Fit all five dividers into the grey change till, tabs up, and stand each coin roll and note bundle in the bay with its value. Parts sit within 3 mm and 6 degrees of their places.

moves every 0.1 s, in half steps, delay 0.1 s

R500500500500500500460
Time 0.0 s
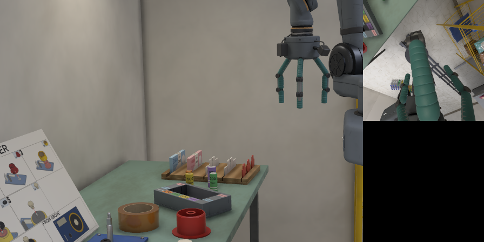C509 R586557666500600500529500596128e604453619

R496504506502496499460
R490510513501490497460
R477520529503480492460
R462534548506468489460
R450544562507456486460
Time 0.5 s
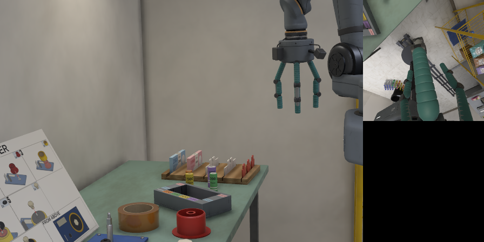C509 R583560671504600502518497598101e601453623

R446548568509450485460
R444550573511450485460
R442550574511448485460
R442550574511448485460
R442548574511448485464
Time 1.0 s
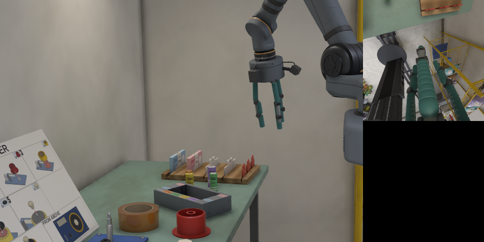C509 R568574690515598513471492595055e583462641

R442548574511448485500
R442548574511448485500
R442550574511448485500
R442550574511448485500
R441548577511448485500
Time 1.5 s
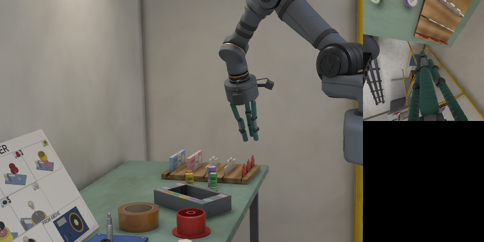C509 R553588710520594529429494570024e566478653

R441548577511448485500
R445546575510456487500
R454540571508468492500
R464530558507480495500
R478516542
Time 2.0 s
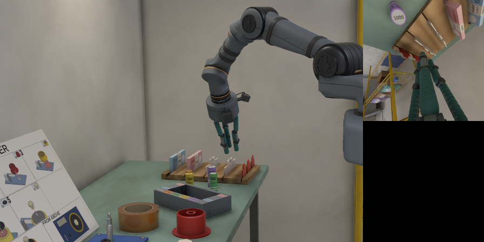C509 R539601729518589542407501537024e555498660

R490506524
R498502510503498501500
R499500503
hold
hold
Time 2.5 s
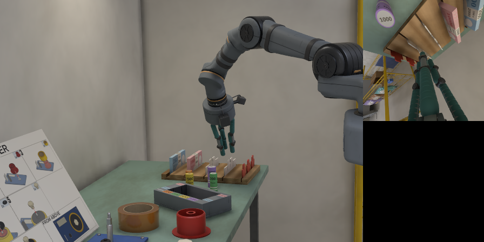C509 R537602733517588544406500535024e554504662

hold
R502506506
R505516511
R506532519
R507544523
R507548523
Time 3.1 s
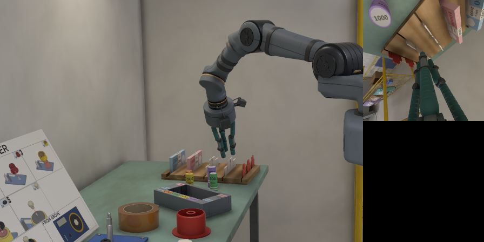C509 R537606736517588544406500535024e554508664

R507544523
R505530517
R502520510
R502510506
R501502502
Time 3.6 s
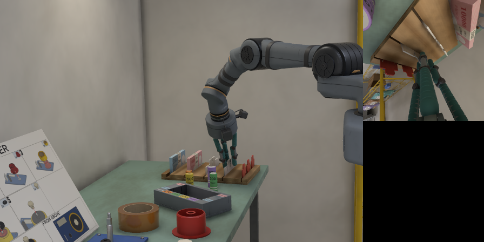C509 R539616741517588544406501535024e555520666

hold
R500500500500500500476
hold
hold
hold
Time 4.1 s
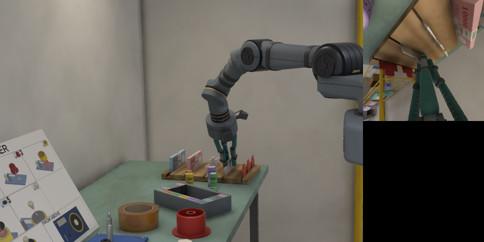C509 R539616741517588544406500535018e555520667

hold
hold
hold
hold
hold
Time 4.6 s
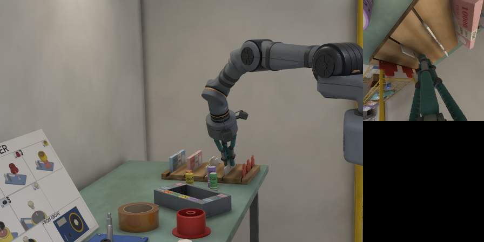C509 R539616741517588544406500535008e555520667

hold
R500488500
R500474500
R500456500
R498440496
R494432481500494500500
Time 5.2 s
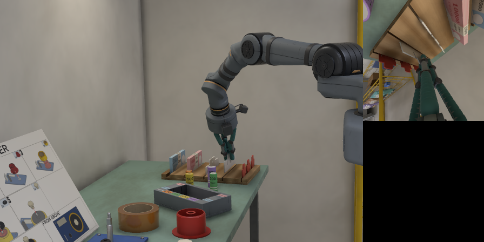C509 R539609741517588544406500535008e555516666

R486436462500486500500
R475454441499478498500
R467474421497472499500
R462490410498468501500
R464500402498466501500
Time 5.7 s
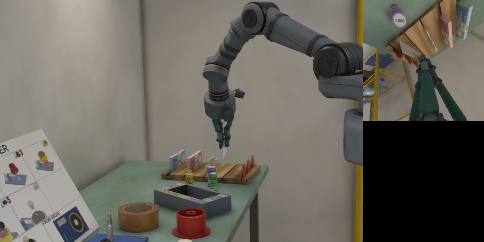C509 R533596726508588547401500516008e555494659

R463504401497464499500e499462457
R463504401497464499500
R464502402498464501500
R461502401498464501500
R463504401499464498500
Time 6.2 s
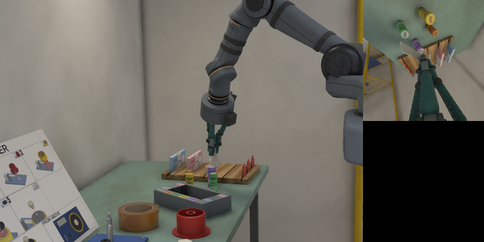C509 R522596700491588547402499482008e555483646

R462504403499464498500
R461502401498464501500
R461502401498464501500
R461502401498464501500
R460504404498464501500
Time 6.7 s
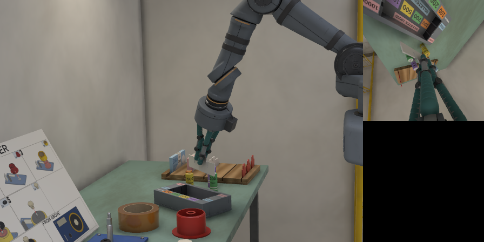C509 R511597673476588541413500451008e556481633

R463510411498472501500
R470516424500480500500
R478516446500490500500
R487512469
R495508487
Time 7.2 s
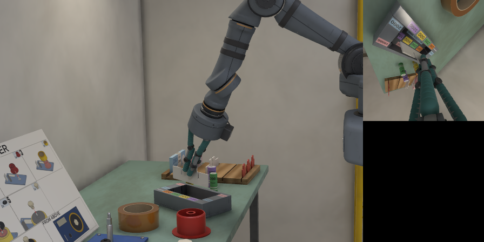C509 R503600653469588536424500435008e553483622

R498502496498498501500
hold
hold
hold
R499504503
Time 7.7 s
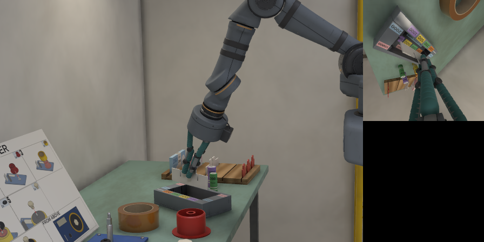C509 R502600652468588535425499434008e553483621

R499510503
R499512503500502500500
R499512503
R499510503
R498510501
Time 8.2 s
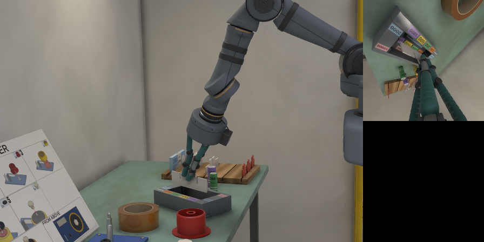C509 R502603653469588535424499435008e552485622

R500512500
R500512500
R498510501
R500510500
R500512500
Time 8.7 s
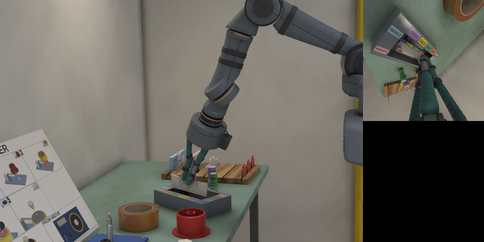C509 R502606653469588535424499435008e551488622

R500512500
R500510500
R500512500
R500512500
R500510500
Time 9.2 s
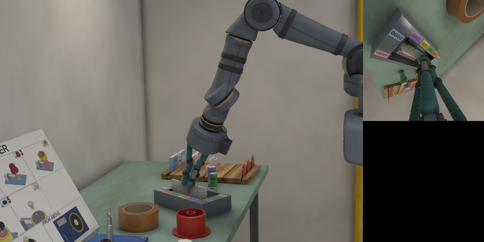C509 R502609653469588535424499435008e551491622

R500510500
R500512500
R500512500
R500510500
R500510500
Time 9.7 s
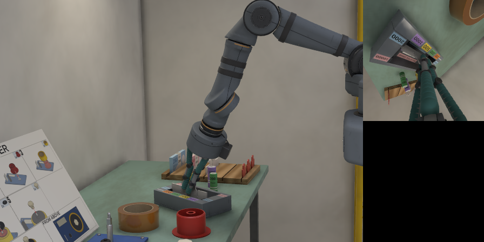C509 R502613653469588535424499435008e551494622

R500512500
R500512500
R500512500
R500510500
R500506500
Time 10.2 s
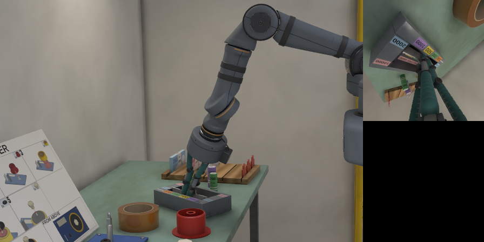C509 R502616653469588535424499435008e550497622

hold
hold
R500500500500500500510
R500500500502500499507
hold
R500500500500500500500
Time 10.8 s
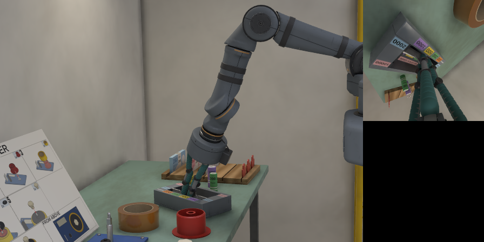C509 R502616653469588536424499435014e550498622

R502496499
R507486495
R512468486
R519446477
R526436478500502500509
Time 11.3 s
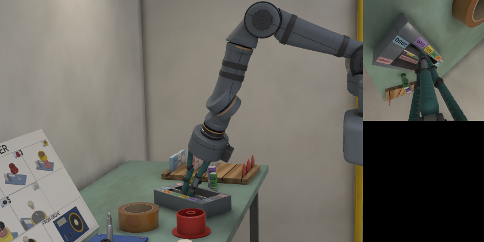C509 R503613652469588536424499435015e551494621

R530446494500508500500
R532464519502514499500
R539482551504524498500
R546492574504532498500
R551496585504536498500
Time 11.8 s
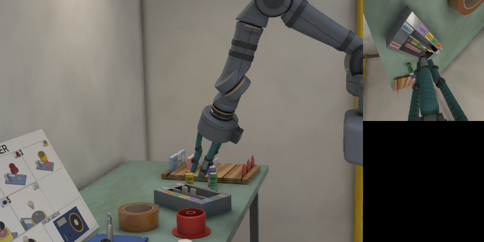C509 R511600654472587540418500443024e557483620

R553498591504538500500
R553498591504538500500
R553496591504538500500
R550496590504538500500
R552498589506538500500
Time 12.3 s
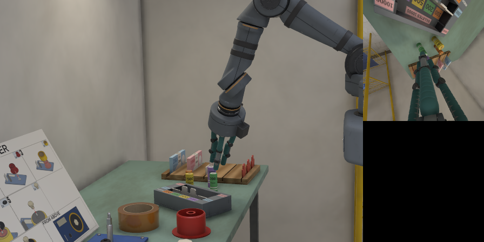C509 R526599678488586550403501475024e559483632

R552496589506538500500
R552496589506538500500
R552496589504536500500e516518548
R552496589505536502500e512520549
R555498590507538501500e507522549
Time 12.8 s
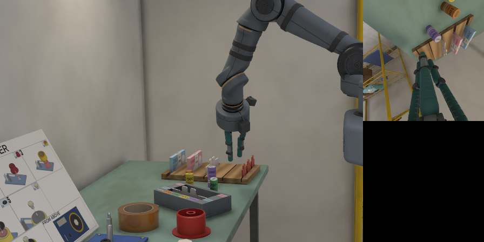C509 R540599702507584554401502511024e561486645

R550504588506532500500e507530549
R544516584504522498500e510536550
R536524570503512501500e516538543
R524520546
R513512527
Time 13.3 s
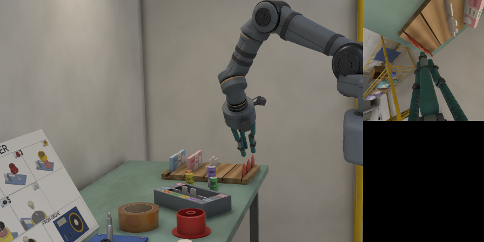C509 R554602724521583553407501536024e564494659

R502504510502498499500
hold
hold
R500500500
B503500500
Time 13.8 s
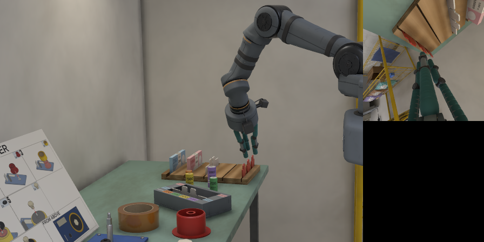C509 R556603728521582553407500535024e565497661

B512500500
B527500500
B542500500
B552500500
B555500500
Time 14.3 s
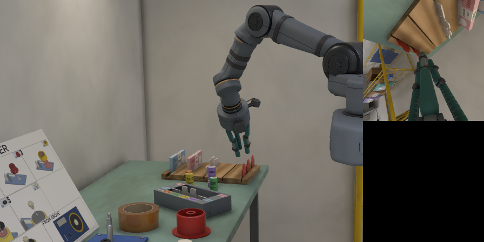C509 R546603731520582554406500535024e555497664

B551500500
B543500500
B530500500
hold
hold
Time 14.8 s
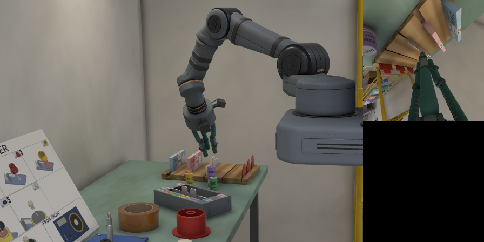C509 R521604738521582553406501535024e531497671

hold
hold
hold
hold
hold
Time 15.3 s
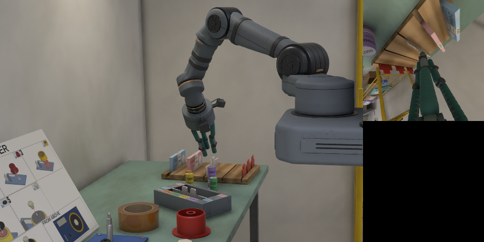C509 R521603738521582553406500535024e531497671

hold
hold
hold
R500508504
R502516510
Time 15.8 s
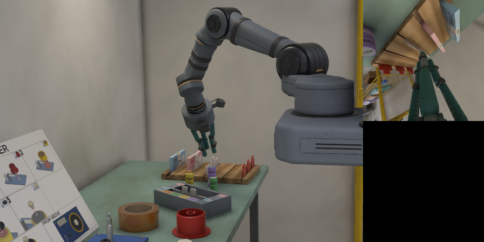C509 R521603738521582553406500535024e531497671

R504530520
R504542526
R508544529
R509540527
R508528518
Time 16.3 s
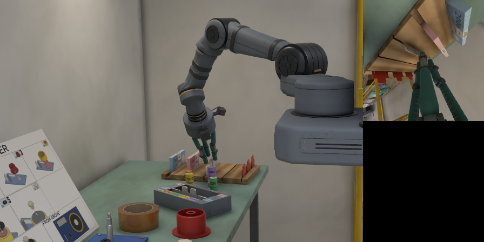C509 R523612743521582553407501535024e530505675

R505516511
R502508506
hold
hold
R500498500500500500476
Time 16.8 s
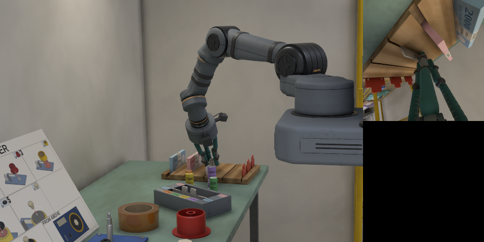C509 R524617746521582553406500535024e531510677

hold
R500500500
hold
hold
hold
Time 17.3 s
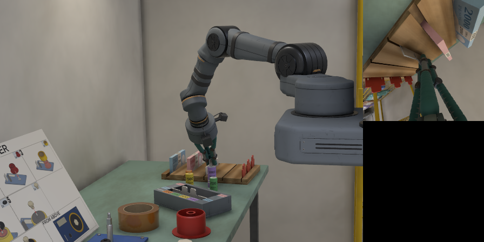C509 R524616746521582553406500535009e531510677

hold
hold
R500488500
R500474500
R499456498
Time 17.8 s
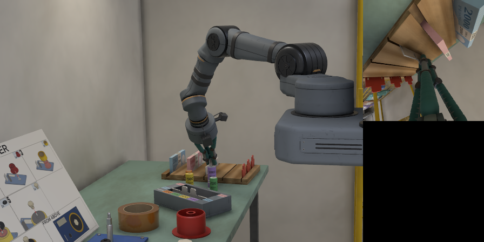C509 R524616746521582553406500535008e531509677

R498442496500504500500
R498436479500516500500
R495438461500530500500
R491456443499546498500
R492478428499556498500
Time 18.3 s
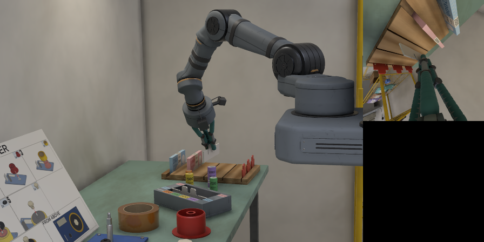C509 R523600742526582551411499546008e530497673

R488494420501560497500
R488500420501560497500
R490502420499560498500
R489502418500560500500
R488502420500560500500
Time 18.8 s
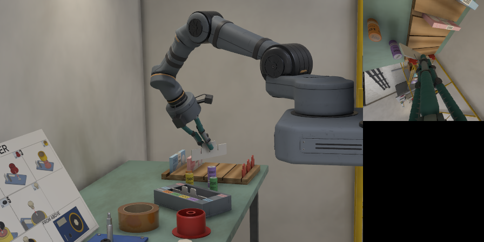C509 R520597721549582530447500585008e516500666

R488502420500560500500
R488502420500560500500
R486500419500558500500
R486500419498558501500
R487500421498558501500
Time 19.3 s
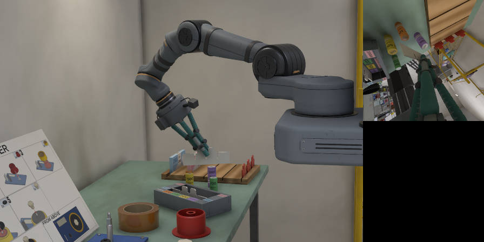C509 R516598699557582500501499600008e509506664

R487502421498560501500
R487502421500560500500
R486500419500560500500e518488508
R485500422498556501500e522480506
R487508423498548501500
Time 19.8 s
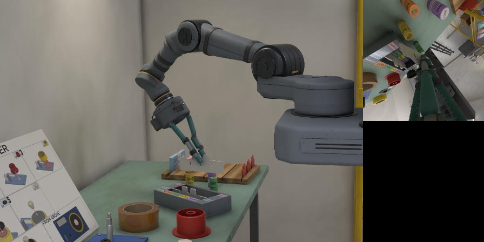C509 R512598677549582470554499584008e511505665

R486516426498538501500
R487516443500522500500
R492512466501508502500
R498508486
R501502497
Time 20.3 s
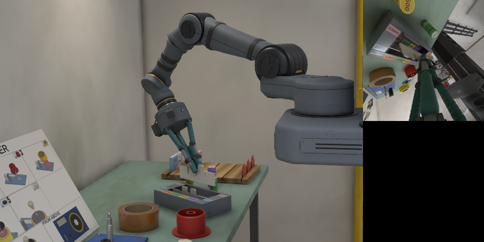C509 R508601661538582457576499565008e511500663

hold
R500500500
hold
R500504500
R499510498
R499512498
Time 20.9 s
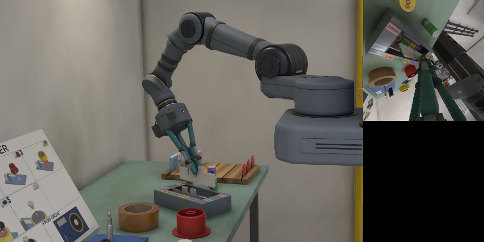C509 R508602660537582457576500565008e512500663

R499512498
R500510500
R500510500502500499500
R500512500
R500512500
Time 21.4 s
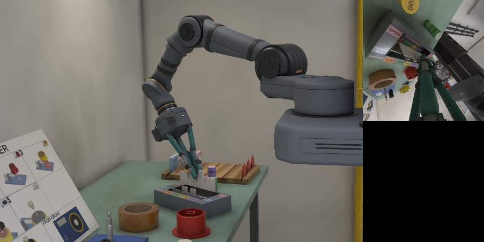C509 R508605660538582457576499565008e511502663

R500512500
R500512500
R500510500
R500510500
R500512500
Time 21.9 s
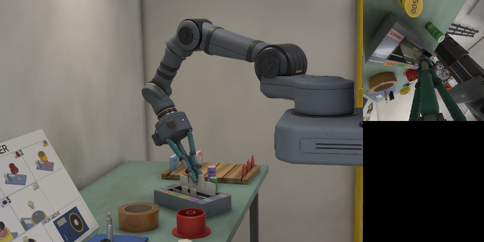C509 R508608660538582457576499565008e510505664

R500512500
R500512500
R500512500
R500510500
R500510500
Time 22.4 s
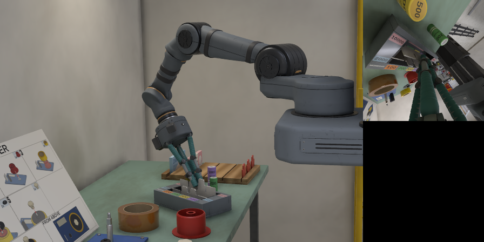C509 R508611660538582457576499565008e509507664

R500512500
R500512500
R500512500
R500512500
R500510500
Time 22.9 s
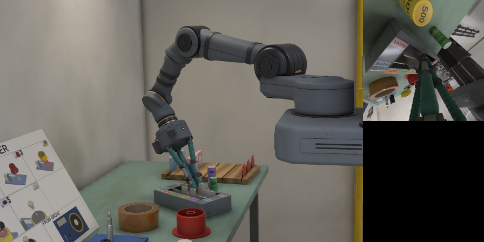C509 R508614660538582457576499565008e509510664

R498510501
R500508500
hold
R500502500500500500500
hold
R500500500
hold
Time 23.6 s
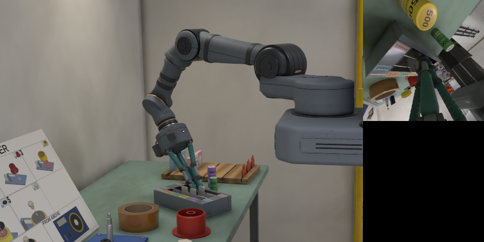C509 R508616660538582457576499565008e509511665

hold
hold
hold
R500500500500500500510
R500500500500500500507
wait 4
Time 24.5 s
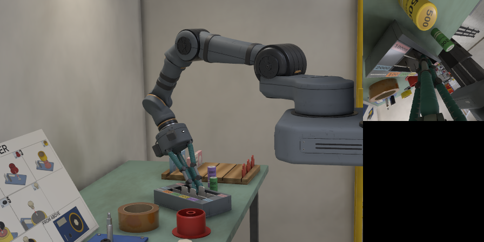C509 R508616660538582457576499565008e509511665

hold
hold
R497496503
R492486508
R485468517
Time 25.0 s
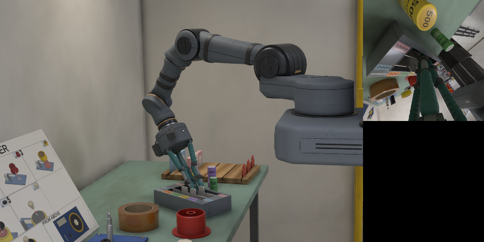C509 R508616660538582457576499565015e509511665

R475448528
R478436540500492500505
R496440547504476500500
R519456551507460501500
R538474549509448501500
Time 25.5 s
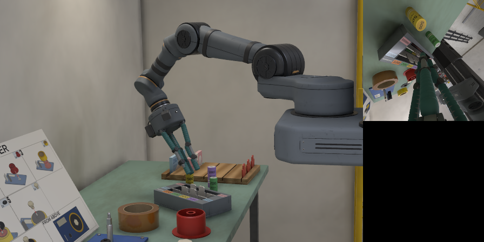C509 R505602670542583464568498574020e509507664

R549486551511442500500
R551490550513440501500
R553492549513440501500
R553492549512438502500
R550490548512440502500
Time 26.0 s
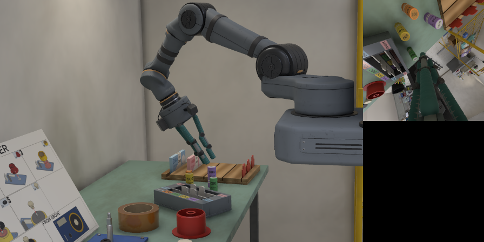C509 R518598684551586500519489598020e512493659

R550490548513440501500
R550490548513440501500
R548492547512440502500e561470490
R549492549512442502500e569474495
R554494551512442502500
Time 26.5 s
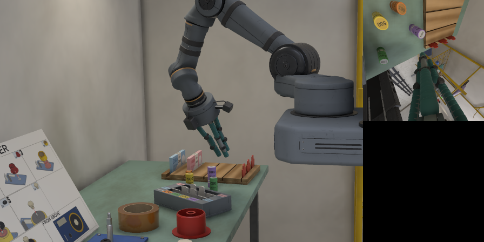C509 R532596697539585537464478590020e524481654

R549500551509446501500
R549512555507460501500
R545522555504474500500
R530520542
R514512524
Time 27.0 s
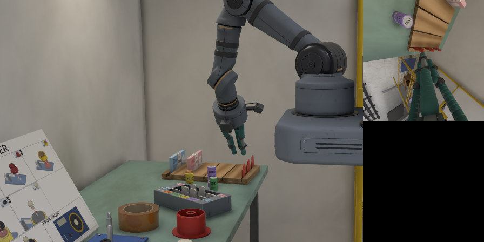C509 R546598711521582553434472569020e543481658

hold
R501500502
hold
hold
hold
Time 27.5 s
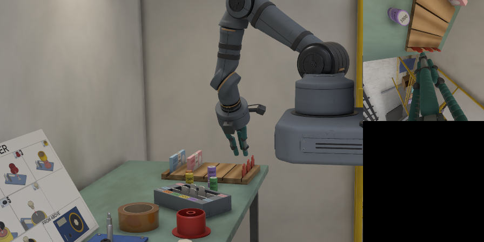C509 R547599713521582553434472569020e545483660

R500506504
R502516510
R508528518
R511538526
R512542528
R508538525
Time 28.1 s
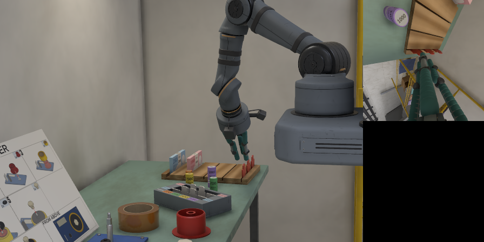C509 R548605717521582553434472569020e545488664

R505526517
R505516511
R502508506
hold
hold
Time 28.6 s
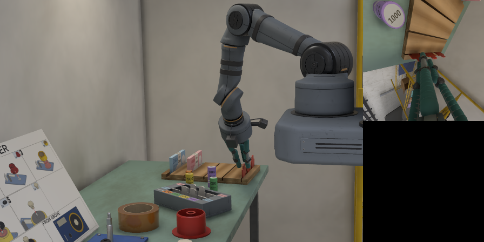C509 R550612721521582553434472569020e546495668

R499500498500500500480
hold
R500500500
hold
hold
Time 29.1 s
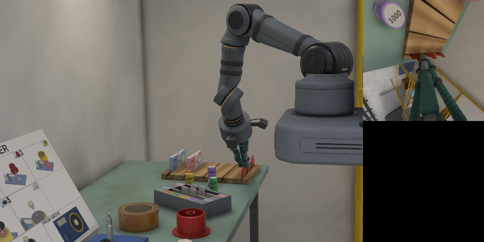C509 R550612721521582553434472569006e546495668

hold
hold
hold
R500488500
R500476500
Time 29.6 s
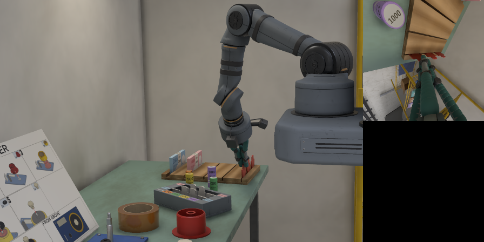C509 R550612721521582553434472569004e546495668

R500458500
R498446496
R493438483500504500500
R484438468500506500500
R471454447499512498500
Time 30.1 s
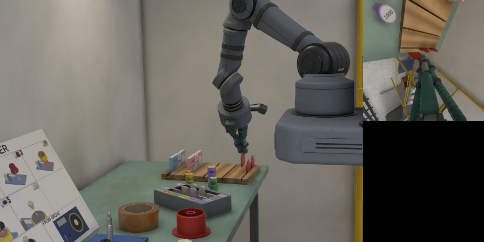C509 R549598719521582553435471570004e548484664

R462474429499518498500
R455490417501520497500
R452500412499520498500
R453502407500520500500
R453502409500520500500
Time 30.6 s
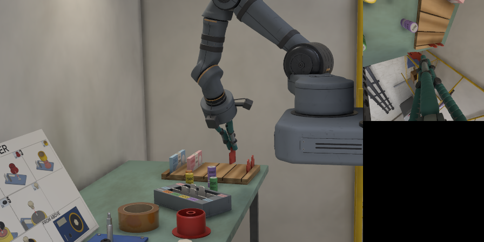C509 R537593698529582549446471579004e535477652

R456502410499520498500
R453504409497520499500
R451504410498520501500
R453502409500522500500
R453502409500522500500
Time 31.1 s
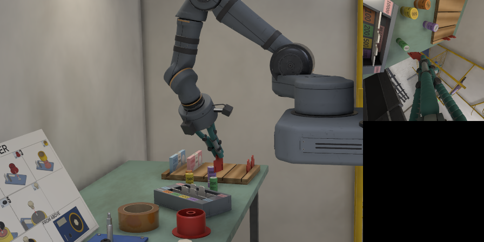C509 R524593674538582544462471588004e518477637

R452504412498520501500
R458510420498514501500
R464516430497510499500
R473518451
R484514472500504500500
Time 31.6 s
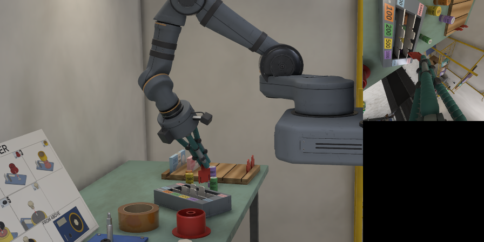C509 R513595652544582538474471592004e504480623

R494508490
hold
hold
R500500500
R500502500
R500506500
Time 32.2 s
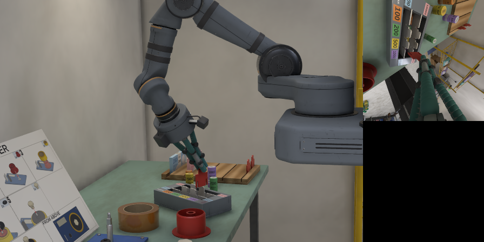C509 R512597650544582537475471593004e502482620

R500508500
R500510500
R500512500e505510502
R500512500e505510502
R500510500e498506501
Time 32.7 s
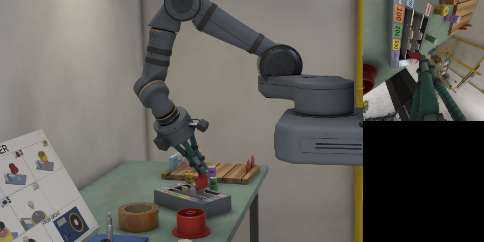C509 R511599650544582537475471592004e501484620

R498510501
R498512501
R500512500
R502512499
R500510500499500503500
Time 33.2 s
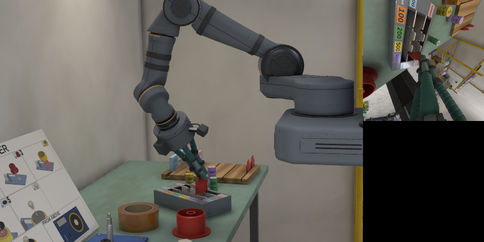C509 R511602650544582537475471592004e500487621

R500510500
R502512499
R500512500
R498510501
R500510500
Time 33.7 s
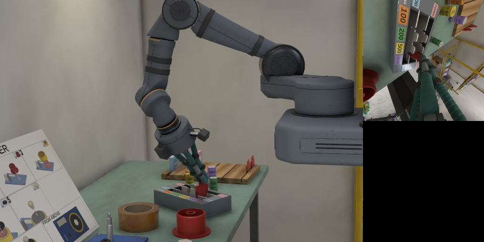C509 R512605650543582537475471593004e499489621

R500512500
R500512500
R500510500
R500510500
R500512500
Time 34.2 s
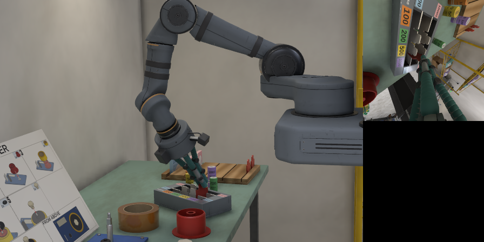C509 R512608650543582537476471593004e498491621

R500512500
R500512500
R500510500
hold
hold
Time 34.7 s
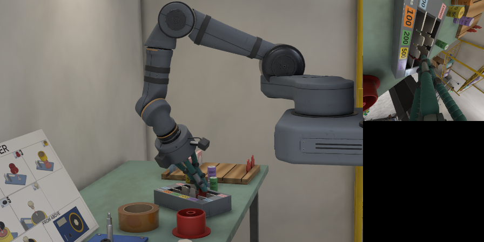C509 R512611650543582537476471593004e497494621

R500500500500498500510
R500500500500500500506
hold
hold
hold
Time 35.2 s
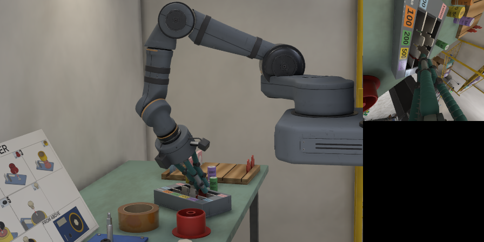C509 R512612650543582537476471593012e497494621

R496492495
R490480491500498500508
R485466491
R484454494500498500500
R500458515502494499500
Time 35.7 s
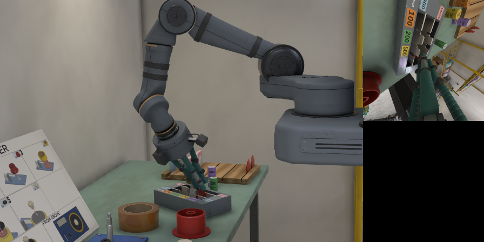C509 R510607649543582537475471592019e497491620

R518470542501490497500
R536482570499486498500
R548488588500484500500
R552492593500482500500
R552492593500480500500
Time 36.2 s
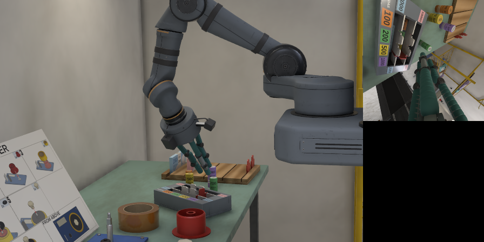C509 R516600662539582541465472589020e506483628

R552490593502480499500
R553490595502482499500
R551490596502482499500
R553490595502480499500
R553490595501480502500
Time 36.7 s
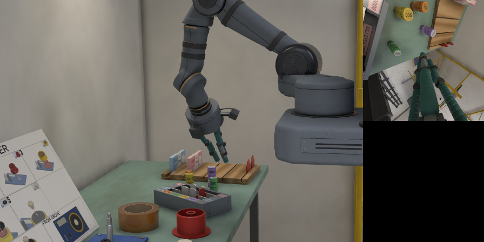C509 R530597688532582547450472582020e523480645

R553490595501482502500
R551492596502482499500
R549494597502482499500
R547504591503486501500
R544516584503490501500
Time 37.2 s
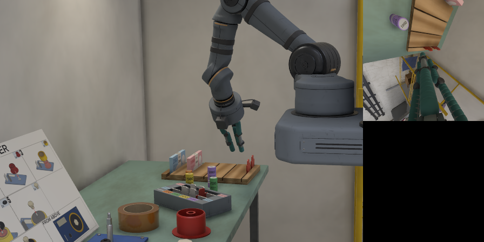C509 R545595713523582552437472572020e543480660

R531522565
R517518541
R506510519
R500504506
hold
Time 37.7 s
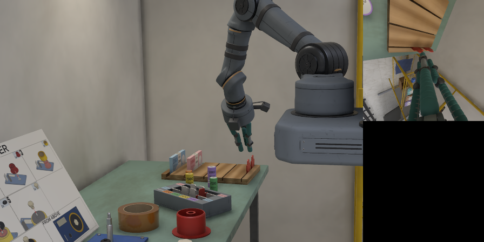C509 R553600728521582553434472569020e551485669

R500500500500500500500
hold
hold
R499504503
R503512507
R507524517
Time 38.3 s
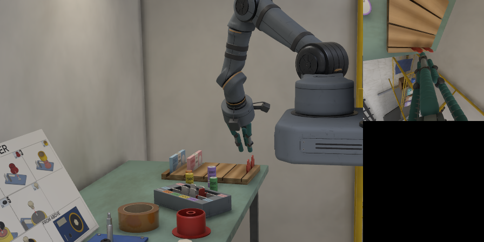C509 R553600728520582554434471569020e551485669

R510536524
R512540528
R509538527
R506530519
R504520514
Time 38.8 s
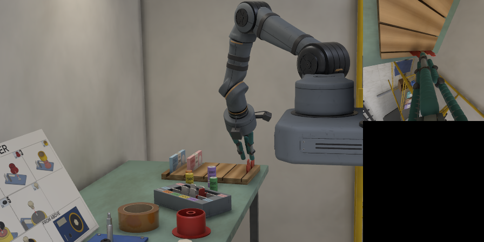C509 R555609734521582553434472569020e552494675

R503510507
hold
hold
R499498498500500500480
R500500500
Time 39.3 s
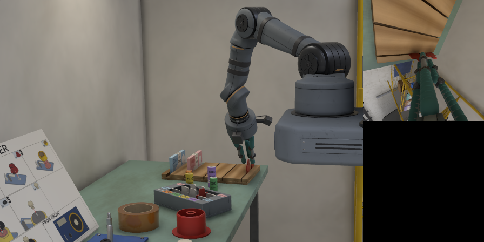C509 R556612736521582554434471569020e553497677

hold
R500500500
hold
hold
hold
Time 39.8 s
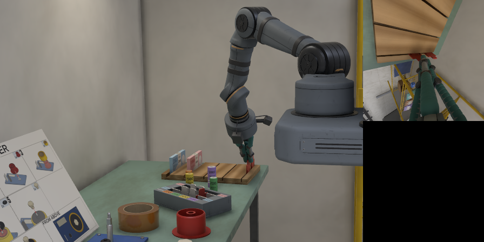C509 R556612736521582554434472569005e553497677

hold
hold
hold
R500490500
R500476500
R499458498
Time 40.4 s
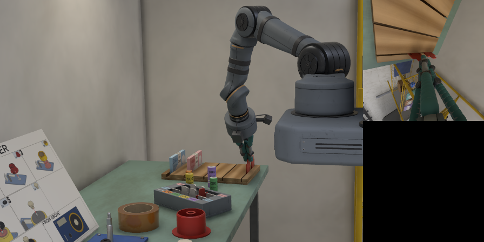C509 R556610736520582554434471569004e553496676

R497442497
R490436482499502498500
R482438466499506498500
R467456447500512500500
R455476428500516500500
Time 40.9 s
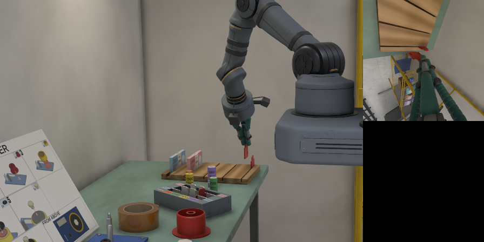C509 R553595731522582553435471571004e553483670

R448490418499516498500
R447500414499518498500
R446504412499518498500
R446502412499518498500
R446502412500518500500
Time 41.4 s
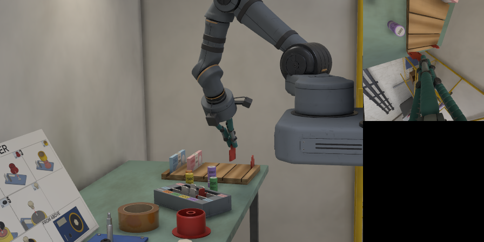C509 R538593709530582549447471580004e536478658

R446502412500518500500
R446502412499516498500
R446502412499516498500
R446502412498518501500e450508447
R447502414498518501500
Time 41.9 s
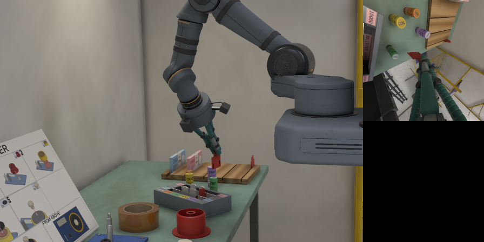C509 R523593685538581544460471587004e518478644

R449502413498518501500
R447504414500516500500
R449510419500512500500
R458516431500510500500
R472516453
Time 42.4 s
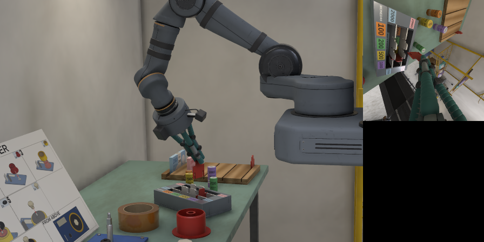C509 R509594662543581539473471592004e505481629

R485514474
R492508490
hold
hold
hold
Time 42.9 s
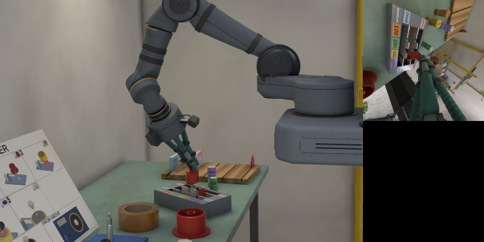C509 R506597657544582538474471592004e500484624

hold
R500506500
R500510500
R500512500498500501500
R500510500
R500510500
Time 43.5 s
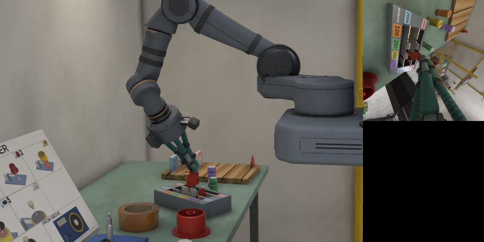C509 R506599657544582538474471592004e499485625

R500512500
R500512500
R500512500
R500510500
R500510500
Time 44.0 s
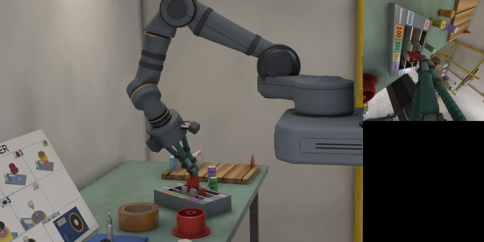C509 R506602657544582537474472592004e498488625

R500512500
R500512500
R498512501
R500512500
R500510500
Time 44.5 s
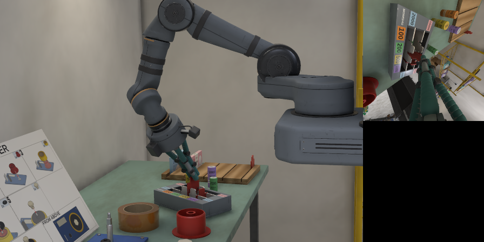C509 R506605657544582537474472592004e497490625

R500510500
R500512500
R500512500
R500512500
R500510500
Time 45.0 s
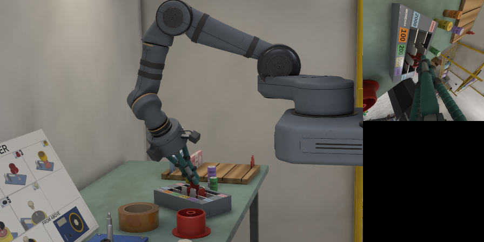C509 R506608657544582537474472592004e496493625

R500510500
R500512500
R500512500
hold
hold
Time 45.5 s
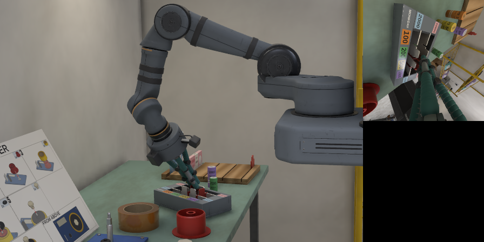C509 R506611657544582537474472592004e494495626

hold
R500500500500500500510
R500500500500500500506
hold
hold
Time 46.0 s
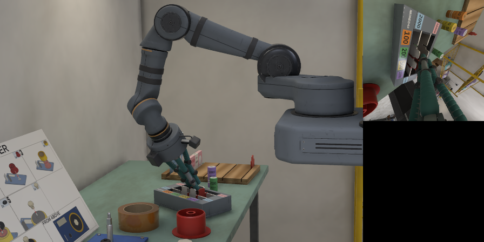C509 R506611657543582537474472592012e494496626

hold
R496492495
R489480489500500500508
R485464491501502502500
R488454496504506505500
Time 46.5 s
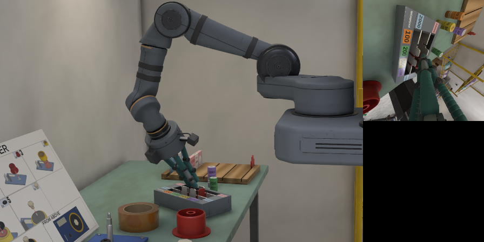C509 R504608655543582537475471592014e495494625

R503460518508516510500
R523474545511526517500
R543484571516534524500
R553490586520538526500
R557492591520540528500
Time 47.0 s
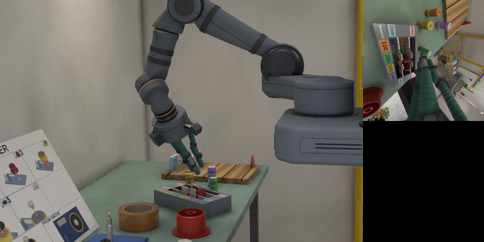C509 R510600666539584537500459591020e504485631

R557492591521540530500
R558492593521540530500
R560492592521540530500
R557492591521542530500
R557492591521542530500
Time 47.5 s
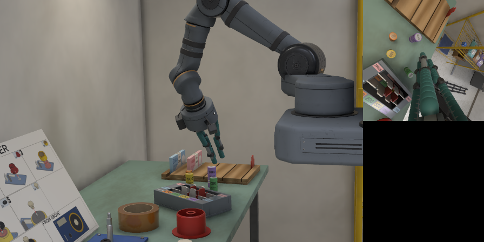C509 R526598691530586541546449573020e524481647

R556492594521540530500
R559492595521540530500
R558490593521540530500
R558490593521540530500
R556492592520540528500
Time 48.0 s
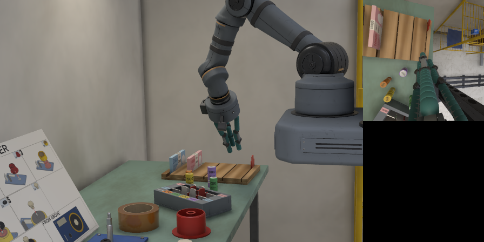C509 R542596717523585547582457538020e545482660

R557494591520538528500
R552506589516530522500
R547520580511518515500
R530522561507508506500
R520518537503502501500
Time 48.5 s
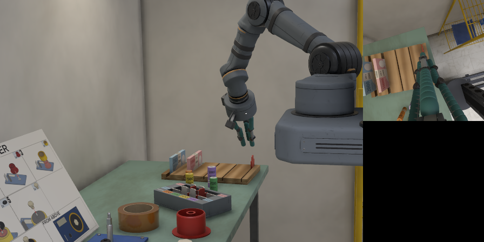C509 R557598740521583553595471508020e560489670

R505510517
hold
hold
hold
hold
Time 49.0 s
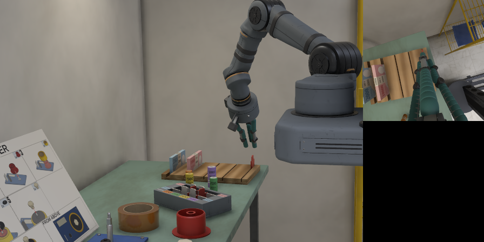C509 R558599743521582553595471508020e562492673

R502508504
R504516509
R508528518
R509538527
R509542527
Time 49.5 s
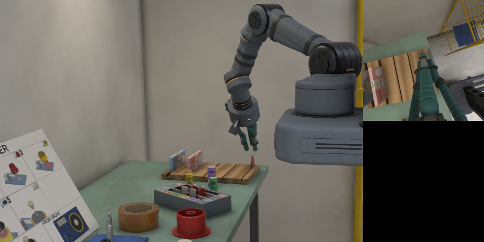C509 R560604746521582553595471508020e562495675

R508538525
R506526519
R505516511
R502508506
R501502502
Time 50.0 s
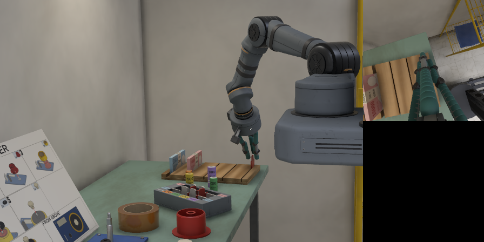C509 R561612751521582553595471508020e562504680

R500500500501500502500
R500500500501500502480
hold
hold
hold
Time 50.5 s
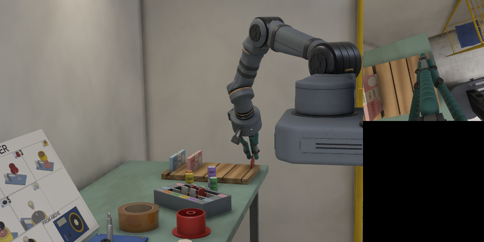C509 R562612751520582553596472508012e563504680

hold
hold
hold
hold
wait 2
R500488500
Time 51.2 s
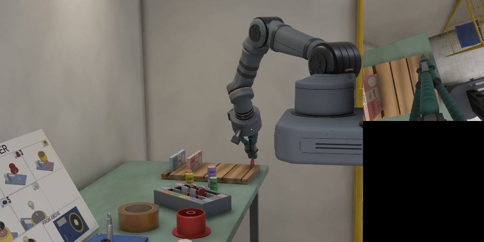C509 R562612751520582553596472508004e563504680

R499474498
R499456498
R498442494
R490434482499504498500
R478438468499506498500
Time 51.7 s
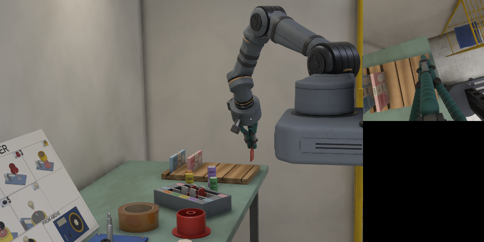C509 R561601750520582554596472508004e564497678

R461456447499510498500
R450476428499512498500
R444492417500514500500
R442500414500516500500
R440502412499516498500
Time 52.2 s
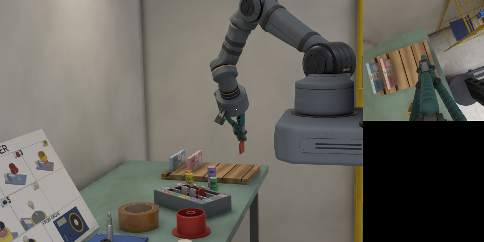C509 R549593733525582552596472498004e555486668

R440502412499516498500
R440502414498516501500
R440502414498516501500
R442502414499516498500
R440502412499514498500e448510452
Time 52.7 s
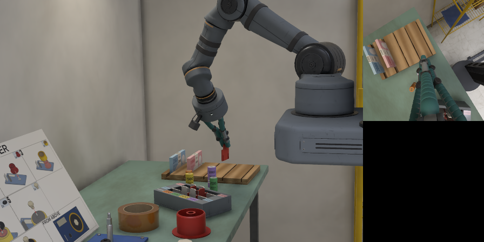C509 R533593710532582547595472484004e539484657

R440502414500514500500e446508453
R442502414498516501500e443504457
R441502416498516501500e446508458
R439500415500514500500e446510453
R442502414500514500500
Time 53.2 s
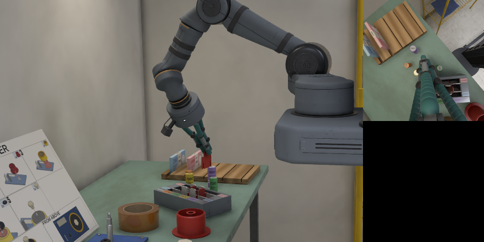C509 R516593687539582542591472471004e523486644

R444502417500514500500
R446508423498512501500
R455516434498508501500
R467516453500504500500
R481514471500502500500
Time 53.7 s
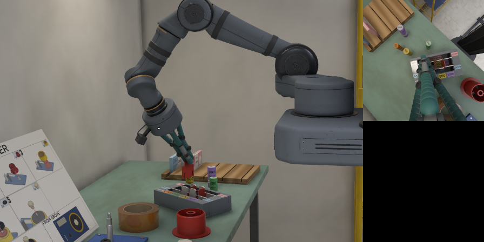C509 R502595666543582538588471462004e510490632

R491508489
hold
R501500502
hold
hold
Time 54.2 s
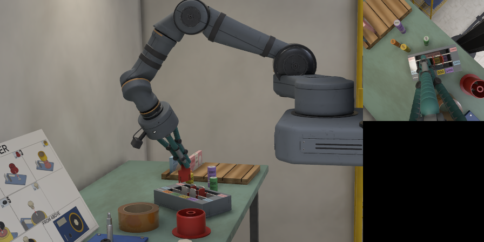C509 R500597664543582538588472461004e507492630

R500504500
R501510502
R501512502
R500512500
R500512500
R500510500
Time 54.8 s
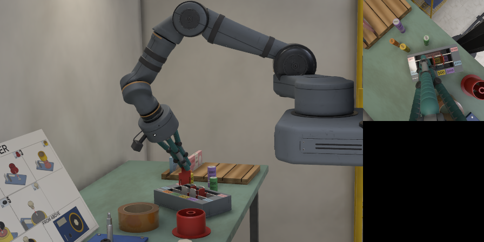C509 R500599664543582538588471461004e506494630

R500510500498500501500
R500512500
R500512500
R500510500
R500510500
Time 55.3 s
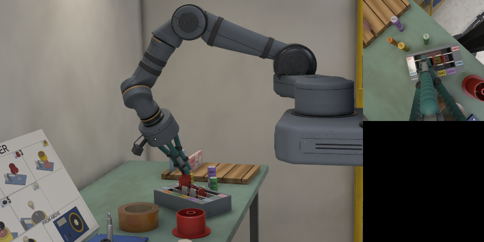C509 R500602664543582537588471461004e505496630

R500512500
R500512500
R498510501
R500510500
R500512500
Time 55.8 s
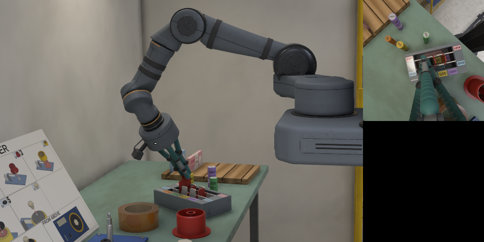C509 R500605664543582537588471461004e504498631

R500512500
R500510500
R500510500
R500512500
R500512500
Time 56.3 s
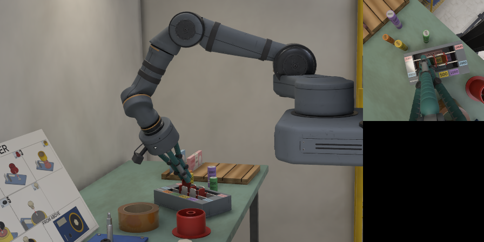C509 R500608664543582537588471461004e503500631

R500512500
R500510500
R500510500
hold
hold
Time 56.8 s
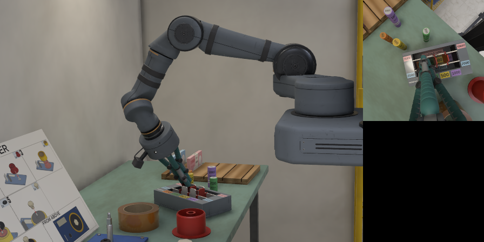C509 R500611664543582537588471461004e502503631

hold
R500500500500500500510
R500500500500500500506
hold
hold
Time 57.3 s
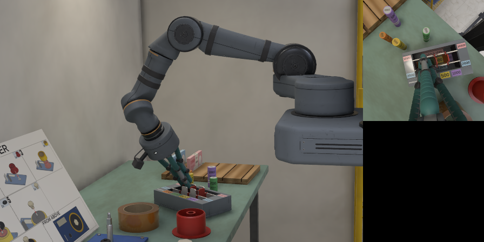C509 R500612664543582537588471461012e502503631

hold
R497492497
R492484492
R484470487
R478456483498502501525
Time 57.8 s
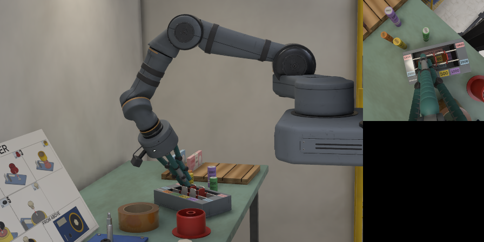C509 R499609663543582537588471461012e502502630

R483454496495506509500
R495464519488510518500
R510474546480514530500
R518482564472518538500
R522484573470522543500
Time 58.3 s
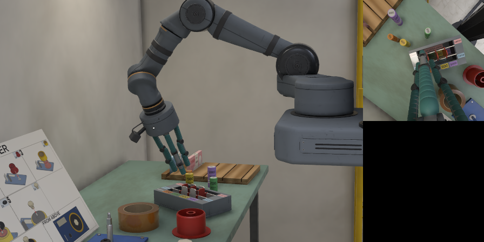C509 R497599668531592524588482457037e511490636

R521484576470522543500e611472588
R518496575476518536500e593492576
R518514570484514528500e563512567
R513524553490508517500e538522549
R507522532
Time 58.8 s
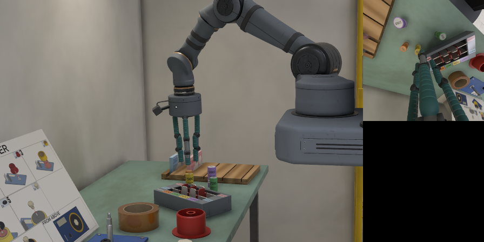C509 R503599687501600501583499444037e536486657

R504514514
R502506504
hold
hold
R500508500
R498520501
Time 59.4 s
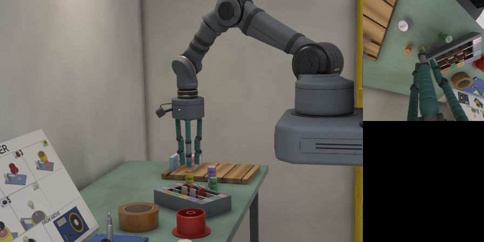C509 R504602690500600500583500444037e538489661

R499532503
R499540503
R498534501
R500522500
R500510500
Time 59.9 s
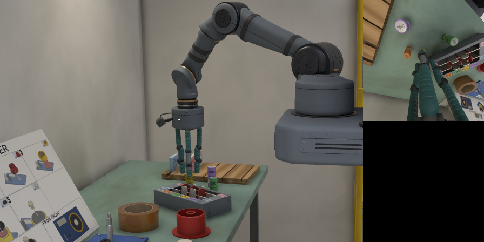C509 R503610690500600500583500444037e535494663

hold
hold
R500500500500500500481
hold
hold
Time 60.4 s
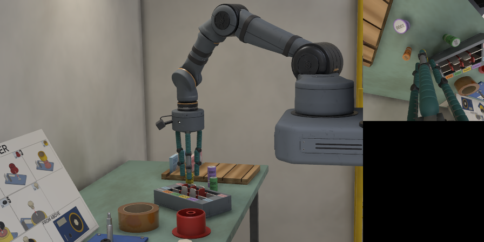C509 R503611690500600500583500444033e535495663

hold
hold
hold
R500500500500500500493
R500500500500500500504
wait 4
R500488500
R500470500
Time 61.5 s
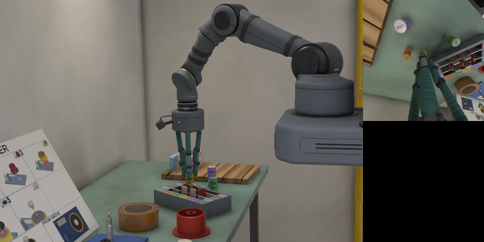C509 R503611690500600500583500444024e535495663

R500444500
R501422497
R502414484
R504420468
R508444440
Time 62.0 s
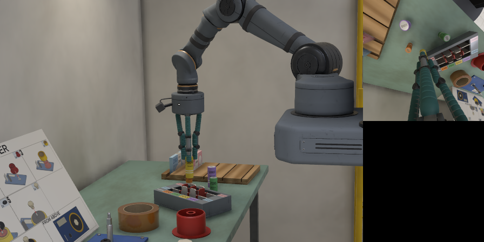C509 R504595689499600500583501444024e539484659

R512466419
R515486405e517470447
R514496399e514476446
R514508403e508482451
R512514415
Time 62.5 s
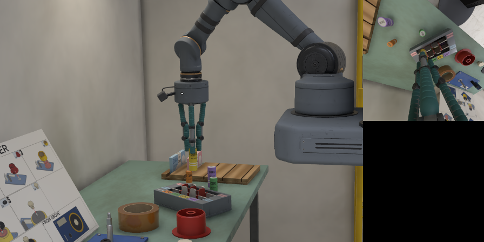C509 R506587667499600501583501444024e544473645

R508516440
R505512465
R503506486
hold
hold
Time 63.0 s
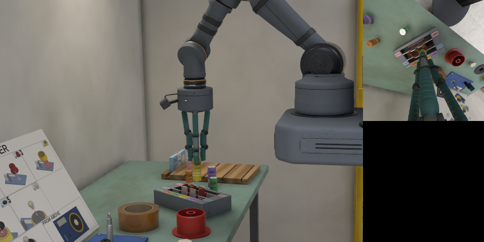C509 R508590653500600500583500444024e544472639

R500500500
hold
R500510500
R499520498
R499532498501500497500
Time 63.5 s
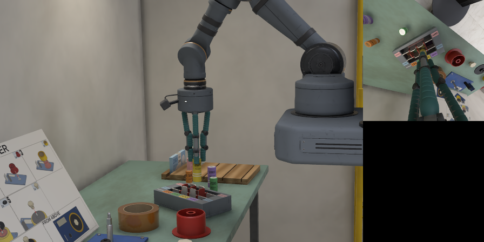C509 R508591653500600500583500444024e543472639

R500540500
R498544501
R500544500
R500540500
R500534500
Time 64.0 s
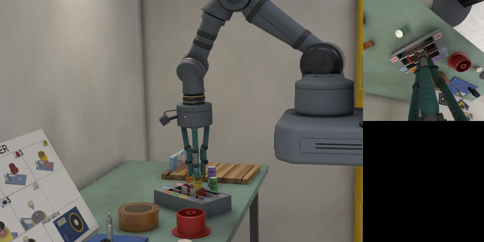C509 R508603653501600501583499444024e537479641

R500526500
R500516500
R500506500
hold
hold
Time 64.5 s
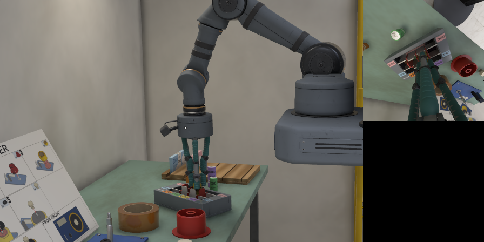C509 R508609653501600501583499444024e534484642

R500500500500500500510
R500500500500500500505
hold
hold
R502494499
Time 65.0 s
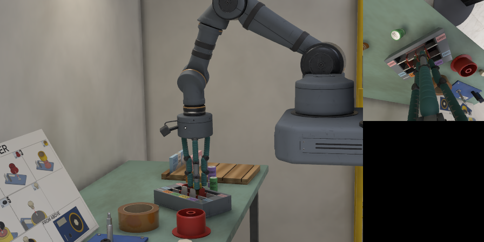C509 R508609653501600501583500444029e534484642

R500480500
R502464506500502500507
R505452513500504500500
R514454533500510500500
R525468561500516500500
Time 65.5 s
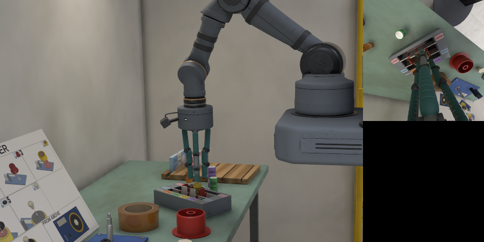C509 R508602654501600501582500443034e538478641

R535478583498522501500e544500544
R539484594498526501500
R540496592500524500500
R534514586500518500500
R525524565500510500500
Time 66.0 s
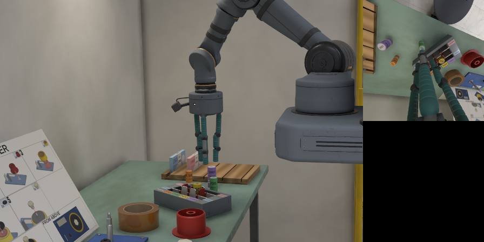C509 R518596675500600500569500428036e548477653

R517524541
R508516520
R502508506
hold
R500500500
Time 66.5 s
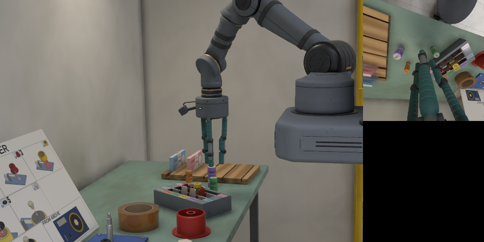C509 R522601685500600499566499425036e550482660

hold
R500498506502500499505
R498496516502496499500
R498494536500490500500
R500490558500482500500
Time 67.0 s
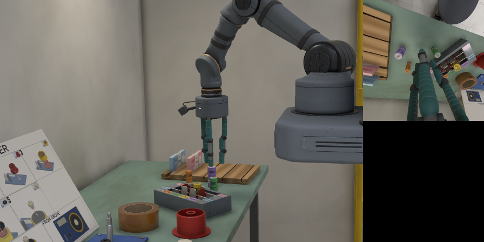C509 R522601687500600500567500425041e550482660

R500494574500480500500
R500504578500484500500
R499510565500488500500
R499512544
R498508522503498501500
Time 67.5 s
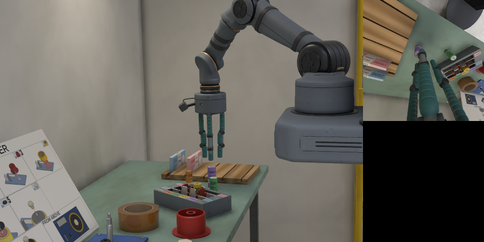C509 R522600705500600499577499436041e550488670

R500504506
hold
R500500500
hold
R500504500
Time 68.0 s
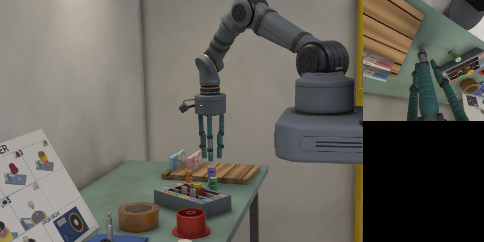C509 R522602708500600500578500437041e549490672

R500512500
R500524500
R498534501
R498536501
R500528500
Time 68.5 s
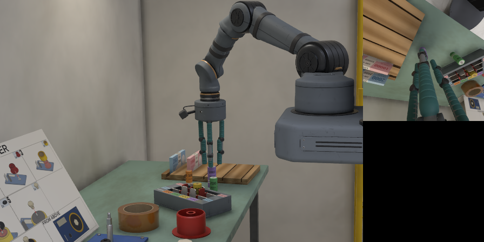C509 R522608708500600500577500437041e548493673

R500516500
hold
hold
R500498500500500500480
hold
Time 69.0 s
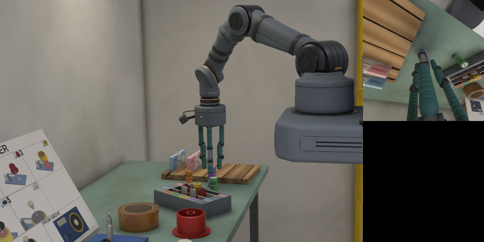C509 R522611708500600500577500437041e547496674

hold
hold
hold
hold
R500500500500500500493
R500500500500500500504
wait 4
R500488500e505500496
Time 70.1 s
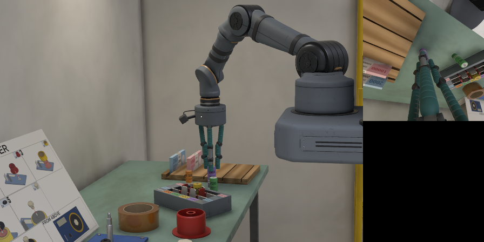C509 R522610708500600500577500437027e547495674

R500470500
R500442500
R499418498
R498412484500496500500
R496420465499490498500
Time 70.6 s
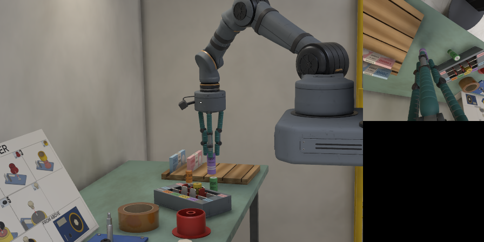C509 R522597707500600501578501437027e550489671

R494444438499480498500
R491470415500472500500
R489488401498470501500
R487496395497468499500
R488500392497466499500e498478444
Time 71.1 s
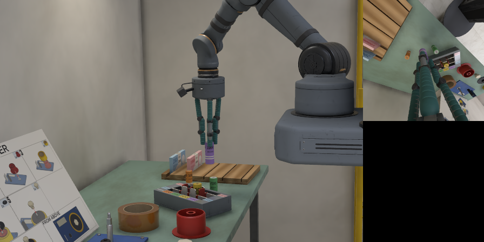C509 R519586687499600501590501456027e552475657

R487500391497466499500e498484444
R489498392497466499500
R489500396497468499500
R488508403498474501500
R488514414500482500500
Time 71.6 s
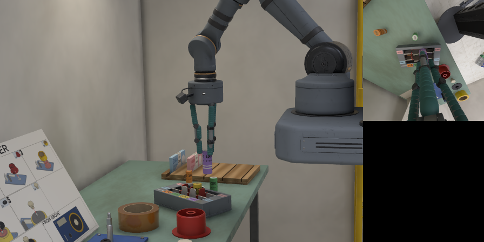C509 R516587658500600501599500486027e551469642

R493514436499490498500
R495512463497496499500
R498508486
hold
R500498500
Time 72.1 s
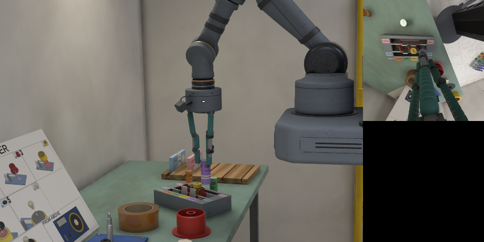C509 R514590646500600500600500493027e547469635

hold
hold
R500508500
R500520500
R500532500
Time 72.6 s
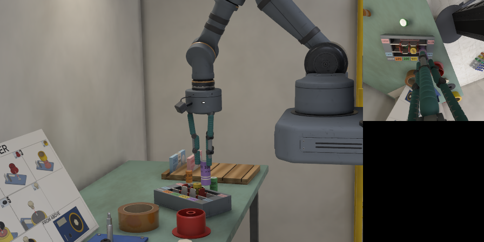C509 R514592646500600500600500492027e547469635

R500538500
R500542500499500503500
R500544500
R503540501
R500534500
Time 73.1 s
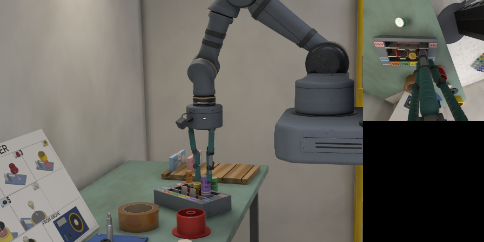C509 R514603646499600499600501492027e541476637

R500526500
R500516500
R502506499
hold
hold
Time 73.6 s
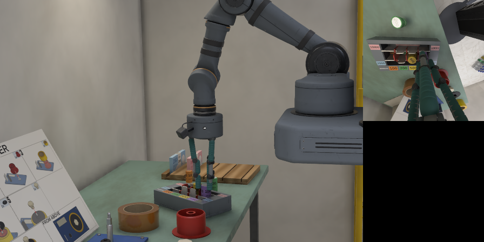C509 R514608646499600500600501492027e538481638

R500500500500500500510
R500500500500500500505
hold
hold
R500494500
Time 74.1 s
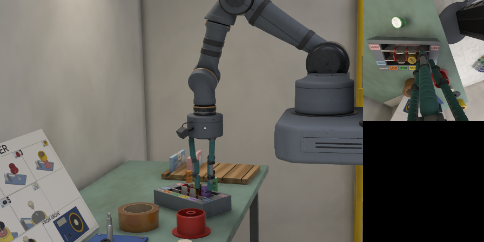C509 R514608646499600500600501492032e538481638

R500482500
R502466510500494500504
R507452523502486499500
R510454539501478497500
R513468551499470498500e532488524
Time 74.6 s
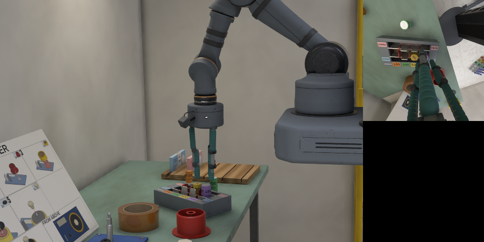C509 R515600649499600500600501500036e542476638

R515482561500466500500
R517490567500464500500
R515502567500468500500
R515518567502474499500
R513526557502482499500
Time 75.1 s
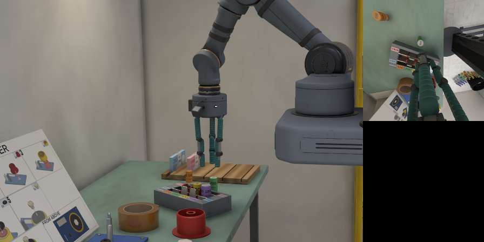C509 R519597666499600499596501529036e548475647

R510524539
R504516520502498499500
hold
hold
hold
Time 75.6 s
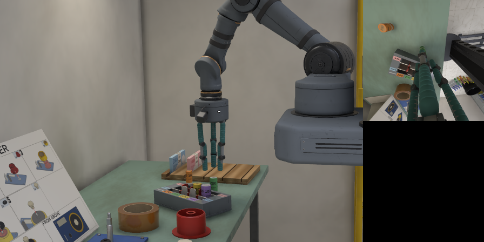C509 R521601674500600500594500535036e548479653

hold
R500508500
R500520500
R500532500
R500538500
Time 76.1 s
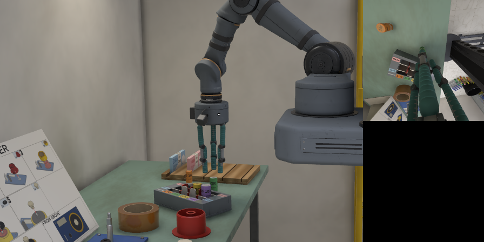C509 R521604673500600500594500535036e547480654

R500532500
R500520500
R502510499
hold
hold
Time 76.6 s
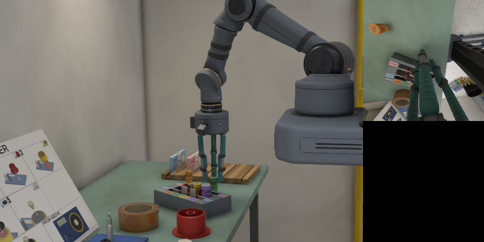C509 R521611673500600500594500535036e544485656

R500500500500500500481
hold
hold
hold
hold
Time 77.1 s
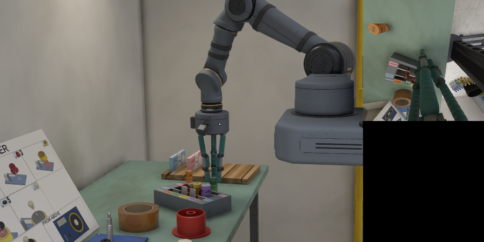C509 R521611673500600500594500535023e544485656

hold
R500500500500500500493
R500500500500500500504
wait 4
R500488500
R500472500
R500450500
R499430498500498500500
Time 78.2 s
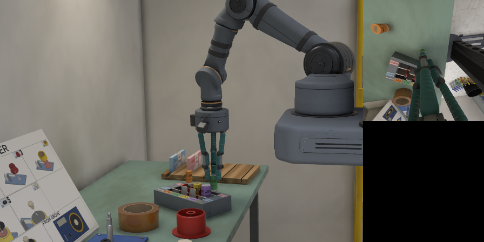C509 R521608673500600500594500535022e545483655

R496418495500494500500
R490420491500488500500
R476440484499472498500
R463464474499456498500
R455484469500446500500e481502480
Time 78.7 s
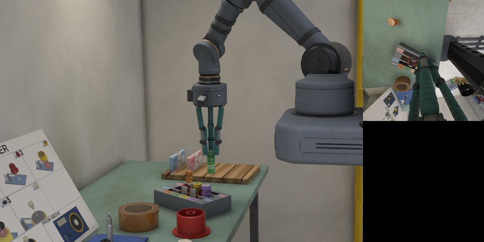C509 R519589671500600500589500546022e551471648

R453496465500446500500
R452508462500452500500
R450514462501460502500
R460516471500478500500
R475512482498492501500
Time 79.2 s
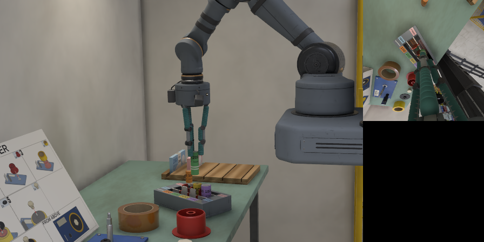C509 R506588662500600501559499581022e542472643

R490506491
hold
hold
hold
R500510500
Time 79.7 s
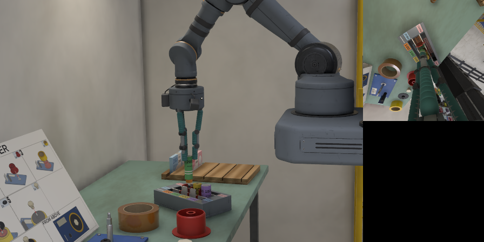C509 R502590660500600500556500583022e539474643

R500520500502500499500
R498532501
R499540498
R500544500
R501542502
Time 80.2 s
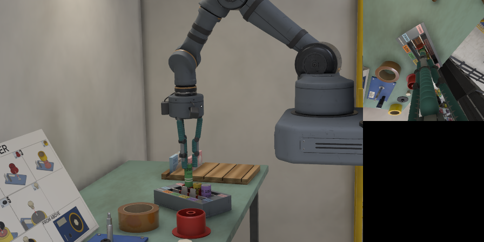C509 R502597659500600500556499583022e536478644

R500540500
R500536500
R500526500
R500516500
hold
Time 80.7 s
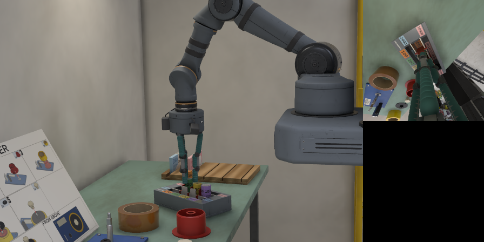C509 R502608660500600501556499583022e532485646

hold
hold
R500500500
R500502500500500500510
R500500500500500500505
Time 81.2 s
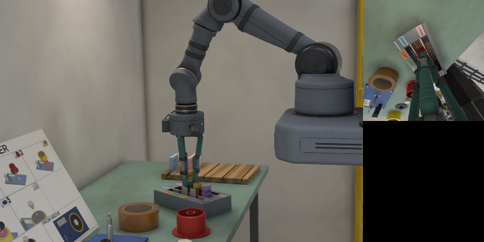C509 R502609660500600501556499583023e531485646

hold
hold
R502498499
R500488500
R500474500500500500508
R499460507502498499500
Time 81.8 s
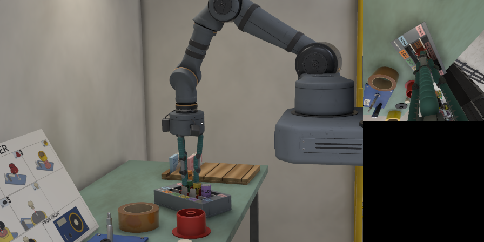C509 R502608660500600501556499583028e532484646

R496452521504494498500
R491462547508486494500
R487480573513478490500
R483490589515474489500e486522523
R483492598518472490500e485526526
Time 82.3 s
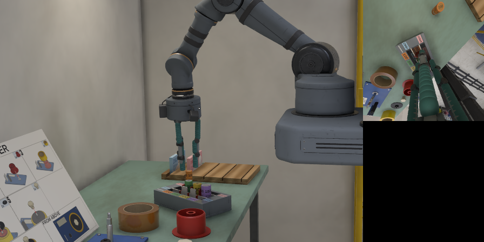C509 R501598669503600507547493588036e533480647

R485492604520470490500
R482492603521470489500
R480494602521470489500
R480492604521468489500
R483492605520468492500
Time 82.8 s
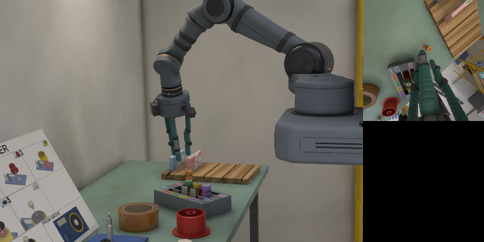C509 R496596696509597524520474594036e528487654

R480492604520470492500
R480494604521470489500
R480498602520470490500
R484510596515478494500
R488522585510488498500
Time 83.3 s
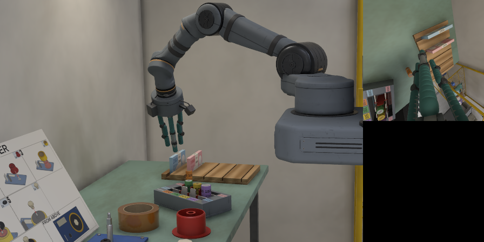C509 R492594724509590543490458590036e523495662

R492524560506494500500
R495518535
R497510514
hold
hold
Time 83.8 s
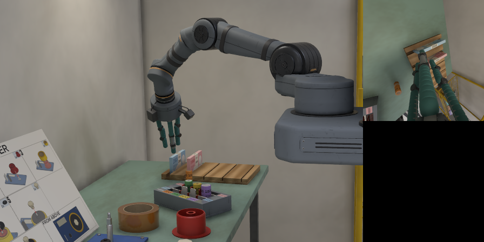C509 R490598739508588547485455588036e521504668

R500508504
R499516509
R500530515
R502540521500500500500
R506544524
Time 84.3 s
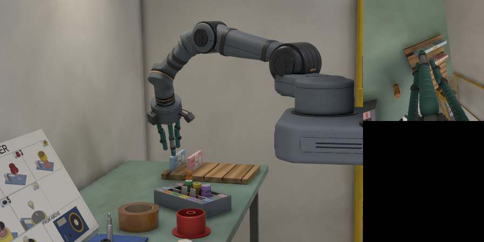C509 R490602740508588547485454588036e521507670

R502538521
R502528516
R500518511
R500508504
R500502500
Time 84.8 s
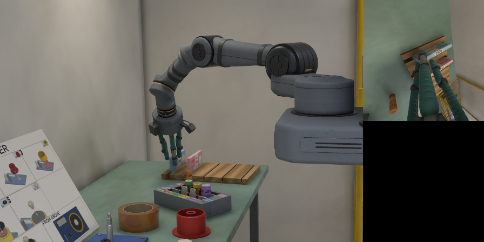C509 R491611745508588547485455588036e520517673

hold
R500500500500500500479
hold
hold
hold
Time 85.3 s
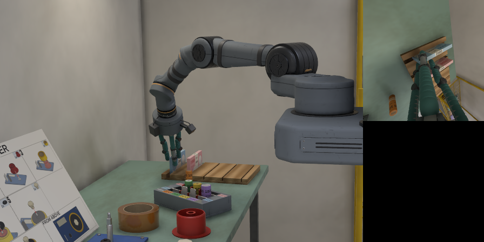C509 R491611745508588547485455588027e520517673

hold
hold
hold
R496500502500500500494
hold
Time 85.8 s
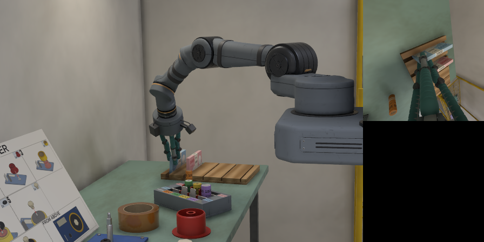C509 R491612745509588547485455588020e520517673

R498500501
hold
hold
hold
R498488501
R498472501
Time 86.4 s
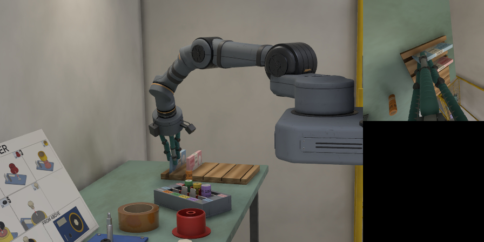C509 R491612745509588547484455588020e519518673

R498452501e509468496
R499438498503502501500e510458492
R503426486500512500500e503452486
R503424471497522499500
R500442448497538499500
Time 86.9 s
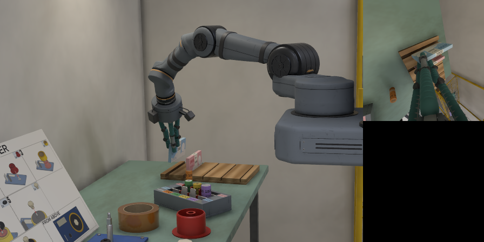C509 R491598744509588547488454588020e521508671

R501466430497552497500
R503488423497560497500
R502498421497562497500
R503502419497562497500
R503500419497560497500
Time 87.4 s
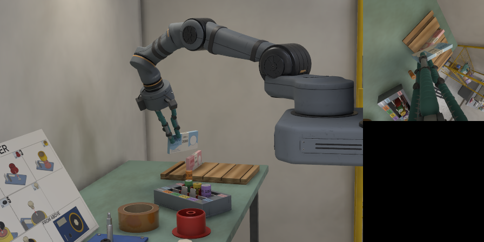C509 R491589727529589534529457586020e511504664

R503502419497560499500
R503502419497560499500
R502502417495562498500
R501500419495560498500
R501502419497560497500
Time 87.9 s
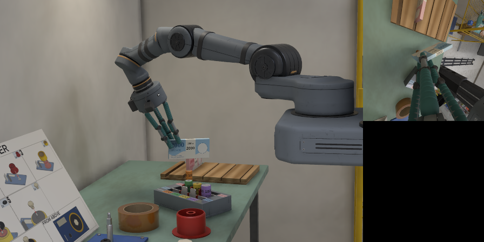C509 R491589705543590510571459558020e503509660

R501500419497560499500
R500500418496560500500e509492505
R498500418496560500500
R499500420496560500500
R498500418496558500500
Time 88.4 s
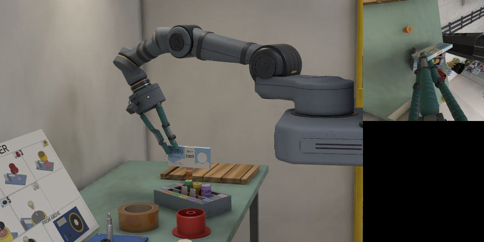C509 R491589683542589483591460511020e503508659

R498506416496550500500
R497514421496540500500
R500516442496524500500
R501512465498510501500
R500506485
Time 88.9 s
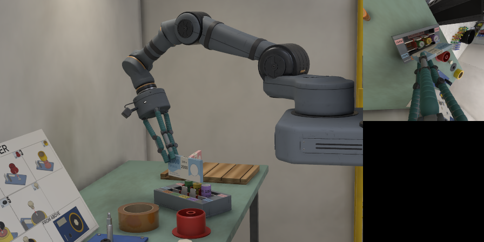C509 R490592662531588465588459476020e509499658

hold
R500500500
hold
R500502500
R500510500
R498520501501498497500
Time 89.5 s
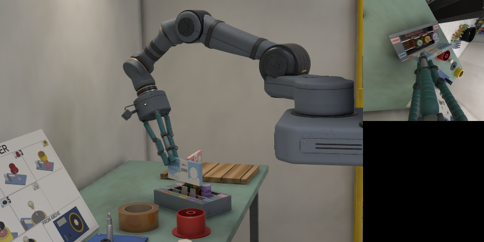C509 R490593660531588464588459475020e509498657

R498532501
R498540501502500499500
R500544500
R500544500
R500540500
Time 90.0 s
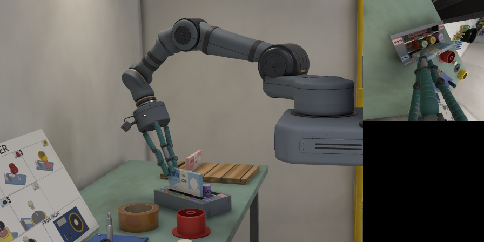C509 R490602660532588465587458475020e506505657

R500536500
R501526502
R501516502
R500508500
hold
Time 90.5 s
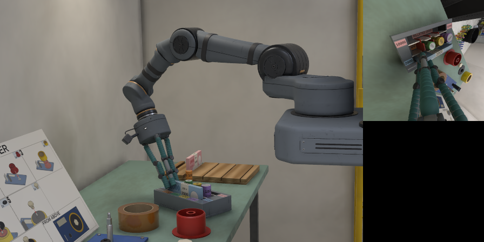C509 R490611661532588465587459475020e505511658

hold
hold
R501500502500500500510
R500500500500500500505
hold
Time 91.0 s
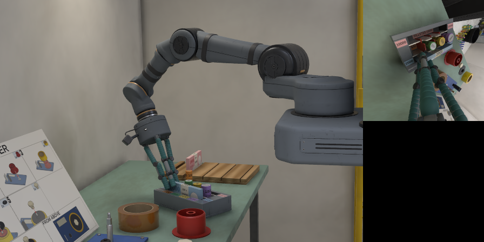C509 R490611661531589466588459474022e505511658

hold
R500494500
R500484500
R500466500
R501444502
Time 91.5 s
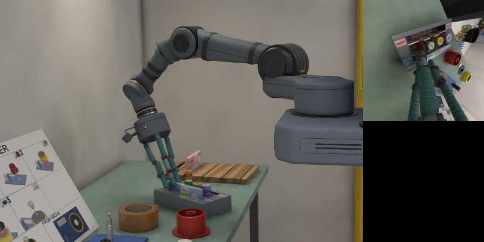C509 R490608660531589466588459474025e505509658

R504438509503500501509
R507452523506502504500
R514472544511502511500
R521488567518504516500e559462517
R526496582524506520500
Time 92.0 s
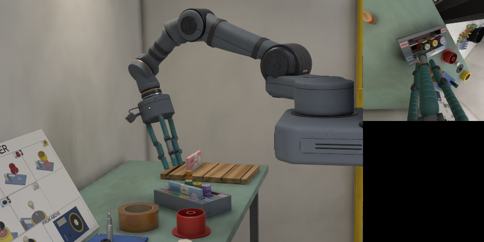C509 R492596668526593472589466471034e511497658

R528498588524506522500
R526500589524506522500
R526502593526506522500
R526510589523506519500
R525524576517504515500
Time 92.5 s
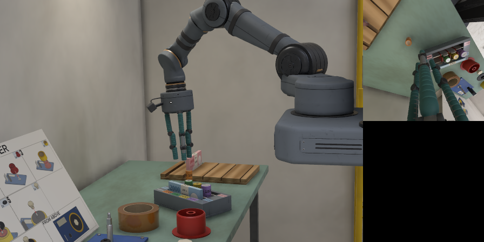C509 R499597692505600494592493460034e529489663

R518530558510502509500
R511526537
R505516517
R502506506
hold
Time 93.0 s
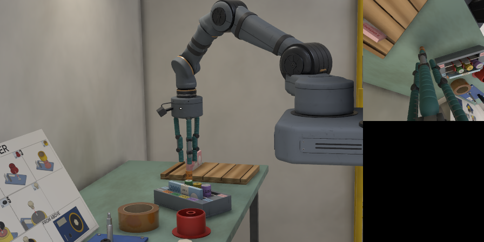C509 R503603703500600500591500459034e534492669

hold
R498508501
R498518501
R499532498
R500538500
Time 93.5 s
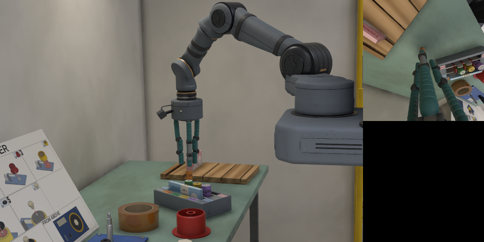C509 R503605703500600500591500459034e534493670

R500532500
R498520501
R499510498
hold
hold
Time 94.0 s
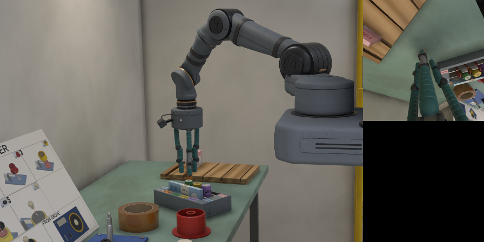C509 R503612703500600500591500459034e532498671

R500500500500500500480
hold
hold
hold
hold
hold
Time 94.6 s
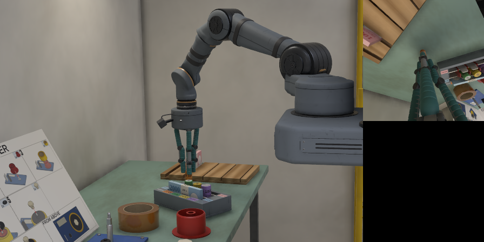C509 R503612703500600500591500459021e532498671

R500500500500500500493
R500500500500500500504
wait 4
R500488500
R500470500
R500444500e516468487
R501422497
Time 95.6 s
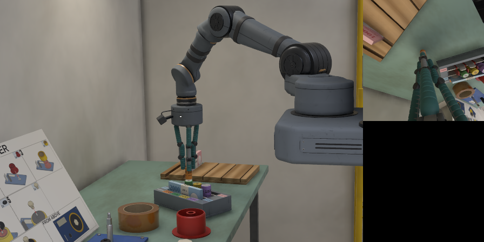C509 R503607703500600500591500459020e533496670

R498414486
R495422467
R489446442
R483468418
R482486406
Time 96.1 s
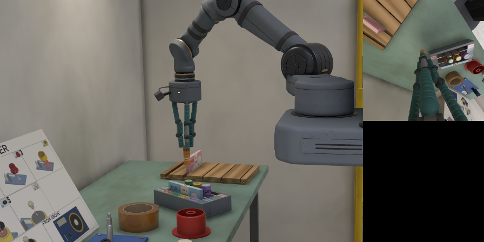C509 R501589694500600501591501459020e537482662

R483498401
R484508405
R487514417e488494462
R491516441e492504475
R496514465
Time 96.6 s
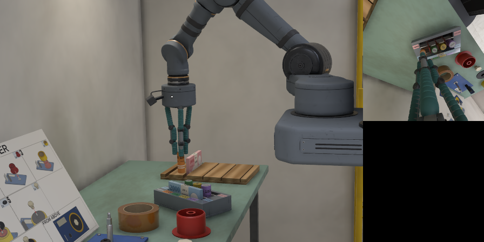C509 R497590669500600501591500459020e534475648

R498508486
hold
R500498500500500500500
hold
hold
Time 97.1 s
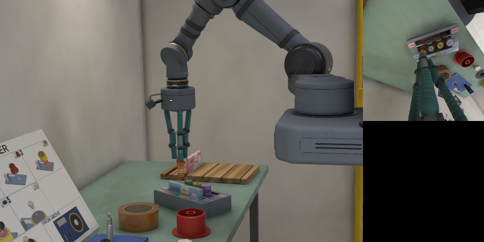C509 R496591666500600500591500459020e533476647

R498510501
R498522501499500503500
R500532500
R503540501
R500544500
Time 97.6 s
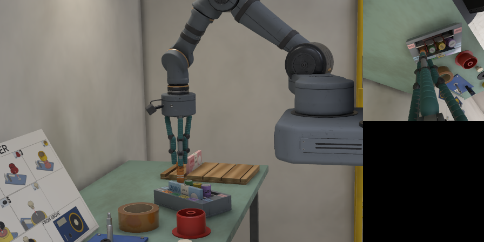C509 R496597666499600500591501459020e532478648

R500544500
R500540500
R500534500
R500526500
R500516500
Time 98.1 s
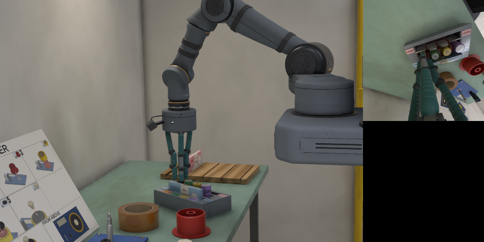C509 R496608666499600500591501459020e527485650

R500506500
hold
hold
R500500500500500500510
R500500500500500500505
hold
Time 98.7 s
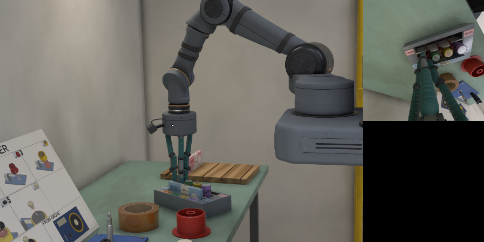C509 R496609666499600500591501459021e526487651

hold
R500498500
R500488500
R501474502500500500509
R503456507500496500500
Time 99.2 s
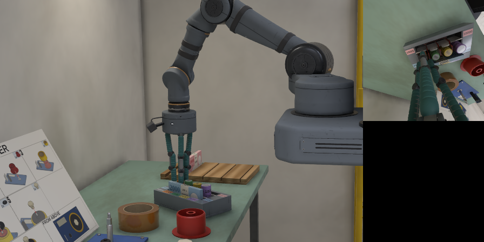C509 R496607667499600500591501459025e527486650

R505446517502490499500
R507460543504480498500
R508478566504472498500
R509490579504466498500
R511494582506464498500
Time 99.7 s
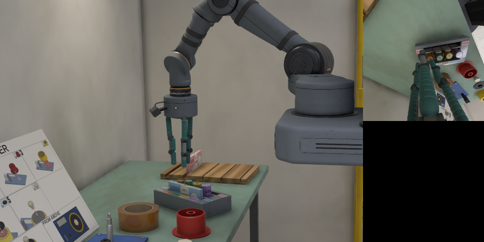C509 R498597677499600502597501475035e532481653

R511494582508462499500
R511492582508462499500
R511492582507462497500
R511494582506462498500
R510494580506462500500
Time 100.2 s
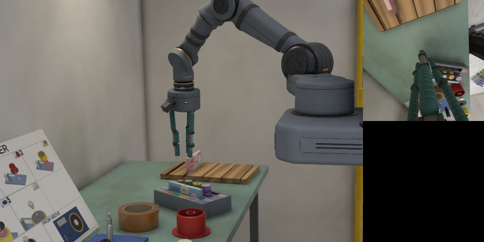C509 R501596700499600507599500511034e535484662

R510492580508462499500
R511492582508462499500
R509494583508462499500e516534532
R509494583508462499500
R511496584506464500500
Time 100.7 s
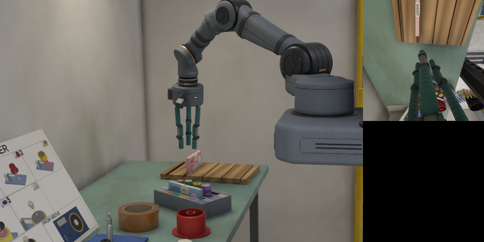C509 R504594722497599512589497545034e538491672

R509510585506470500500
R505526580504478500500
R503528559504488498500
R501522534
R497510514
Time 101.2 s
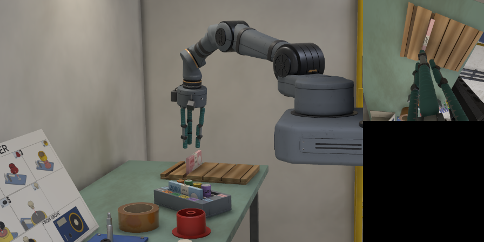C509 R506598741495599514578495562035e538506682

R498502505503500501500
hold
hold
R499510503
R495522504
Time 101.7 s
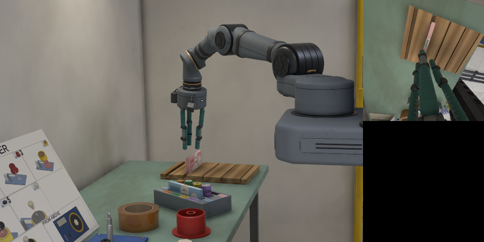C509 R506599743495599515578494562035e537509682

R494536507500502500500
R495544509
R495540509
R498526505501500502500
R499512503
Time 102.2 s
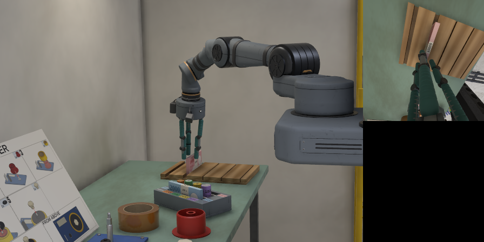C509 R505609744495599515578495562034e535518684

hold
hold
R500500500500500500481
hold
hold
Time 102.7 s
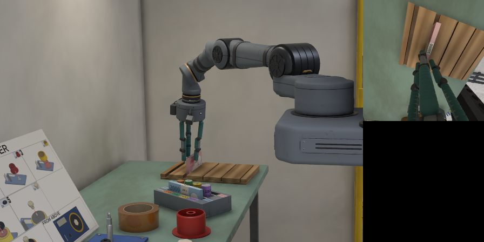C509 R505610745495599515578495562031e536519684

hold
hold
hold
R496498502500500500493
R496498502500500500504
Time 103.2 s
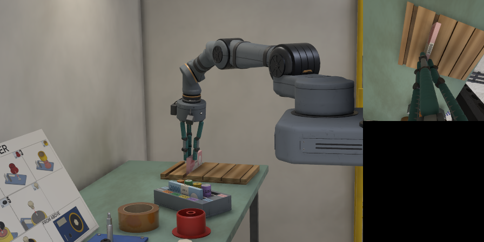C509 R505610745495599515579495562021e536519684

hold
hold
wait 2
R498488501
R498474501
R498454501
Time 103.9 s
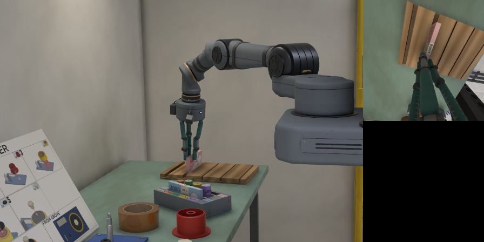C509 R505609745495599514579495562020e535519684

R499440498501502502500
R504426488500510500500
R504424472497522499500
R502440452497540499500e503430471
R502464436497554499500
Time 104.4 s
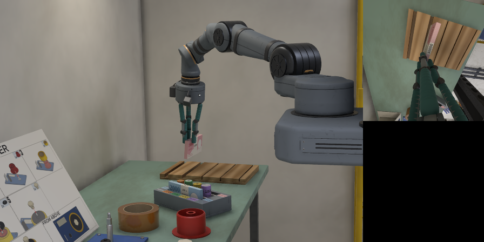C509 R505592742496599515583495555020e536505681

R504486431495558498500
R504496431495558498500
R503500429496560500500
R502500428496560500500
R503500429496560500500
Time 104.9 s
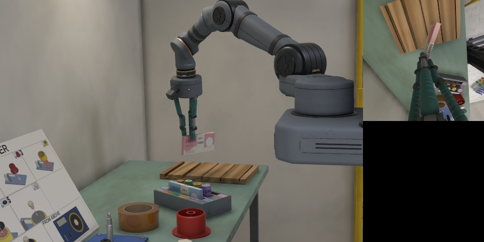C509 R505588724504599513600496505020e536490672

R501500430495560498500
R501500430495560498500
R502500428496560500500
R502500428496560500500e501484476
R503498429496560500500
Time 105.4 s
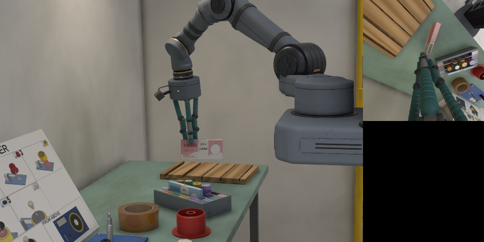C509 R506588705509599505587495451020e533483664

R502500432496560500500
R501500430496560500500
R500500428495560498500
R500500428495558498500
R501508424496550500500
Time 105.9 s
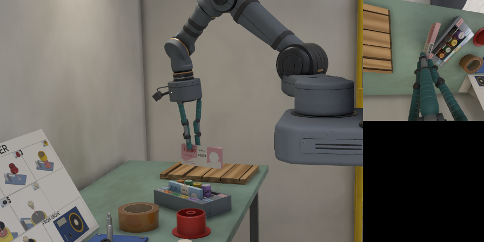C509 R506588686510599497547493412020e534478657

R502514428496540500500
R501514445497524499500
R501512465
R500508485
hold
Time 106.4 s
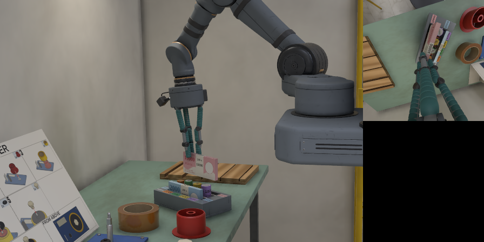C509 R506591669508599492519490402020e533475652

hold
hold
R500510500499502498500
R500522500
R500534500501500497500
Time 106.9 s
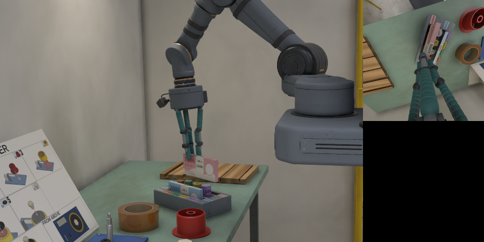C509 R506592669509599491518490402020e532476652

R500540500
R499542498499500498500e487530510
R500544500
R501542502
R498536501
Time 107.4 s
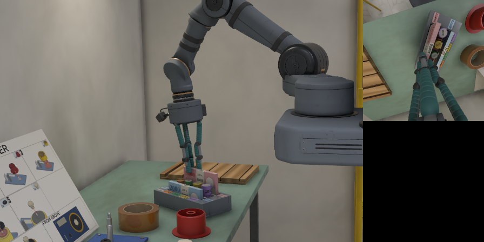C509 R506603669511599491518489402020e528483655

R498526501
R500516500
R500508500
hold
hold
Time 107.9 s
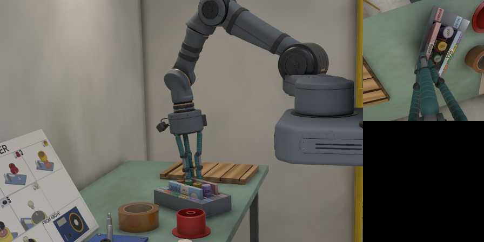C509 R506610669510599491518489402020e525488656

hold
R502498499500500500510
R502500499500500500505
R500500500
hold
R498496501
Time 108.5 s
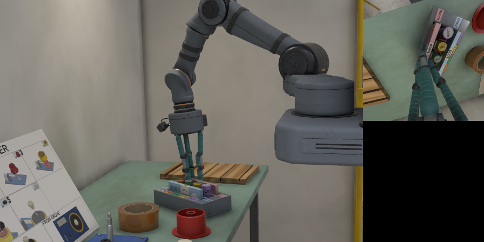C509 R506609669510599491518489402025e526487656

R500486500
R502470499500500500540
R502452499500500500540
R505436496503500503540
R509424490510500509540
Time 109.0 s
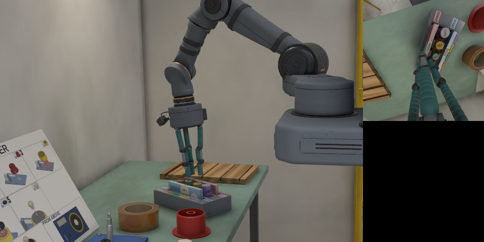C509 R506603669510599491518490402029e528483655

R513424484514500512500
R516432482514500512500
R514448486511500511500
R508468492507500506500
R503484497503500501500
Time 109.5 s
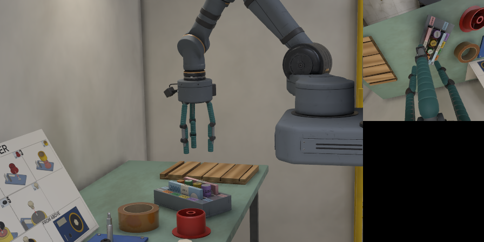C509 R509584665500600503518503402069e543466643

hold
R499500498
R500500500500500500500
hold
hold
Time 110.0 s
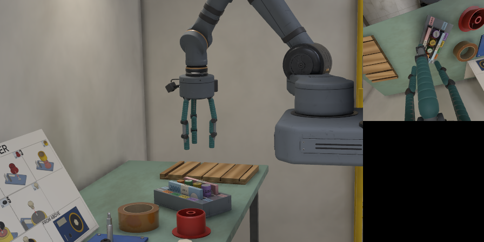C509 R509582665499600504518504402069e544465642

hold
hold
hold
hold
hold
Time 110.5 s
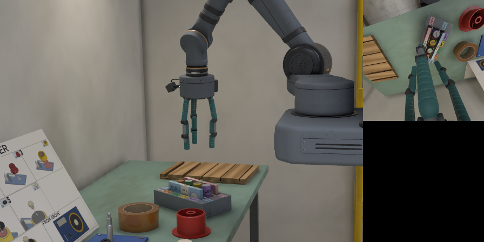C509 R510582665499600504518505402069e545465642

hold
hold
hold
hold
hold
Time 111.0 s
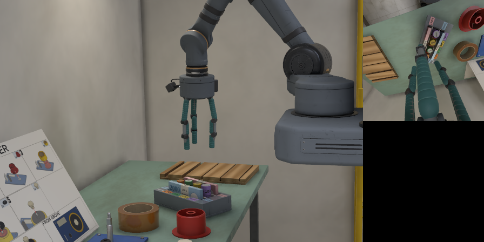C509 R510582665499600504518505402069e545465642

done
